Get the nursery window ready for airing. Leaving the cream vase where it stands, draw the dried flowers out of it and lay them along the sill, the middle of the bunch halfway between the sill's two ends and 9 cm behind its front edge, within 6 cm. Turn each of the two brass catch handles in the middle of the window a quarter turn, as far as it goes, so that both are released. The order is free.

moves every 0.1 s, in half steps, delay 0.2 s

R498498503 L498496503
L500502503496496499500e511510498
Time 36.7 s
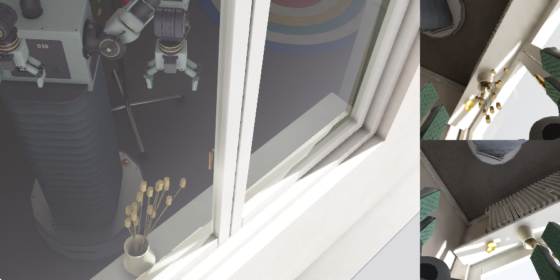C554 R367822537501600500600499495112e272785568 L479812526499600500600501495112e480788621

L504512501491492496500e528526506
L513522500483488492500e533534519
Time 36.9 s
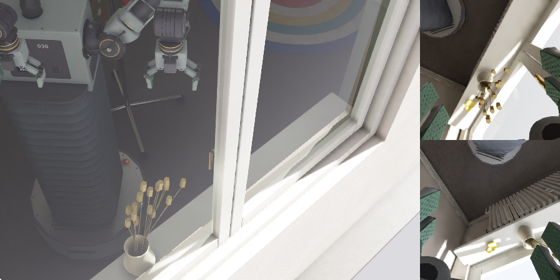C554 R367823537501600500600500495112e272785568 L479812526500600499600500496112e481788622

L520530497476482492500
L520536497473478490500
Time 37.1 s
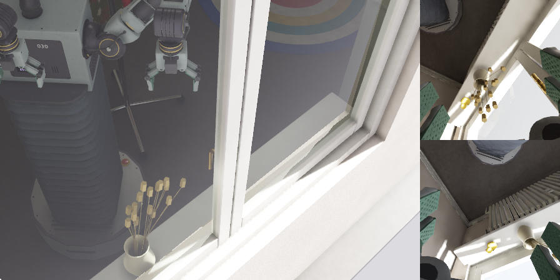C554 R367822537501600500600499495112e272784568 L480815525503600494600497500112e484792624

L520536497471478489500
L521536495471478489500e516536542
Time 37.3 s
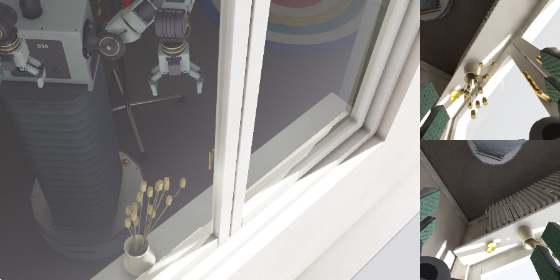C554 R367823537500600500600500495112e272784568 L483819524507599484599495509112e486796629

L521536495473478490500e527548535
L522538494473478490500e525548533
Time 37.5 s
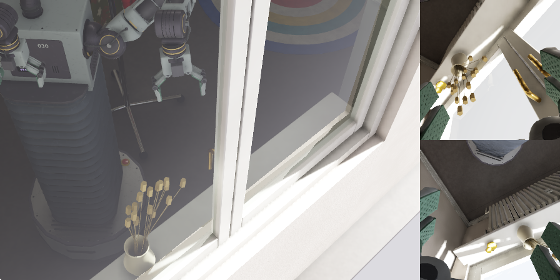C554 R367822537501600500600499495112e272785568 L485823524512596474598492517112e488799634

L522536494471478489500
R498498503 L522538497471476489500
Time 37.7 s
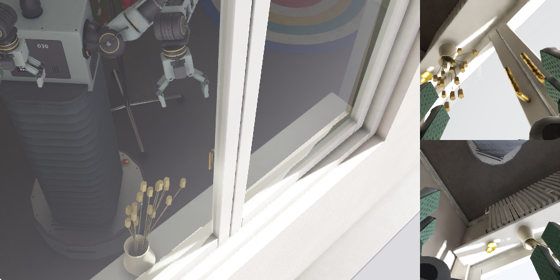C554 R367822537501600500600499495112e272785568 L488827523518592466596491526112e491805638

L521536498471476489500e499524539
L521536498471478489500e509534532
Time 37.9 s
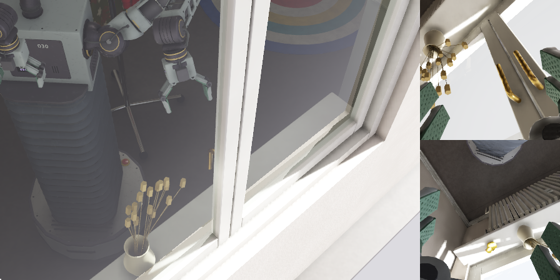C554 R367823537500600500600500495112e272785568 L491832522525587459593490535112e490807643

L522536497471478489500e507530528
L524536495471478489500e502524524
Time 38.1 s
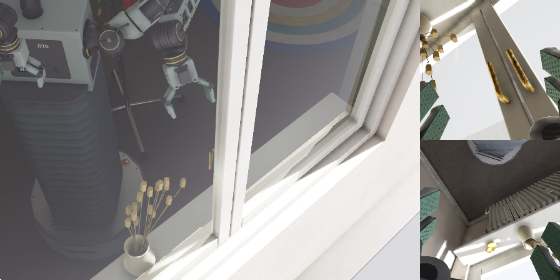C554 R367823537501600500600499495112e272785568 L493836521532582452589491544112e491811647

L522538497473478490500e504526518
L520536497473478490500e505522514
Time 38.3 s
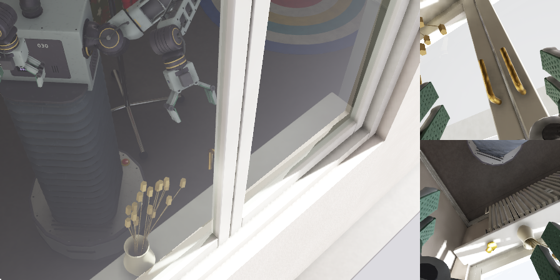C554 R367822537501600500600499495112e272784568 L496840520539575446585492552112e491813650

L520532497473478490500
L516526499477482491500
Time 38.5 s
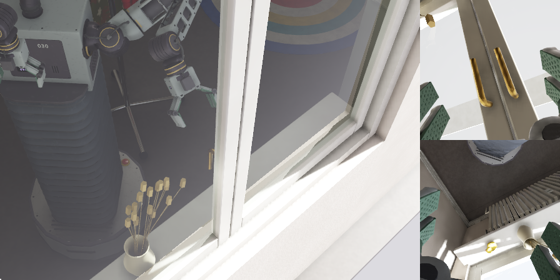C554 R367823537501600500600500495112e272785568 L498845520546568443580495559112e492816651

L510518500483488492500
L504508501491492496500
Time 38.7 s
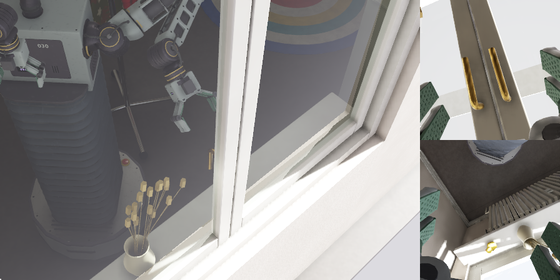C554 R367823537500600500600500495112e272785568 L500848519553561440576498565112e491816652

L500502503
hold
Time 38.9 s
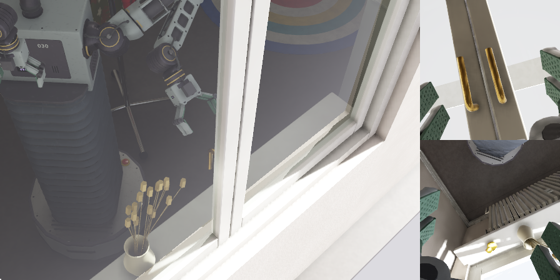C554 R367822537501600500600499495112e272785568 L501850519555558440574500567112e491815652

hold
hold
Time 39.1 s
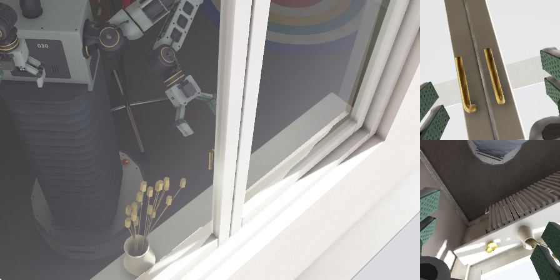C554 R367822537500600500600500495112e272785568 L501850519556557440573500568112e491815652

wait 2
L496492505
L495492506
hold
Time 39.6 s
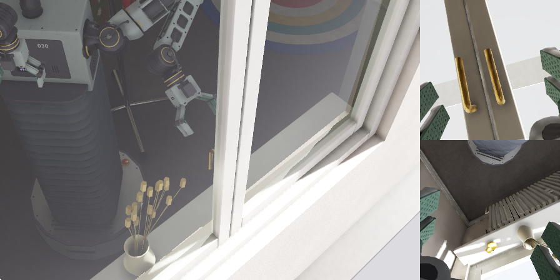C554 R367822537500600500600500495112e272785568 L501850519556558440574500568112e491815652

hold
L500498500498500499460
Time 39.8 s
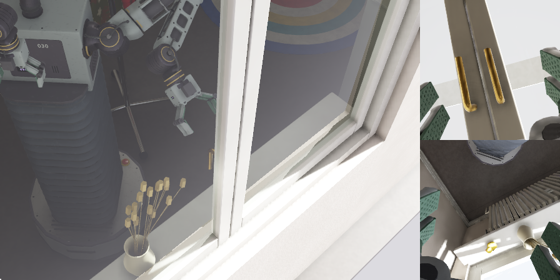C554 R367822537500600500600500495112e272785568 L501849519556558440574500568112e490815653

L511506488498500499460
L525514473499500502460
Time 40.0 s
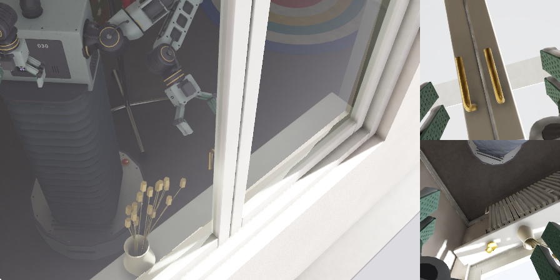C554 R367822537501600500600500495112e272785568 L501849519556557440574500568112e491815653

L534524461496502499460
L539530454492502494468
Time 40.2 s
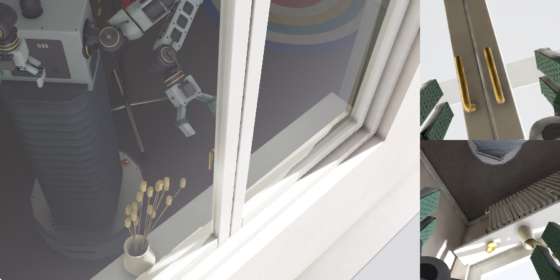C554 R367822537501600500600499495112e272785568 L502851517556557440573500568087e492816650

L538530459488500489500
L532526467485500486500
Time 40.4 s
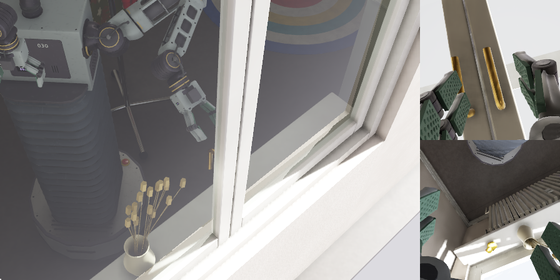C554 R367822537501600500600499495112e272785568 L507854512556556438574501567053e495816646

L526522472482500484500
L525522473481500481500
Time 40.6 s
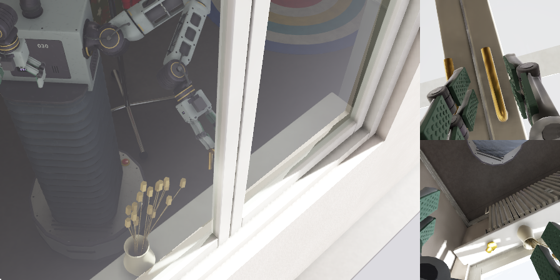C554 R367823536500600500600500495112e272785568 L511858508558551436574501567045e496818643

L521518475484500485500
L514516481488500489500
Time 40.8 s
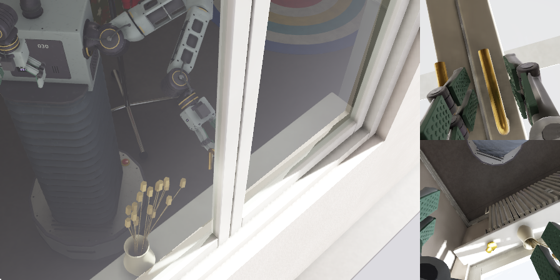C554 R367823537501600500600500495112e272785568 L514860504561543433574501567045e498820641

L507506490493500492500
hold
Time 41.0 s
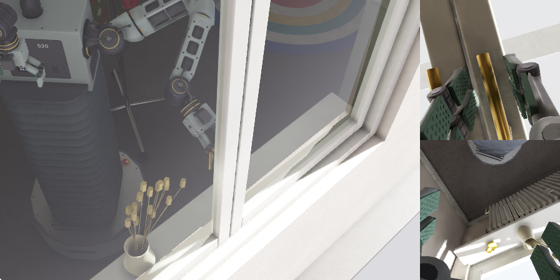C554 R367822537501600500600499495112e272785568 L516863501562537431574501567045e500822638

hold
L496496505500500500460
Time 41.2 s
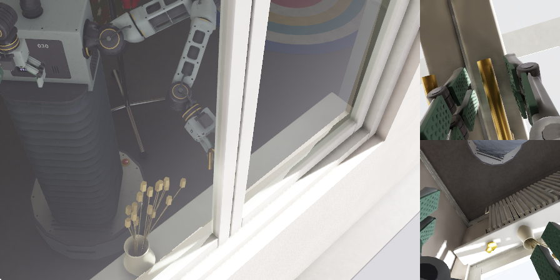C554 R367823537500600500600500495112e272785568 L517864500563534430574500567045e500822638

L496496505500500500460
L498496503500500500460
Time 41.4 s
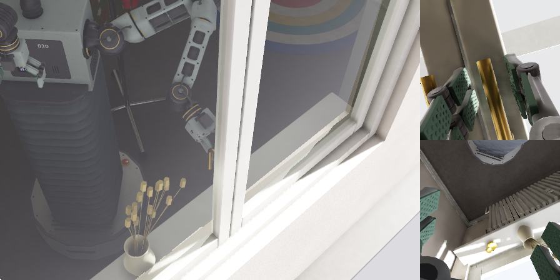C554 R367823537500600500600500495112e272785568 L517864500563534430574500567045e500822638

L499496502500500500470
hold
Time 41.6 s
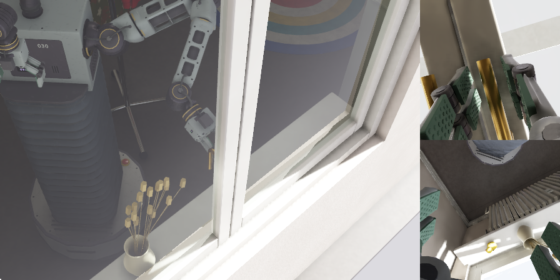C554 R367822537501600500600499495112e272785568 L517864501563534430574500567021e500822638

hold
L496496499
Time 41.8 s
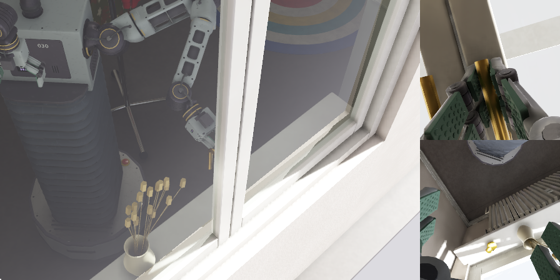C554 R367822537500600500600500495112e272785568 L517864501563534431574500567013e500822638

hold
hold
L504496508511500488500
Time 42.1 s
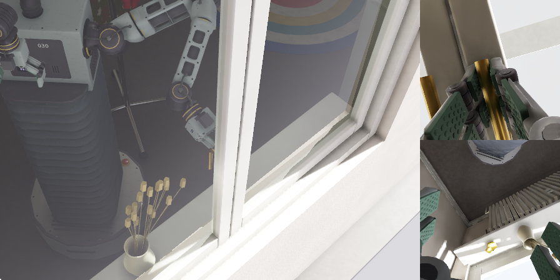C554 R367822537500600500600500495112e272785568 L517864501563534431574500567013e500822638

L514494515522500477500
L517492520529500467500
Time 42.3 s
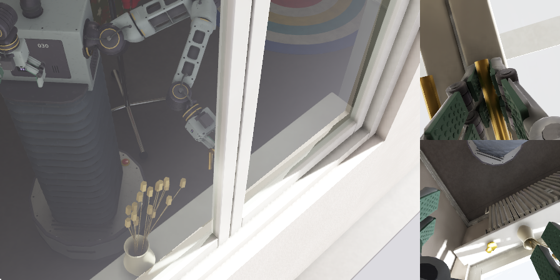C554 R367822537500600500600500495112e272785568 L518864501564534431574498567013e500822638

L519490521531500465500
L519486521532500464500
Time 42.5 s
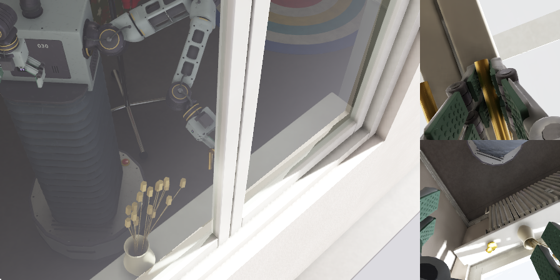C554 R367823536501600500600499495112e272785568 L519863503567534434573485566013e499819638

L519484521533498465500
L517482520532498464500
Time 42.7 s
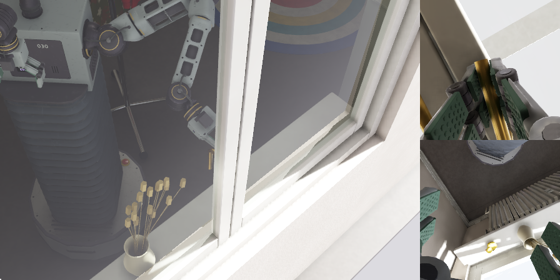C554 R367823537500600500600500495112e272785568 L521863504571532437571470564013e498816637

L516480519531498465500e487466480
L516478519531500465500
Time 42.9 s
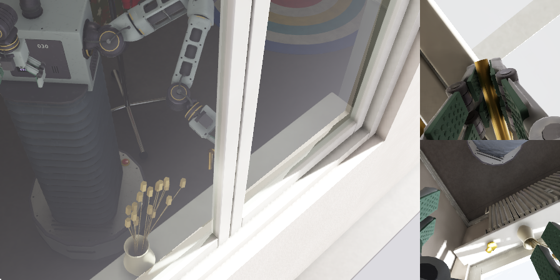C554 R367822537500600500600500495112e272784568 L523862506574530440566456560013e497814636

L514476518531500465500
L514474518532498464500
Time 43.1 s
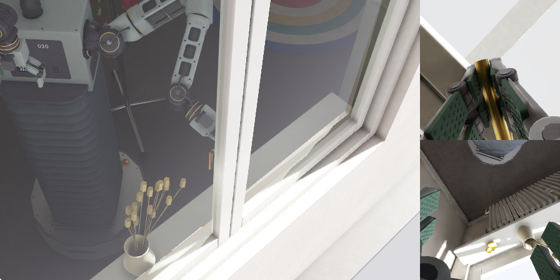C554 R367823537500600500600500495112e272785568 L525861508577528443561444555013e495810635

L512472517531498465500
L511470516531498465500
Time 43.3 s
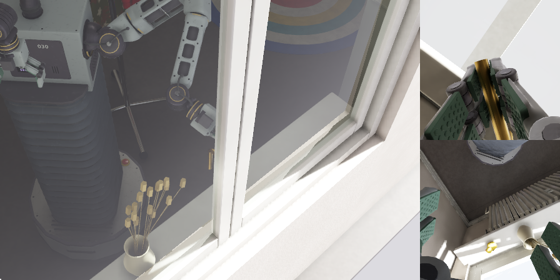C554 R367822537500600500600500495112e272785568 L526859509580525446554432549013e494807634

L509468514531498465500
L508468513531498465500
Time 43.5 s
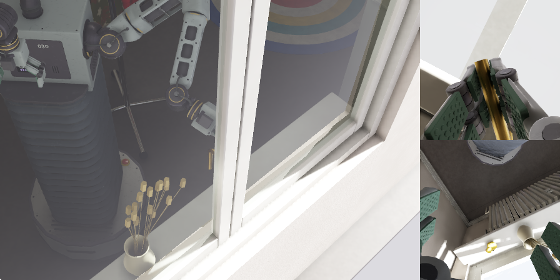C554 R367822537500600500600500495112e272785568 L528857510583521448546421542013e492804633

L506468512529498467500e500492487
L503466510529498467500e503498490
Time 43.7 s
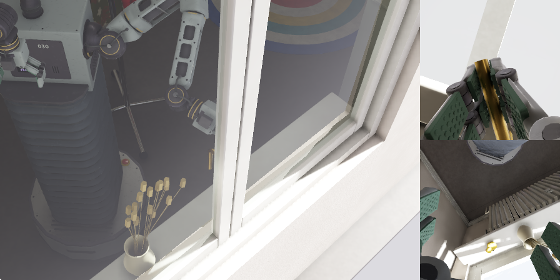C554 R367822537500600500600500495112e272785568 L529855511585516450536413533013e490801631

L503466510529498467500e503500490
L500466507529498467500e504502491
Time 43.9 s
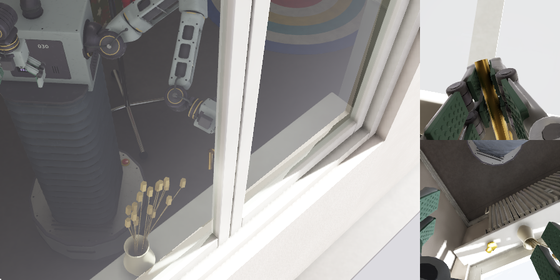C554 R367822537500600500600500495112e272785568 L530853512587512452526406524013e490801631

L498462506528498469500e509508494
L496460505528498469500e508506493
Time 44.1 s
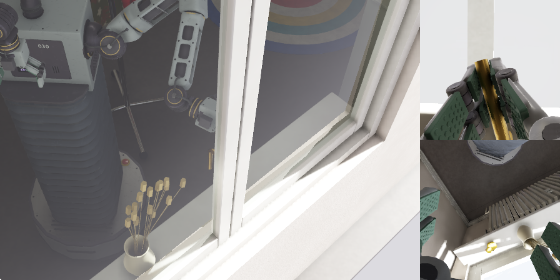C554 R367823537500600500600500495112e272785568 L531850513588507453515402514013e490801631

L495462504527498470500e498494489
L495472504516498482500
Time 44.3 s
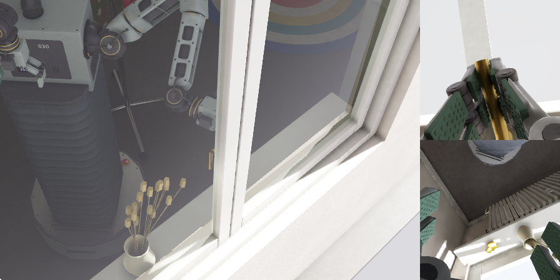C554 R367822537500600500600500495112e272785568 L531847513588502453504400504013e491801631

L495478504
hold
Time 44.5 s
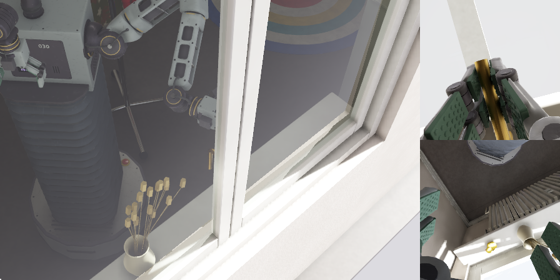C554 R367823537500600500600500495112e272785568 L531846513588500453499400498013e490801631

L495478504504500491500
hold
hold
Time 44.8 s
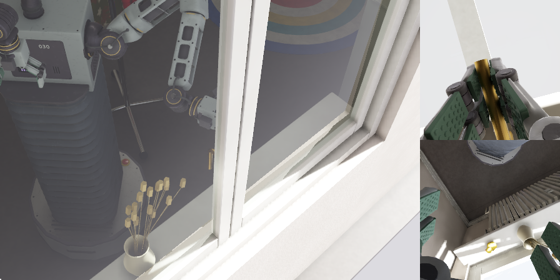C554 R367823536500600500600500495112e271785568 L531846513589500453499400498013e490801631

L493484502504500491531
hold
L495490504
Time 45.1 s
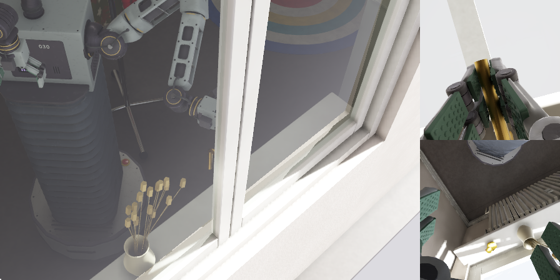C554 R367823537500600500600500495112e271785568 L531846513589500454499400498014e490801631

hold
L500508503504500501500
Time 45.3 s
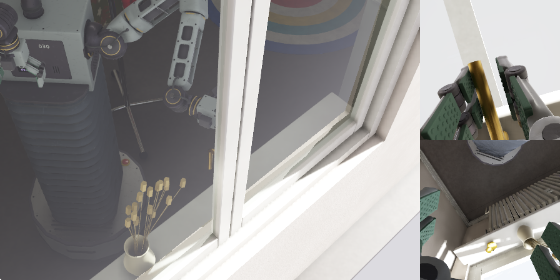C554 R367822537501600500600499495112e271785568 L530843513589497454495400498042e490800630

L497506508510502503500e503508512
L488504516516504505500e502512531
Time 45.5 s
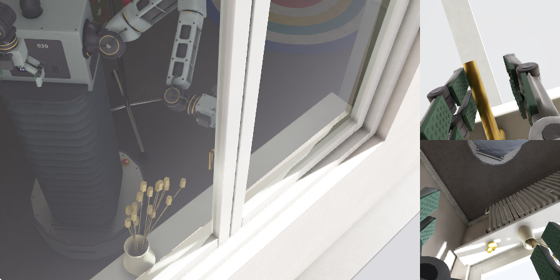C554 R366822537501600500600499495112e272785568 L530844513588497453495400497044e490800630

L477498528525506506500e493510547
L471496533532508507500e486508552
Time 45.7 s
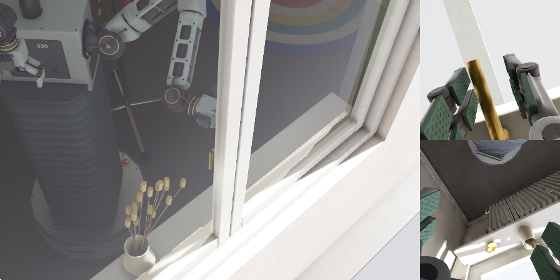C554 R367823536500600500600500495112e272785568 L530845513588500453496400492044e490801634

L467498531535510506500e491516553
L467500525535512503500e498526546
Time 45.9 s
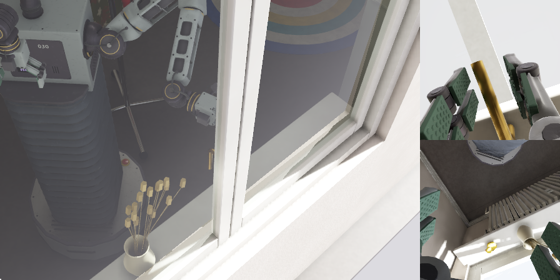C554 R368823537500600500600500495112e272785568 L528845516587507451498402482044e488802640

L469504512536514502500e508532533
L470506503536516499500e515536521
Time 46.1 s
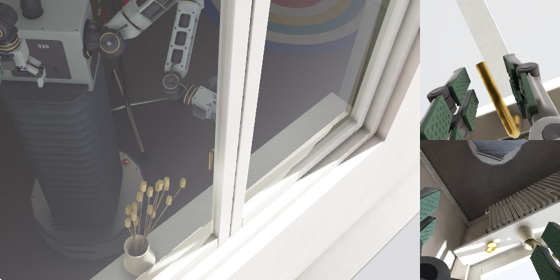C554 R367822537501600500600499495112e272785568 L524845519585515449499405470044e487804645

L472508491535516493500e526540509
L471508486533518489500e519526494
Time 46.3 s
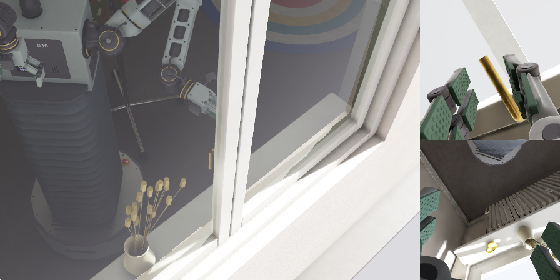C554 R367822537501600500600499495112e272785568 L521846520582522447497409458044e488808648

L469506482530520487500
L467504478530520487500
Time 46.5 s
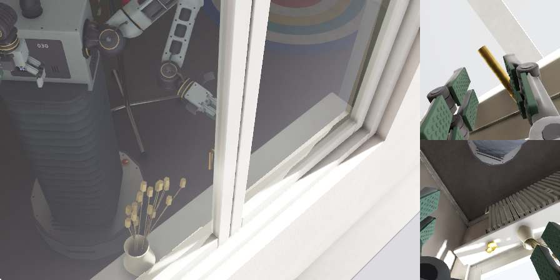C554 R367823537500600500600500495112e272785568 L518847519579526444491416447044e490811648

L465504477530520487500
L468506476530522487500e511502478
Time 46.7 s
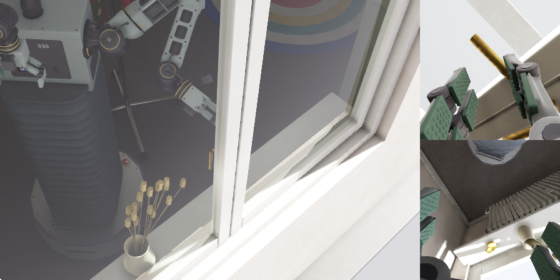C554 R367823537500600500600500495112e272785568 L515848516576529442483422439044e490809647

L469506477530522487500e520518483
L472506477528520489500e517508478
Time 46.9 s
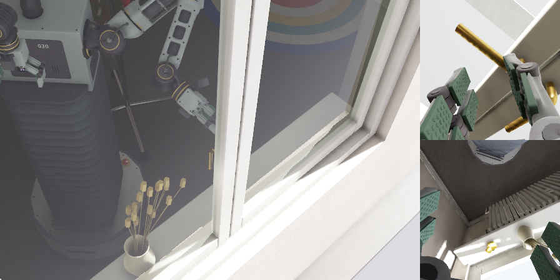C554 R367822537501600500600499495112e272785568 L512849514573532440475431432044e491809645

L472506477528520489500e507492473
L469506477530522487500
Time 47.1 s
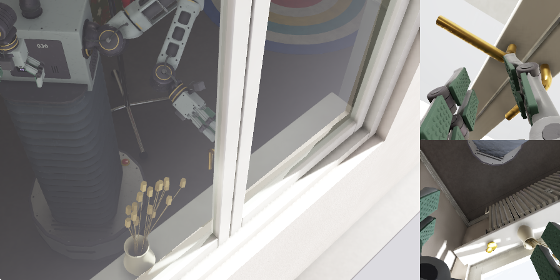C554 R367822537501600500600499495112e272785568 L508850511570535438466440428044e492810643

L467508478530522487500
L467508478530522487500
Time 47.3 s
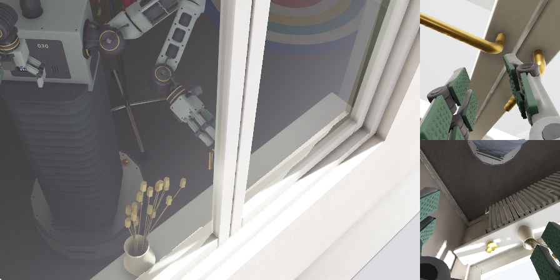C554 R367822537500600500600500495112e272784568 L506851508567539437458449425044e492808640

L471508476528520486500
L477510473528520483500
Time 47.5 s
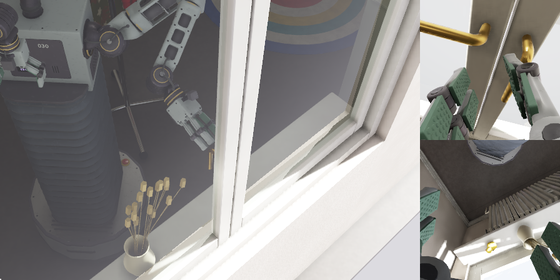C554 R367823537500600500600500495112e272785568 L503852505564543436450460423044e492806637

L491518468521520478500
L507524463515518474500
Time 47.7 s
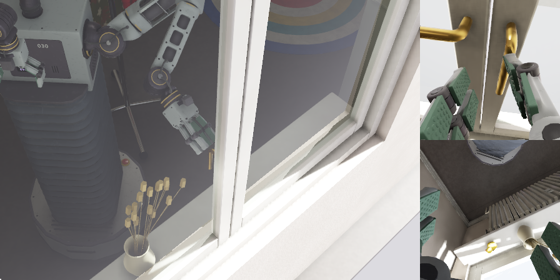C554 R367822537501600500600499495112e272785568 L500854502561546436442471424044e493805633

L522528464509514472500
L527526467504512471500
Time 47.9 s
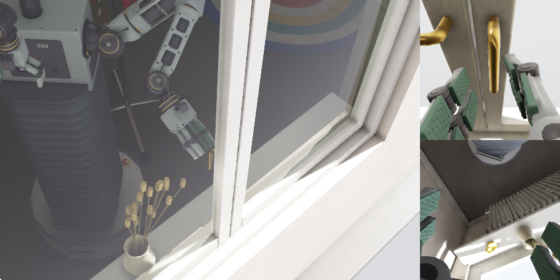C554 R367822537501600500600500495112e272784568 L500856499561546435435482426044e493804629

L523520475501510476500
L515514484499508482500
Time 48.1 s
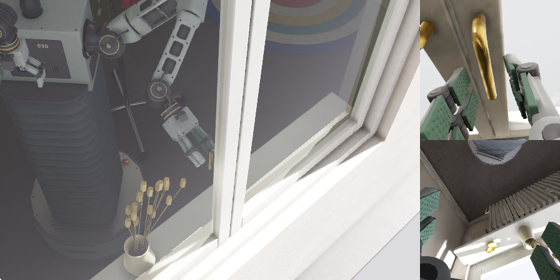C554 R367823537500600500600500495112e272784568 L503860494562541434430492429044e495805624

L508504493
hold
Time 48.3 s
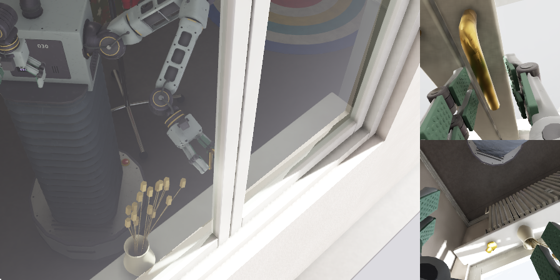C554 R367823537500600500600500495112e272784568 L505862491563536431427498432044e496806622

L498496503498500499500
L495496504498500499460
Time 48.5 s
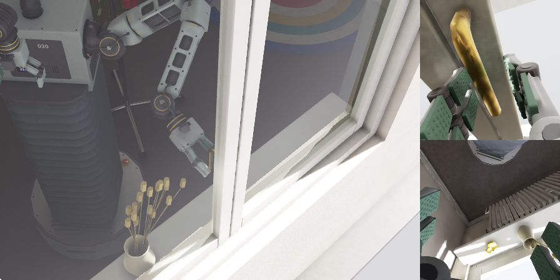C554 R367823537500600500600500495112e272784568 L506863491563534431426500433044e496806622

L498496503500500500460
L499496502500500500460
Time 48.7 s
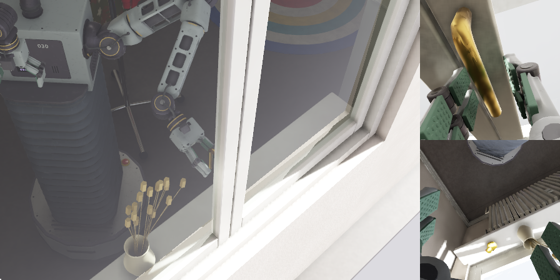C554 R367822537501600500600499495112e272784568 L506863491563534430426500433044e496806621

L498496503500500500472
hold
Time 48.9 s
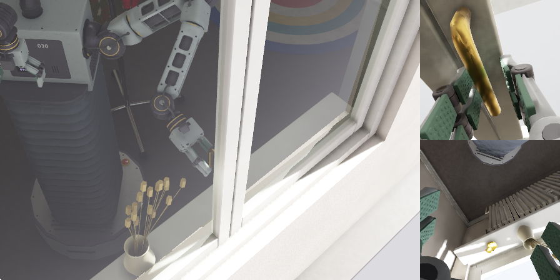C554 R367822537501600500600499495112e272784568 L506863491563534431426500432018e496806622

hold
L493496500
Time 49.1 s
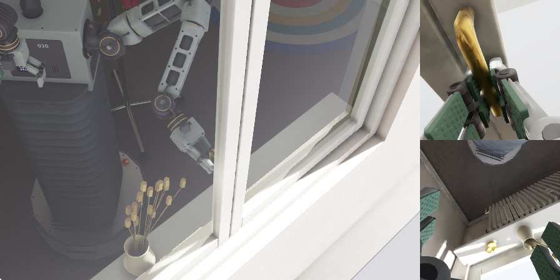C554 R367822537500600500600500495112e272785568 L507863491564534431426500432013e496806622

hold
hold
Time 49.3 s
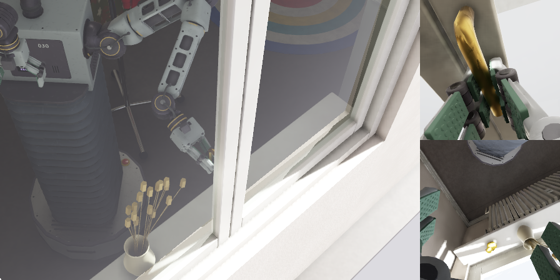C554 R367822537500600500600500495112e272785568 L507863491564534431426500432013e496806622

hold
L488496496489502512500
L483494490477502525500
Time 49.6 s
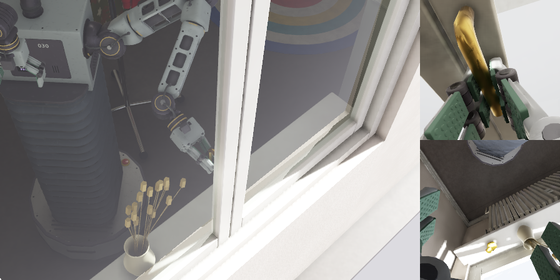C554 R367822537500600500600500495112e272785568 L507863491564534431426500432013e496806621

L476492485469500532500
L475490484468500533500
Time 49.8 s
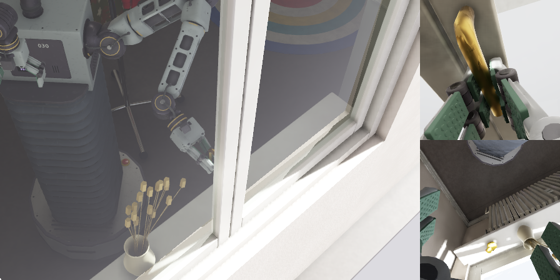C554 R367822537500600500600500495112e272785568 L506863491562534429426495433013e497808623

L476488482467502535500
L476486482467502535500
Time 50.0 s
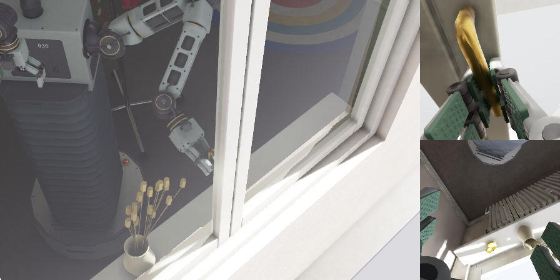C554 R367822537501600500600500495112e272785568 L504863489559533426428480433013e499812623

L475484484467502535500
L476482485467502535500
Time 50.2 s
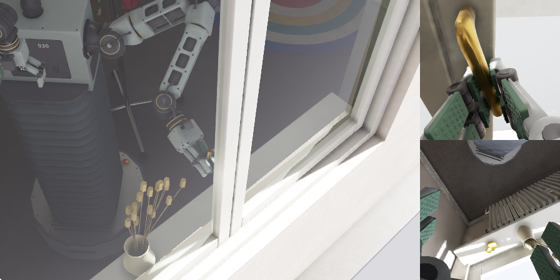C554 R367822537500600500600500495112e272785568 L502862487555532423431466436013e501815624

L476480485467500535500
L478478486467500535500
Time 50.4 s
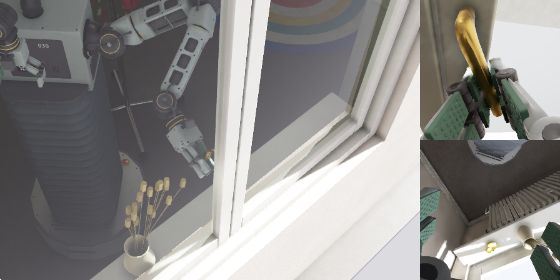C554 R367822537501600500600500495112e272785568 L501861486551530420435453440013e502819625

L478476486465502534500
L480474487465502534500
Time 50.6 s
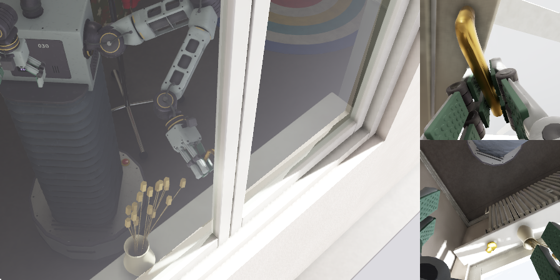C554 R367822537500600500600500495112e272785568 L499860484548528417441440446013e503822626

L481472489465500534500
L483470490467500535500
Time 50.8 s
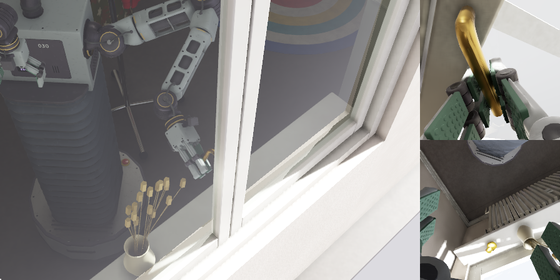C554 R367822537500600500600500495112e272785568 L497858483545524414448429453013e504825626

L484468491465500534500
L486468492465500534500
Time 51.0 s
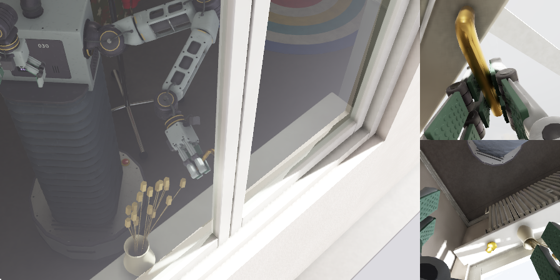C554 R367822537500600500600500495112e272785568 L496856482543521412457419460013e505827627

L488466493465500534500
L489466494465500534500
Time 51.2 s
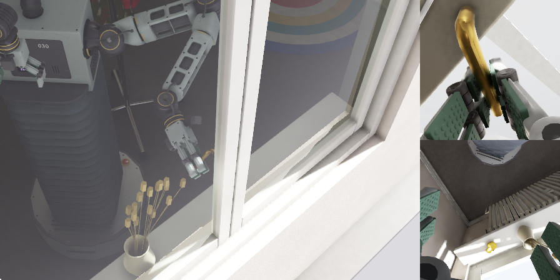C554 R367822537500600500600500495112e272785568 L495854481541516410466411469013e506830627

L490464497465500534500
L491464498467500535500
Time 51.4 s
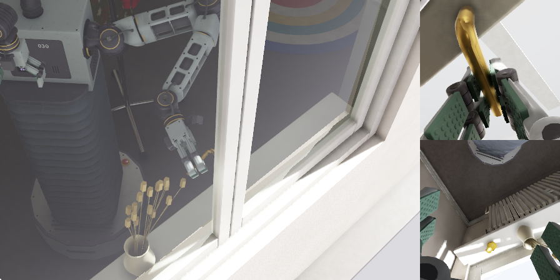C554 R367822537501600500600499495112e272785568 L494851480539511409476405478013e506832627

L493462500467500535500
L494464501469500532500
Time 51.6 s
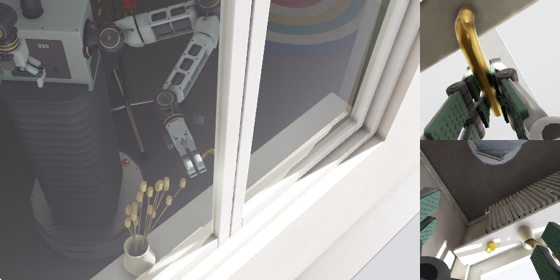C554 R367822537500600500600500495112e272785568 L494849480538507408487402488013e507834627

L496472502476500522500
hold
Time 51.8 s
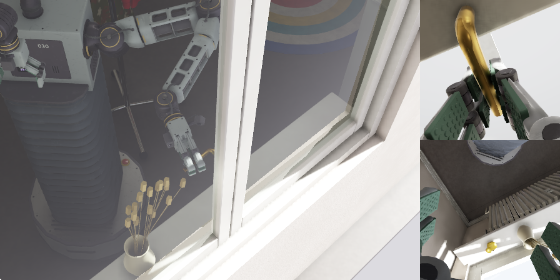C554 R367823537500600500600500495112e272785568 L494847479538502407498400497013e507836628

hold
hold
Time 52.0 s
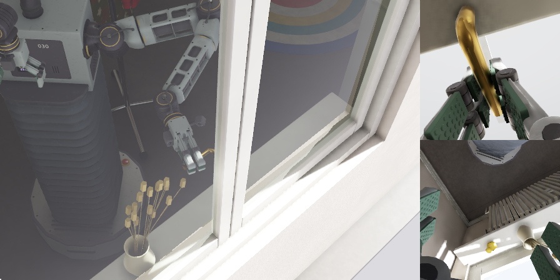C554 R367823537500600500600500495112e272785568 L494846479537500407501400501013e507836628

L496482502491498508531
hold
hold
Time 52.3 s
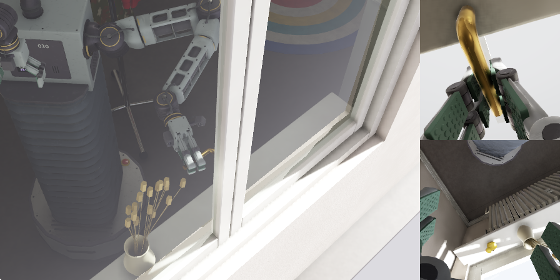C554 R367823537500600500600500495112e272785568 L494846479537500407501400501013e507836628

hold
hold
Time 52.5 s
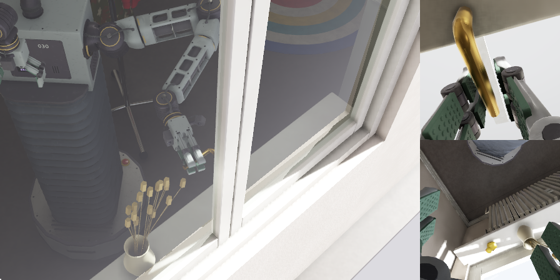C554 R367822537501600500600500495112e272784568 L493844479538498408503400503038e507837627

hold
L490498513499502494505
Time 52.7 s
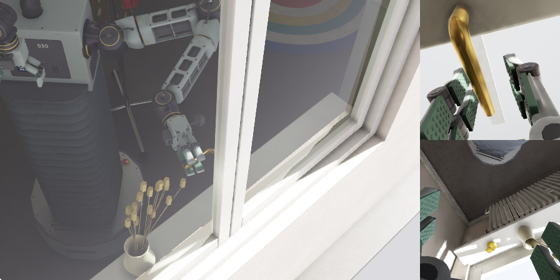C554 R367822537501600500600499495112e272785568 L493844479538498408505400504044e507837627

L473496530498504486500
L457498548497506478511
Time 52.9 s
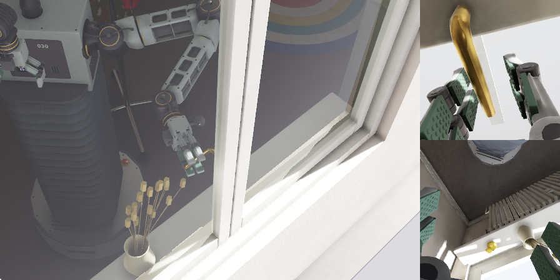C554 R367823537500600500600500495112e272785568 L493844479538497408505400505044e507837628

L450504560497508470500
L463516557498510466504
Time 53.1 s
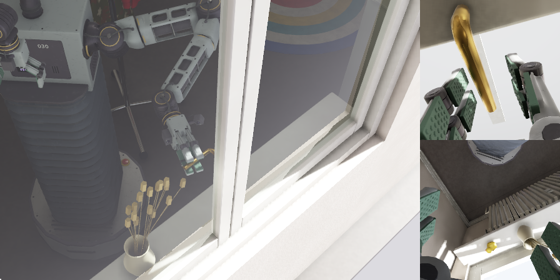C554 R367823537500600500600500495112e272785568 L490844483536494407498400505052e506835631

L485530544497512463500e486494539
L503542532497512463504e492516534
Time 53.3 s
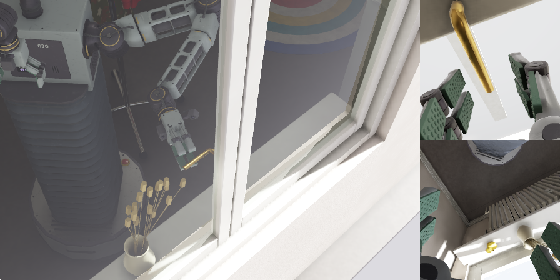C554 R367822537501600500600499495112e272785568 L485845489532489406487401507058e504832637

L511548526497510463500e497522528
L511548526496510465503e496510519
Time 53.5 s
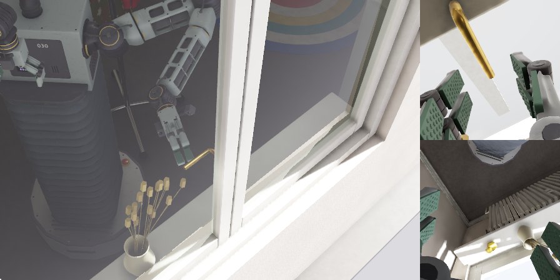C554 R366822537501600500600499495112e272785568 L484849493526484405474404509062e503833641

L510548527497510463500
L509546529497510463503
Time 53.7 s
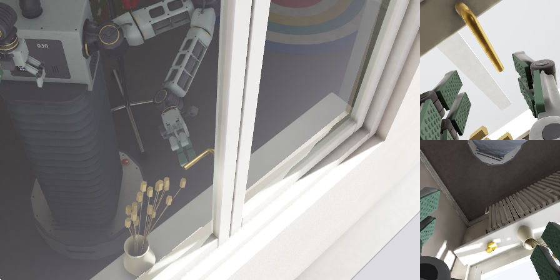C554 R367822537500600500600500495112e272785568 L486855496521480404462408511066e502834644

L507546530497510463500
L510548530496512462503
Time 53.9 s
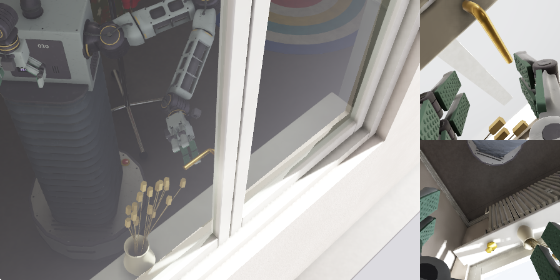C554 R367823537500600500600500495112e272785568 L487861498514477404451414513069e502834645

L513552530497512460500
L511552528497512460503
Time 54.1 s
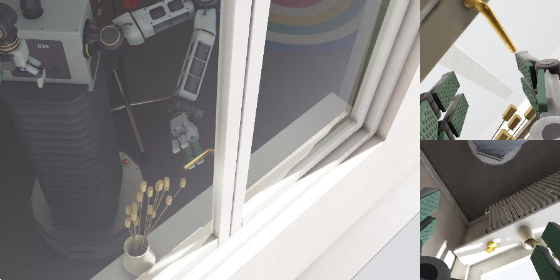C554 R367822537501600500600499495112e272785568 L488866502507474404440422517072e501833645

L508554526496512462500
L505556521496514462500
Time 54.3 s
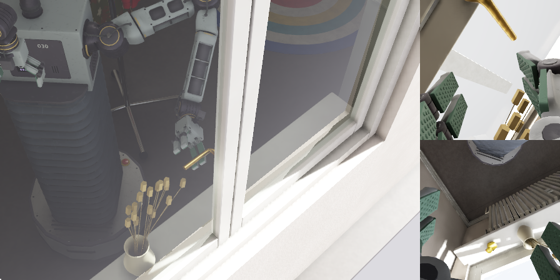C554 R367822537501600500600499495112e272785568 L490872505499472404430431520075e501832644

L499560514495516464500
L494564508493518465504
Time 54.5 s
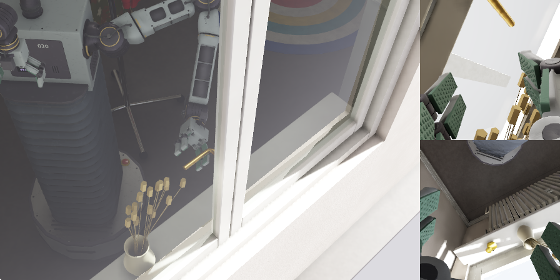C554 R367822537500600500600500495112e272785568 L491878507491471405423442525076e503832641

L488570499494520468500
L483574490493522470500
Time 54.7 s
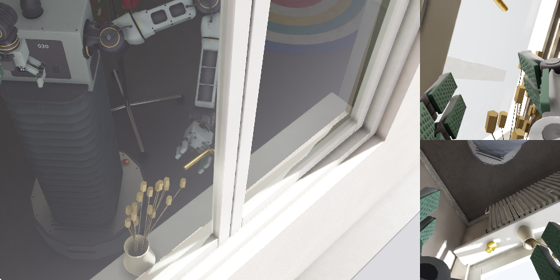C554 R367822537501600500600499495112e272785568 L491885508481471406417453531078e505834636

L477580481490524470500
L473584475490526473500
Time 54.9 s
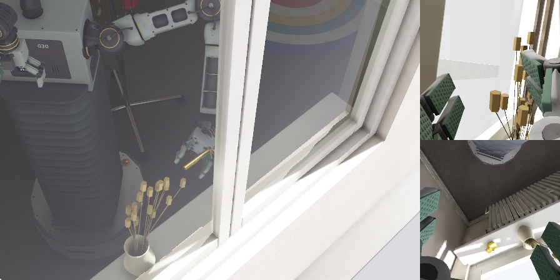C554 R367822537501600500600499495112e272785568 L490893508470472409415464539080e507838630

L469584467492528474500
L466584465492528474500
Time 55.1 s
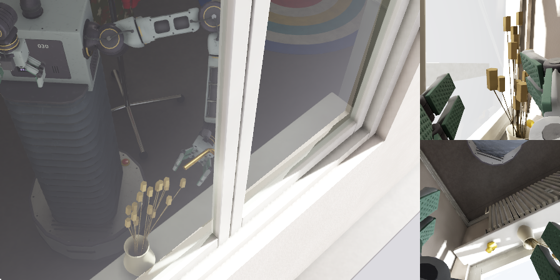C554 R367822537501600500600499495112e272785568 L488902505459472413416475548080e509844621

L466580465491528476500
L468574469491526478500
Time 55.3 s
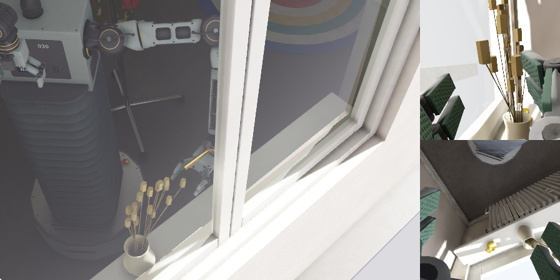C554 R367823537501600500600500495112e272785568 L485912501447473419420484558080e510852612

L475558477493520482500
L482540484497512488500
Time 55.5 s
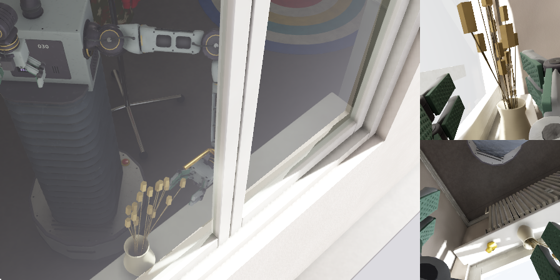C554 R367823537501600500600499495112e272785568 L482921498437475426425493566080e510859604

L490518493498506493500
hold
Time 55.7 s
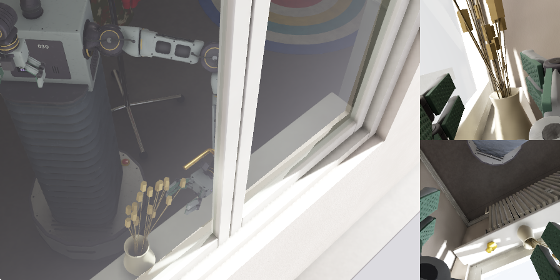C554 R367823536501600500600500495112e272785568 L479927495431477432430499571080e509863600

hold
hold
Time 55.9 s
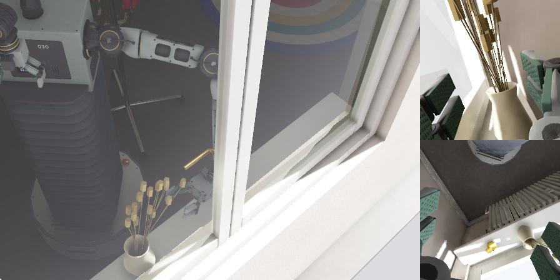C554 R367822537501600500600500495112e272785568 L479929494429478433431501573080e509864599

hold
hold
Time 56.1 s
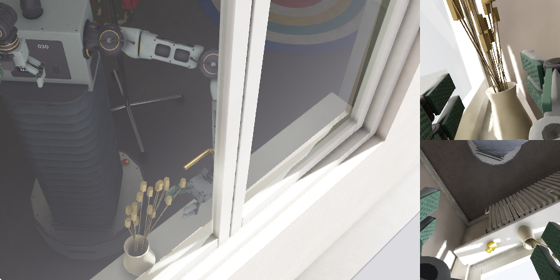C554 R367822537501600500600499495112e272785568 L479929495429478433431501573080e509864599

L500496500
hold
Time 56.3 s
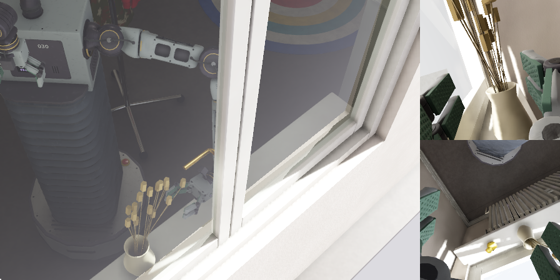C554 R367822537501600500600500495112e272785568 L479929494429478433431501572080e509864599

hold
L496496499
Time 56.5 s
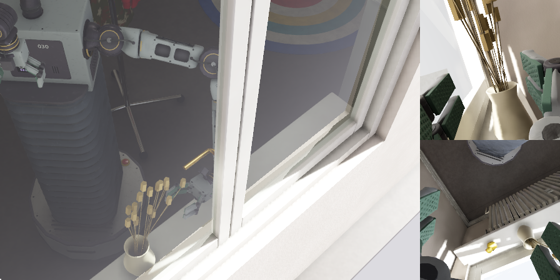C554 R367823537500600500600500495112e272785568 L479929494429478433431501572080e509864599

L484500488
L469504475501502498500
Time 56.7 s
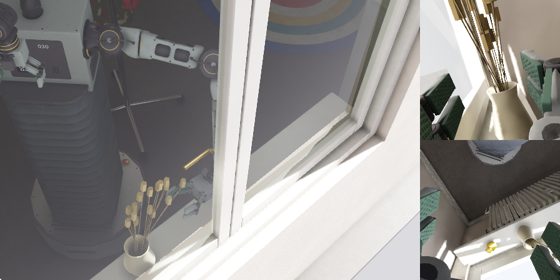C554 R367823537500600500600500495112e272785568 L479929494429478433431501572080e509864599

L454508461
L445508454501502498500e488522459
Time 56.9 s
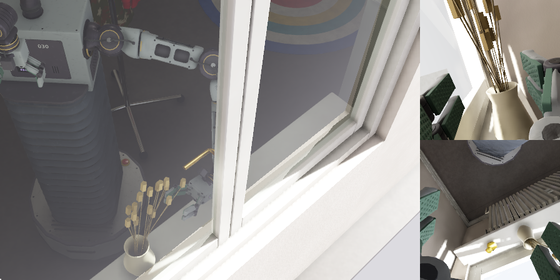C554 R367822537500600500600500495112e272785568 L476930491429478433431501573080e508866597

L443504453
L449494457
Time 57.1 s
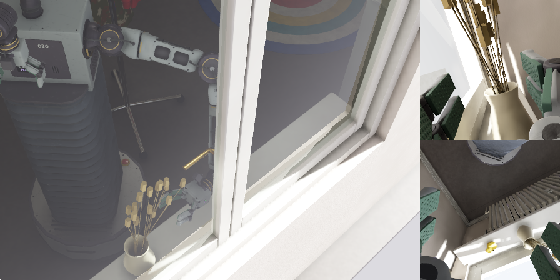C554 R367822537500600500600500495112e272785568 L470931486428479434432501573080e507868593

L455490467
L460486470
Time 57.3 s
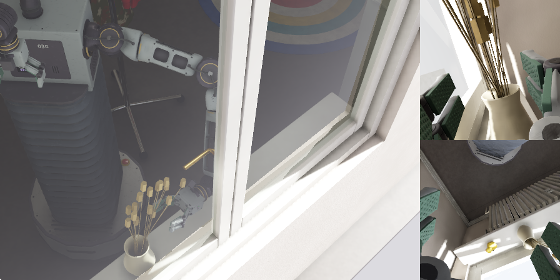C554 R367823536500600500600500495112e272785568 L465931481428479434432501574080e506869590

L466486472
L472488477
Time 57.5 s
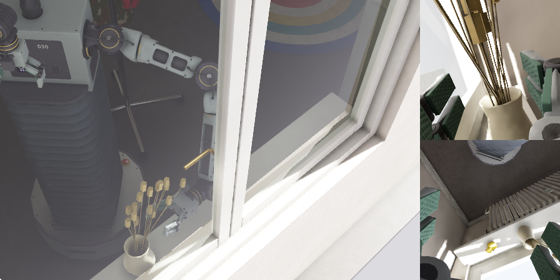C554 R367822537501600500600500495112e272785568 L461930478428479434432501574080e505870588

L482492487
hold
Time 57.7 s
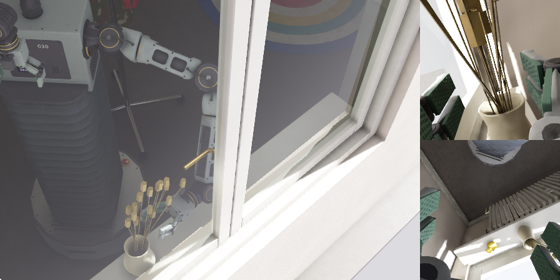C554 R367822537500600500600500495112e272785568 L458929475428479434432501574080e505871587

hold
hold
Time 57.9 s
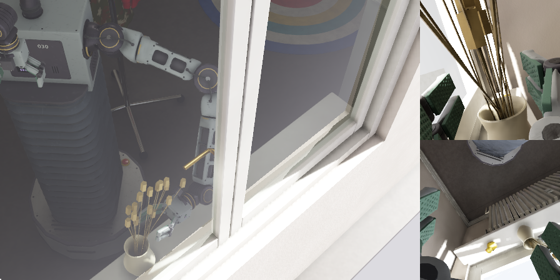C554 R367822537501600500600500495112e272785568 L457929474428479434432501574080e504871586

hold
hold
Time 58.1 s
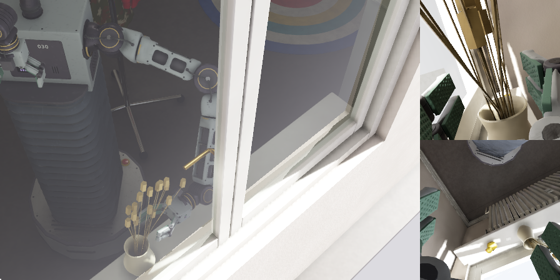C554 R367822537500600500600500495112e272785568 L457929474428479434432501574080e505871586

L498496503
L496498505
hold
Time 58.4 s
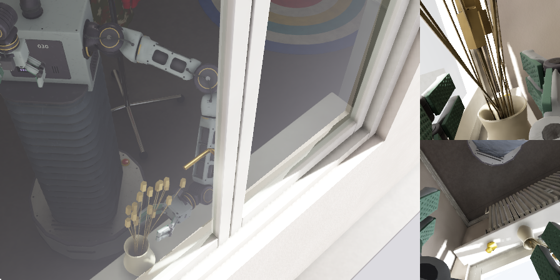C554 R367822537500600500600500495112e272785568 L457929474428479434432501573080e505871586

hold
hold
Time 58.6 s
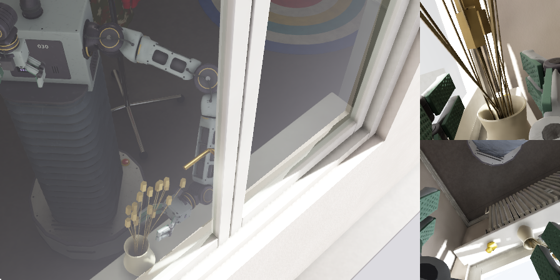C554 R367822537501600500600500495112e272785568 L457929474428479434432501573080e505871587

L499496502500500500460
L499496502500500500460
L498494503500500500460
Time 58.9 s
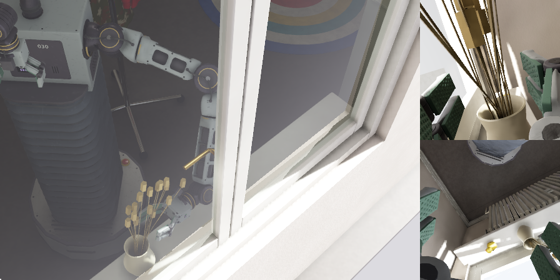C554 R367822537501600500600500495112e272785568 L457929474428479434432501573079e505871586

L498494503500500500460
L499496502500500500460
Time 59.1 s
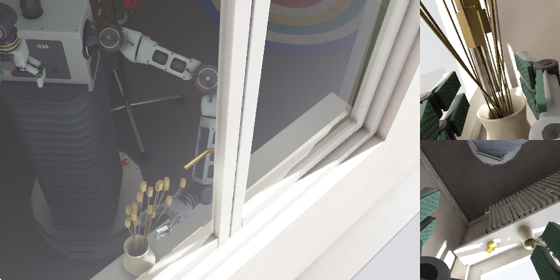C554 R367822537501600500600500495112e272785568 L457929474428479434432501574048e505871587

L499496502500500500490
L498482503500500500490
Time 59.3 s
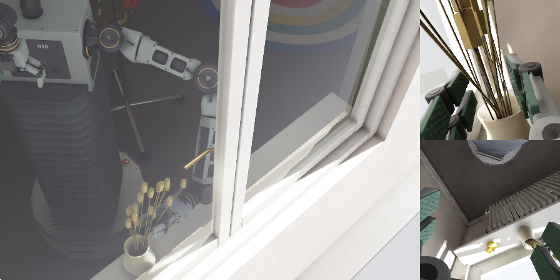C554 R367822537500600500600500495112e272785568 L457929474428479434432501573047e505871587

L498458503500500500490
L500428503
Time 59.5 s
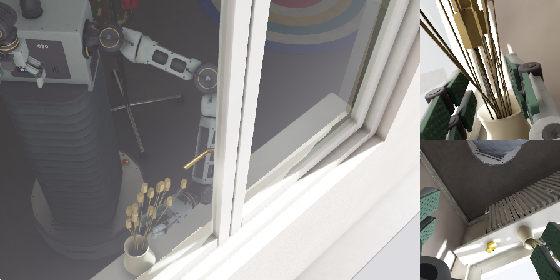C554 R367823537500600500600500495112e272785568 L457928474428479434432500573047e505871587

L500404503
L502386504
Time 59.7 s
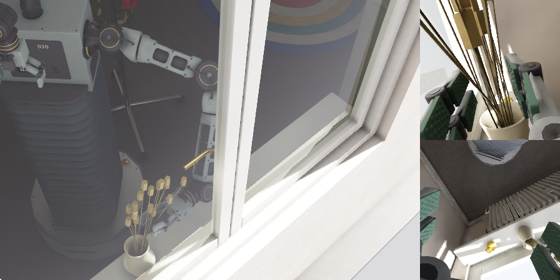C554 R367823537500600500600500495112e272785568 L457922474428479433432500573047e506867590

L502382504
L503384502
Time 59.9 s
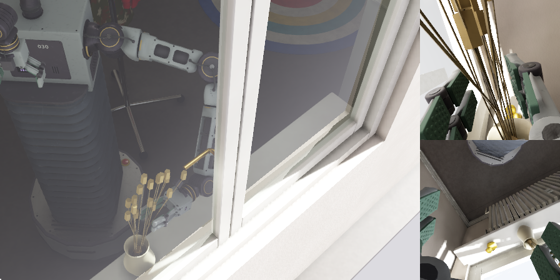C554 R367822537500600500600500495112e272785568 L458910474428480433432500573047e508862595

L502388501
L500404503
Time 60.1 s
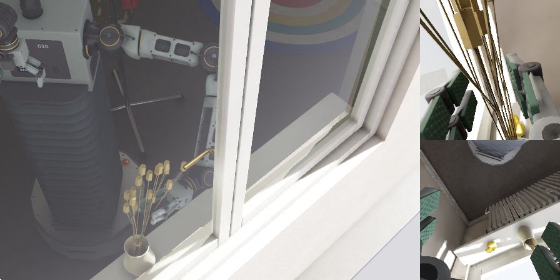C554 R367822537501600500600500495112e272785568 L458898474428480433432500573047e509858600

L500426503
L498452503
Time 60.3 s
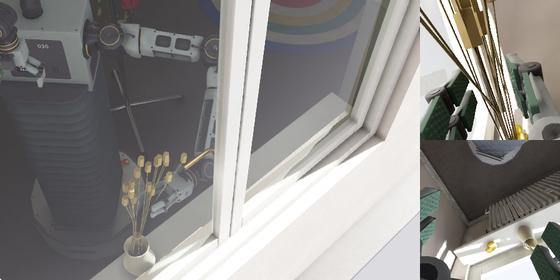C554 R367822537500600500600500495112e272785568 L459888474428480433432501573047e510856604

L499476502
L498492503
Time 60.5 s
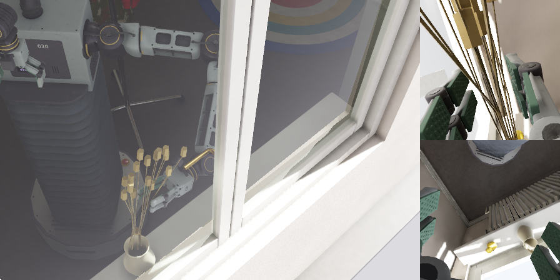C554 R367822537500600500600500495112e272785568 L459883474428480434432501573047e510854606

hold
hold
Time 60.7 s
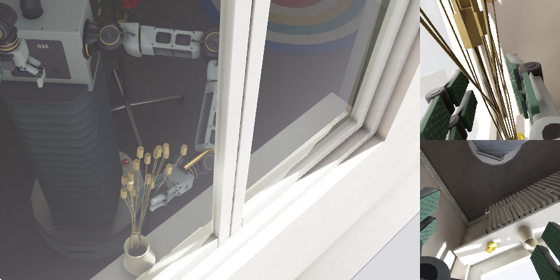C554 R367822537500600500600500495112e272785568 L459882474428479434432501573047e510854606

L500500517501494506500
L502504531499488512500
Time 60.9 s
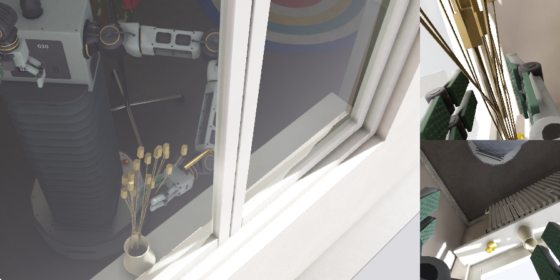C554 R367823537500600500600500495112e272785568 L459882474428479434432501573047e510854606

L504508548500480517500
L504510558501476523500
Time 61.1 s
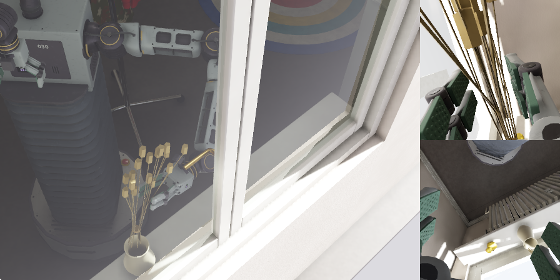C554 R367823537500600500600500495112e272785568 L460883477432477431429498570047e510853609

L508514563501472526500
L509518562501472526500e498494536
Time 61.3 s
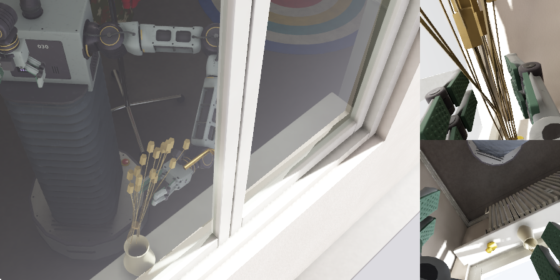C554 R367822537500600500600500495112e272785568 L460884483441472425423491564047e510851614

L510522557501472526500e499498532
L512524554501474526500
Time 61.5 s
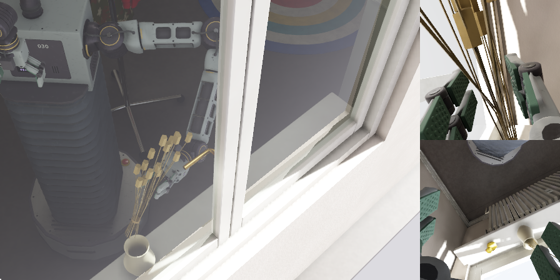C554 R367822537501600500600499495112e272785568 L461886489452467419418483555047e510849619

L513528552500474527500
L516534552501476528500
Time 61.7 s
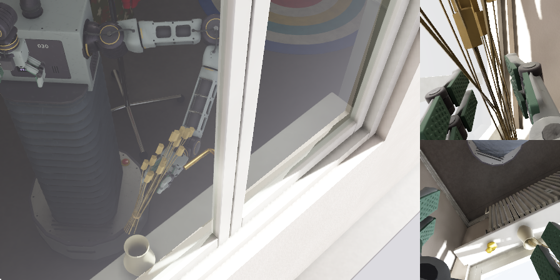C554 R367822537501600500600499495112e272784568 L463889495464464414415475547047e510849621

L517536548501476528500
L517538545501476528500
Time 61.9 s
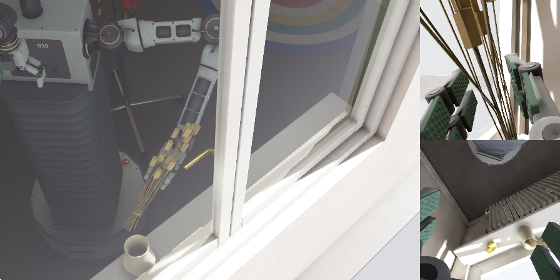C554 R367823537500600500600500495112e272784568 L465893500476461411414465538047e510849622

L516540542503476530500
L520544540503478530500
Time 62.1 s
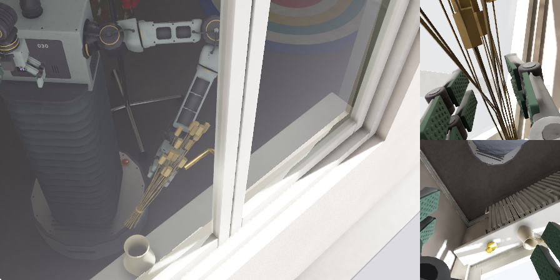C554 R367823537500600500600500495112e272784568 L467897505488460409415456530047e510850621

L521546535502478531500
L522548531502478531500
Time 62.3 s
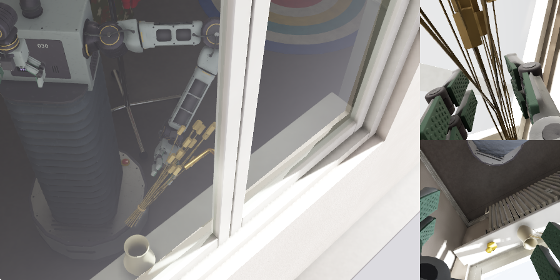C554 R367822537501600500600500495112e272784568 L470902509501461408418447522047e510851619

L523550527503480532500
L525552523505480531500
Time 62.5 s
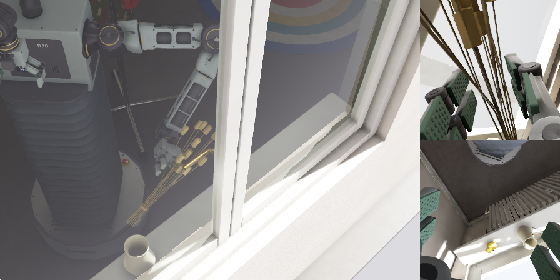C554 R367822537501600500600499495112e272784568 L472908513513463408424437515047e510854615

L526554522505480531500
L526556519505480531500
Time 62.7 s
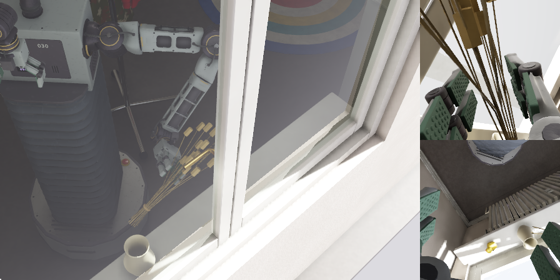C554 R367822537501600500600499495112e272784568 L475914515524466409431428508047e510856612

L525556513505480534500
L526556509506480532500
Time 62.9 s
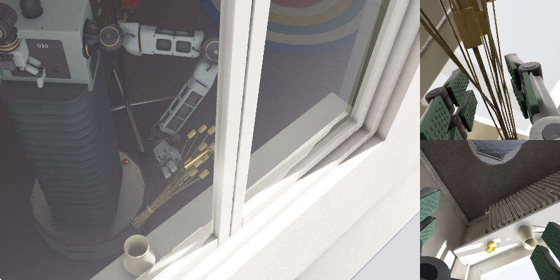C554 R367822537501600500600500495112e272784568 L478920517534471410439421502047e510859608

L528558506508482533500
L529560501508482533500
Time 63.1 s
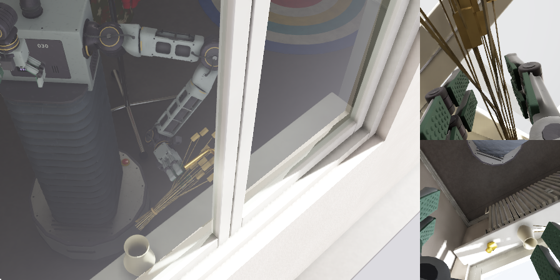C554 R367822537501600500600500495112e272784568 L481927518544478413449414496047e510861604

L528560499511482533500
L528562496511482533500
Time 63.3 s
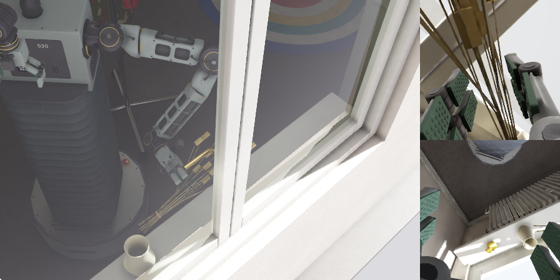C554 R367822537501600500600500495112e272784568 L485934518551487415461409490047e509863602

L530562493511482533500
L531562488512484531500
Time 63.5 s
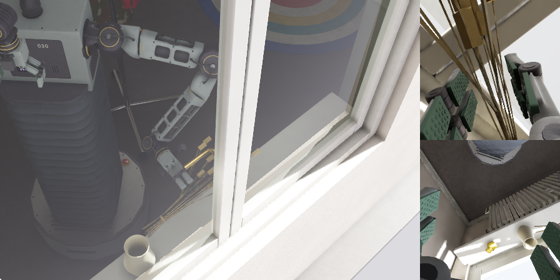C554 R367822537501600500600500495112e272784568 L488941517558497419473405485047e509864599

L529560484513484532500
L528560483513484532500
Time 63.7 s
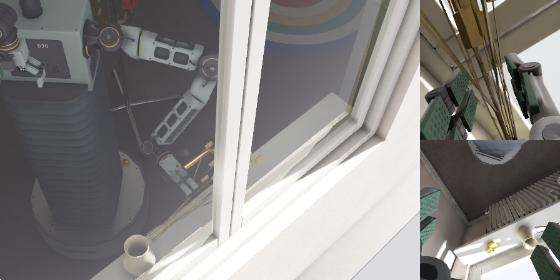C554 R367822537501600500600499495112e272784568 L492948516563507422485403479047e508866598

L527558480515484531500
L525558479515486531500
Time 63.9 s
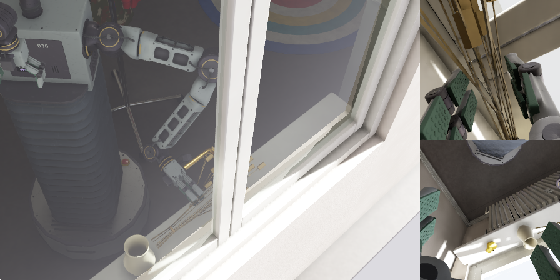C554 R367822537501600500600500495112e272784568 L495955514566518427498403474047e508866596

L518552479512488524500
L510544483506492515500e493508470
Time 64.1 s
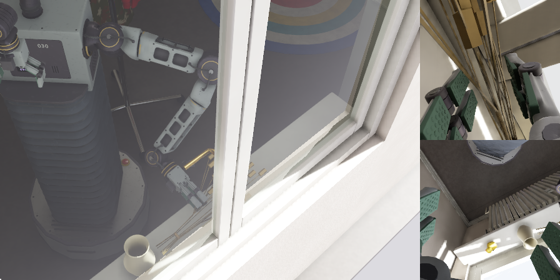C554 R367822537500600500600500495112e272784568 L498961511567529432510405469047e507867595

L501534488
L497524490502500501500
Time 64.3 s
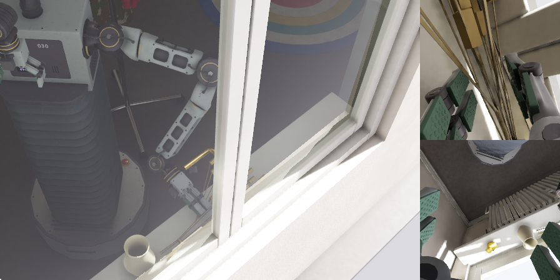C554 R367822537500600500600500495112e272784568 L499967509567535435517407467047e507868592

L496514499
hold
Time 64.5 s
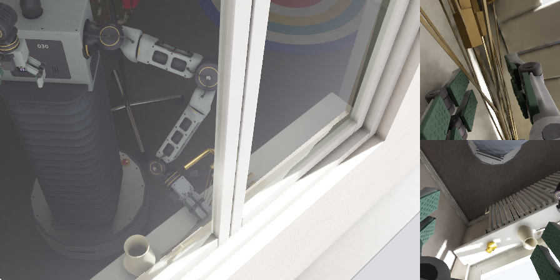C554 R367823537501600500600499495112e272785568 L499970508567536435518407468047e506870589

hold
L496502502
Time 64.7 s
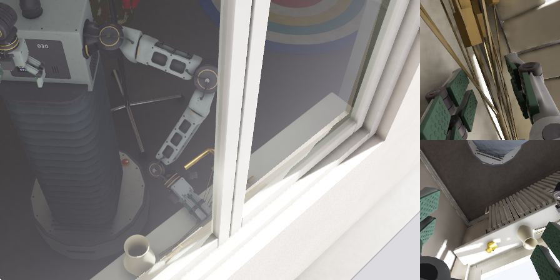C554 R367822537501600500600499495112e272785568 L499970508568534435517407469047e505870588

L496502502506502502512
hold
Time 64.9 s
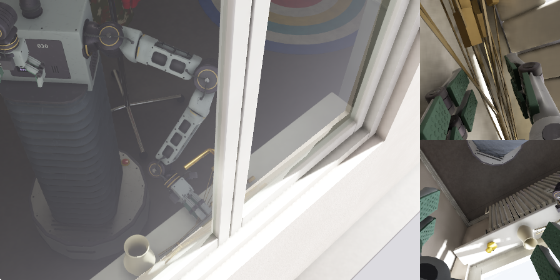C554 R367822537501600500600499495112e272785568 L499970508568535435517407469047e505870588

hold
hold
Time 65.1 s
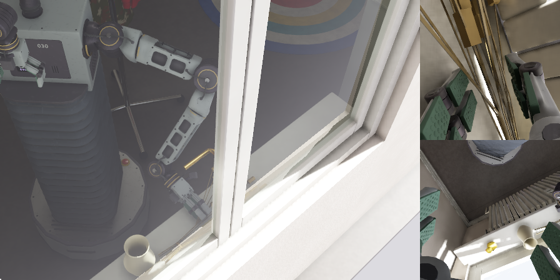C554 R367823537500600500600500495112e272785568 L499971508567536435518407467059e505870588

L499494502500500500512
L504488498505500504500
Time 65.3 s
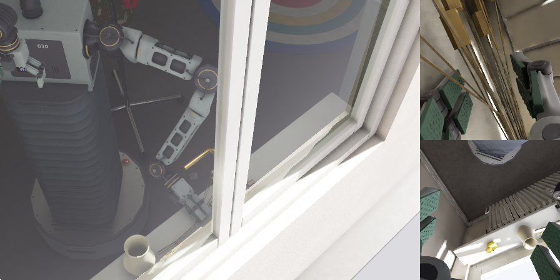C554 R367823536500600500600500495112e272785568 L499971507567537435518408466059e505870588

L508486493512500511518
L512482487520500517500
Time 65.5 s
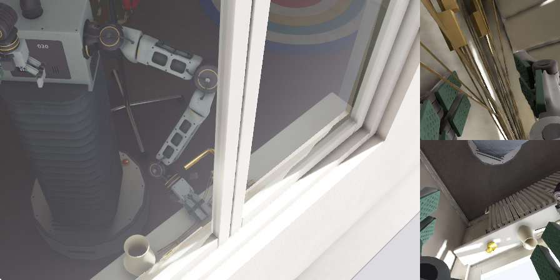C554 R367822537501600500600500495112e272785568 L499970507567538436519408465071e506869589

L512486487523500522510
L511490486525500523500
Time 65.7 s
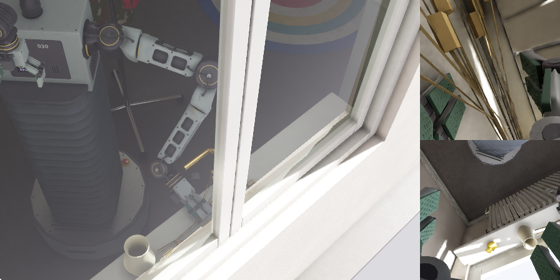C554 R367822537501600500600499495112e272785568 L501969506564546439524412459085e507866592

L508496489525500523503
L499498502522500521500
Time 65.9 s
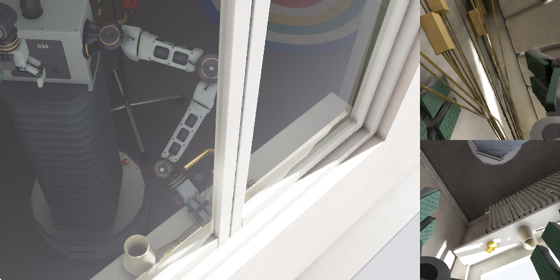C554 R367822537500600500600500495112e272785568 L502968504560557444532419451089e508863596

L486498515517500518500
L469498532512500511500
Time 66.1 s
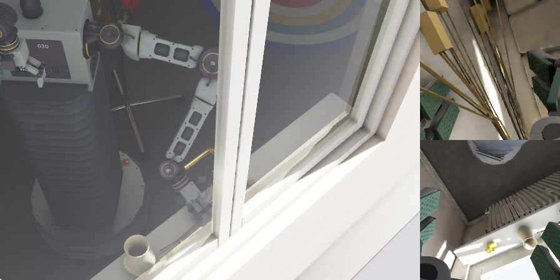C554 R367822537500600500600500495112e272785568 L503969503555566449538426445092e509862598

L456496542507500508500
L449486549
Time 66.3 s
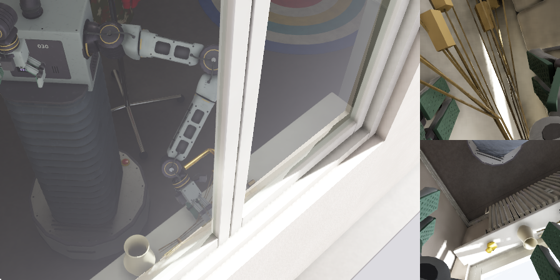C554 R367823537500600500600500495112e272785568 L500969506552571452541430441092e509861600

L445472544
L442448532500500497500
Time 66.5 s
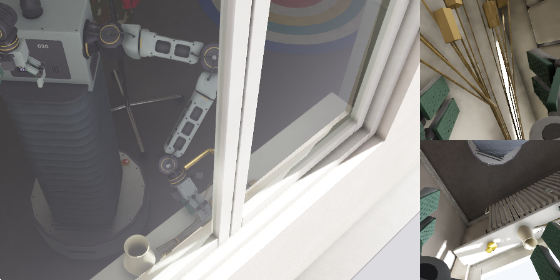C554 R367822537500600500600500495112e272785568 L495968511550573453542432440092e509860602

L442426517498500496500
L446418509
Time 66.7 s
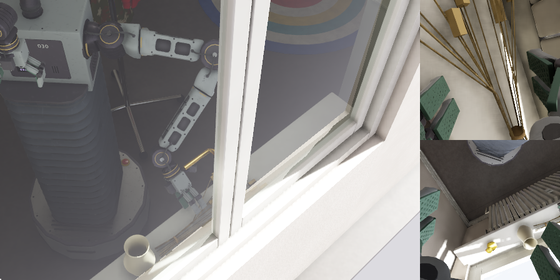C554 R367822537501600500600500495112e272785568 L489963515551572453542432440092e510859604

L450424507497500498500
L461440506
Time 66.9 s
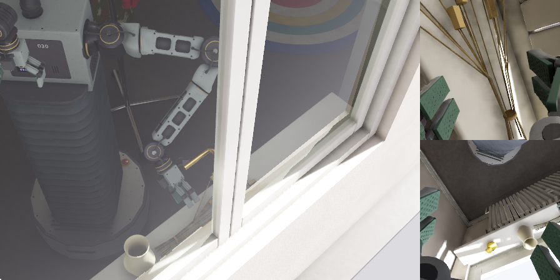C554 R367822537500600500600500495112e272785568 L483955516551571452541431441092e510857606

L472456504498500496500
L485474504
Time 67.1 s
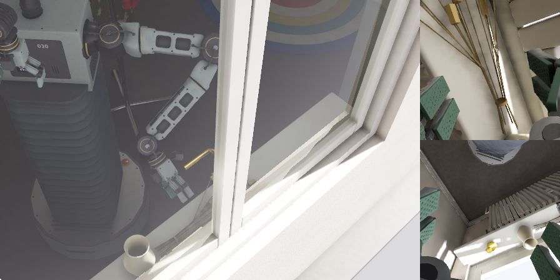C554 R367822537501600500600500495112e272785568 L479948516551571451541430442092e510856607

hold
hold
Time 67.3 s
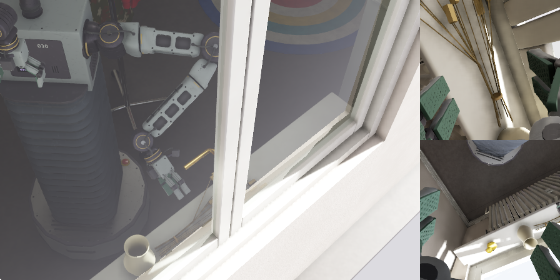C554 R367822537500600500600500495112e272785568 L477945517552570451540429442092e510856607

hold
hold
hold
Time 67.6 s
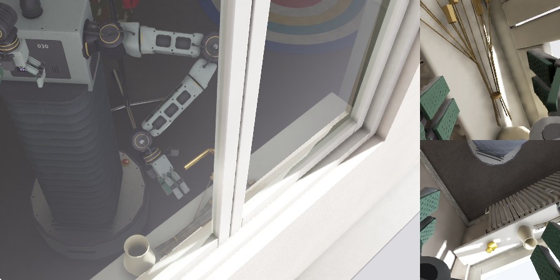C554 R367822537500600500600500495112e272785568 L477945517552570451540429442092e510856607

hold
L497496500
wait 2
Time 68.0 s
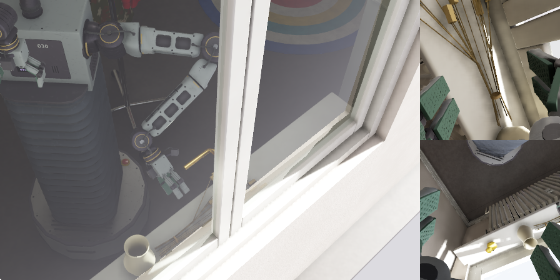C554 R367822537501600500600500495112e272785568 L477945517552570451540429442092e510856607

hold
hold
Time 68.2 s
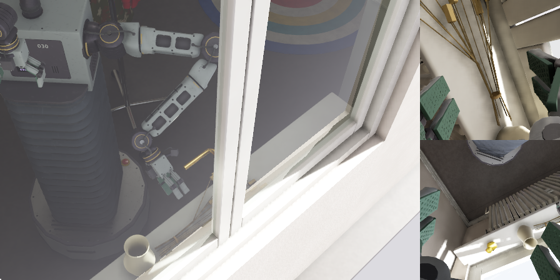C554 R367822537501600500600500495112e272785568 L477945516552570451540429442092e510857607

hold
hold
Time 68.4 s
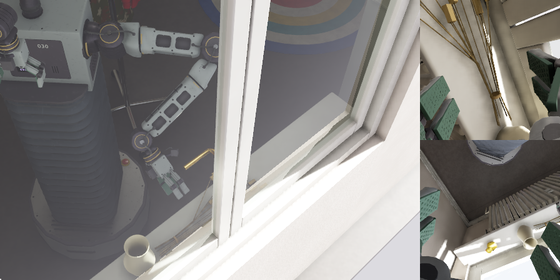C554 R367822537501600500600500495112e272785568 L477945516552570451540429442092e510857607

hold
hold
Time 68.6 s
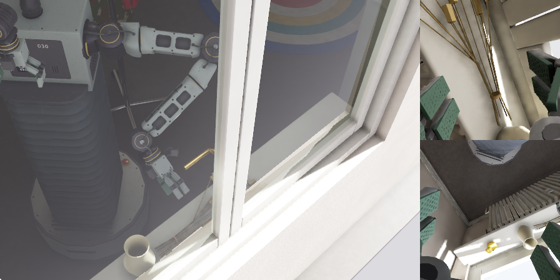C554 R367822537501600500600500495112e272785568 L477945516552570451540429442092e510857607

hold
hold
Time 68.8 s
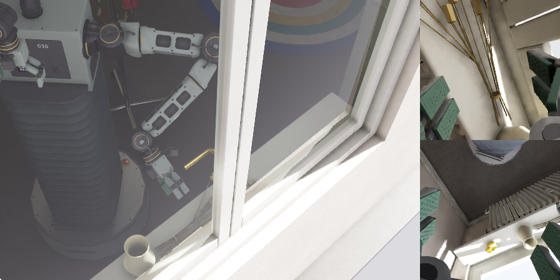C554 R367822537501600500600500495112e272785568 L477945516552570451540429442092e510857607

done
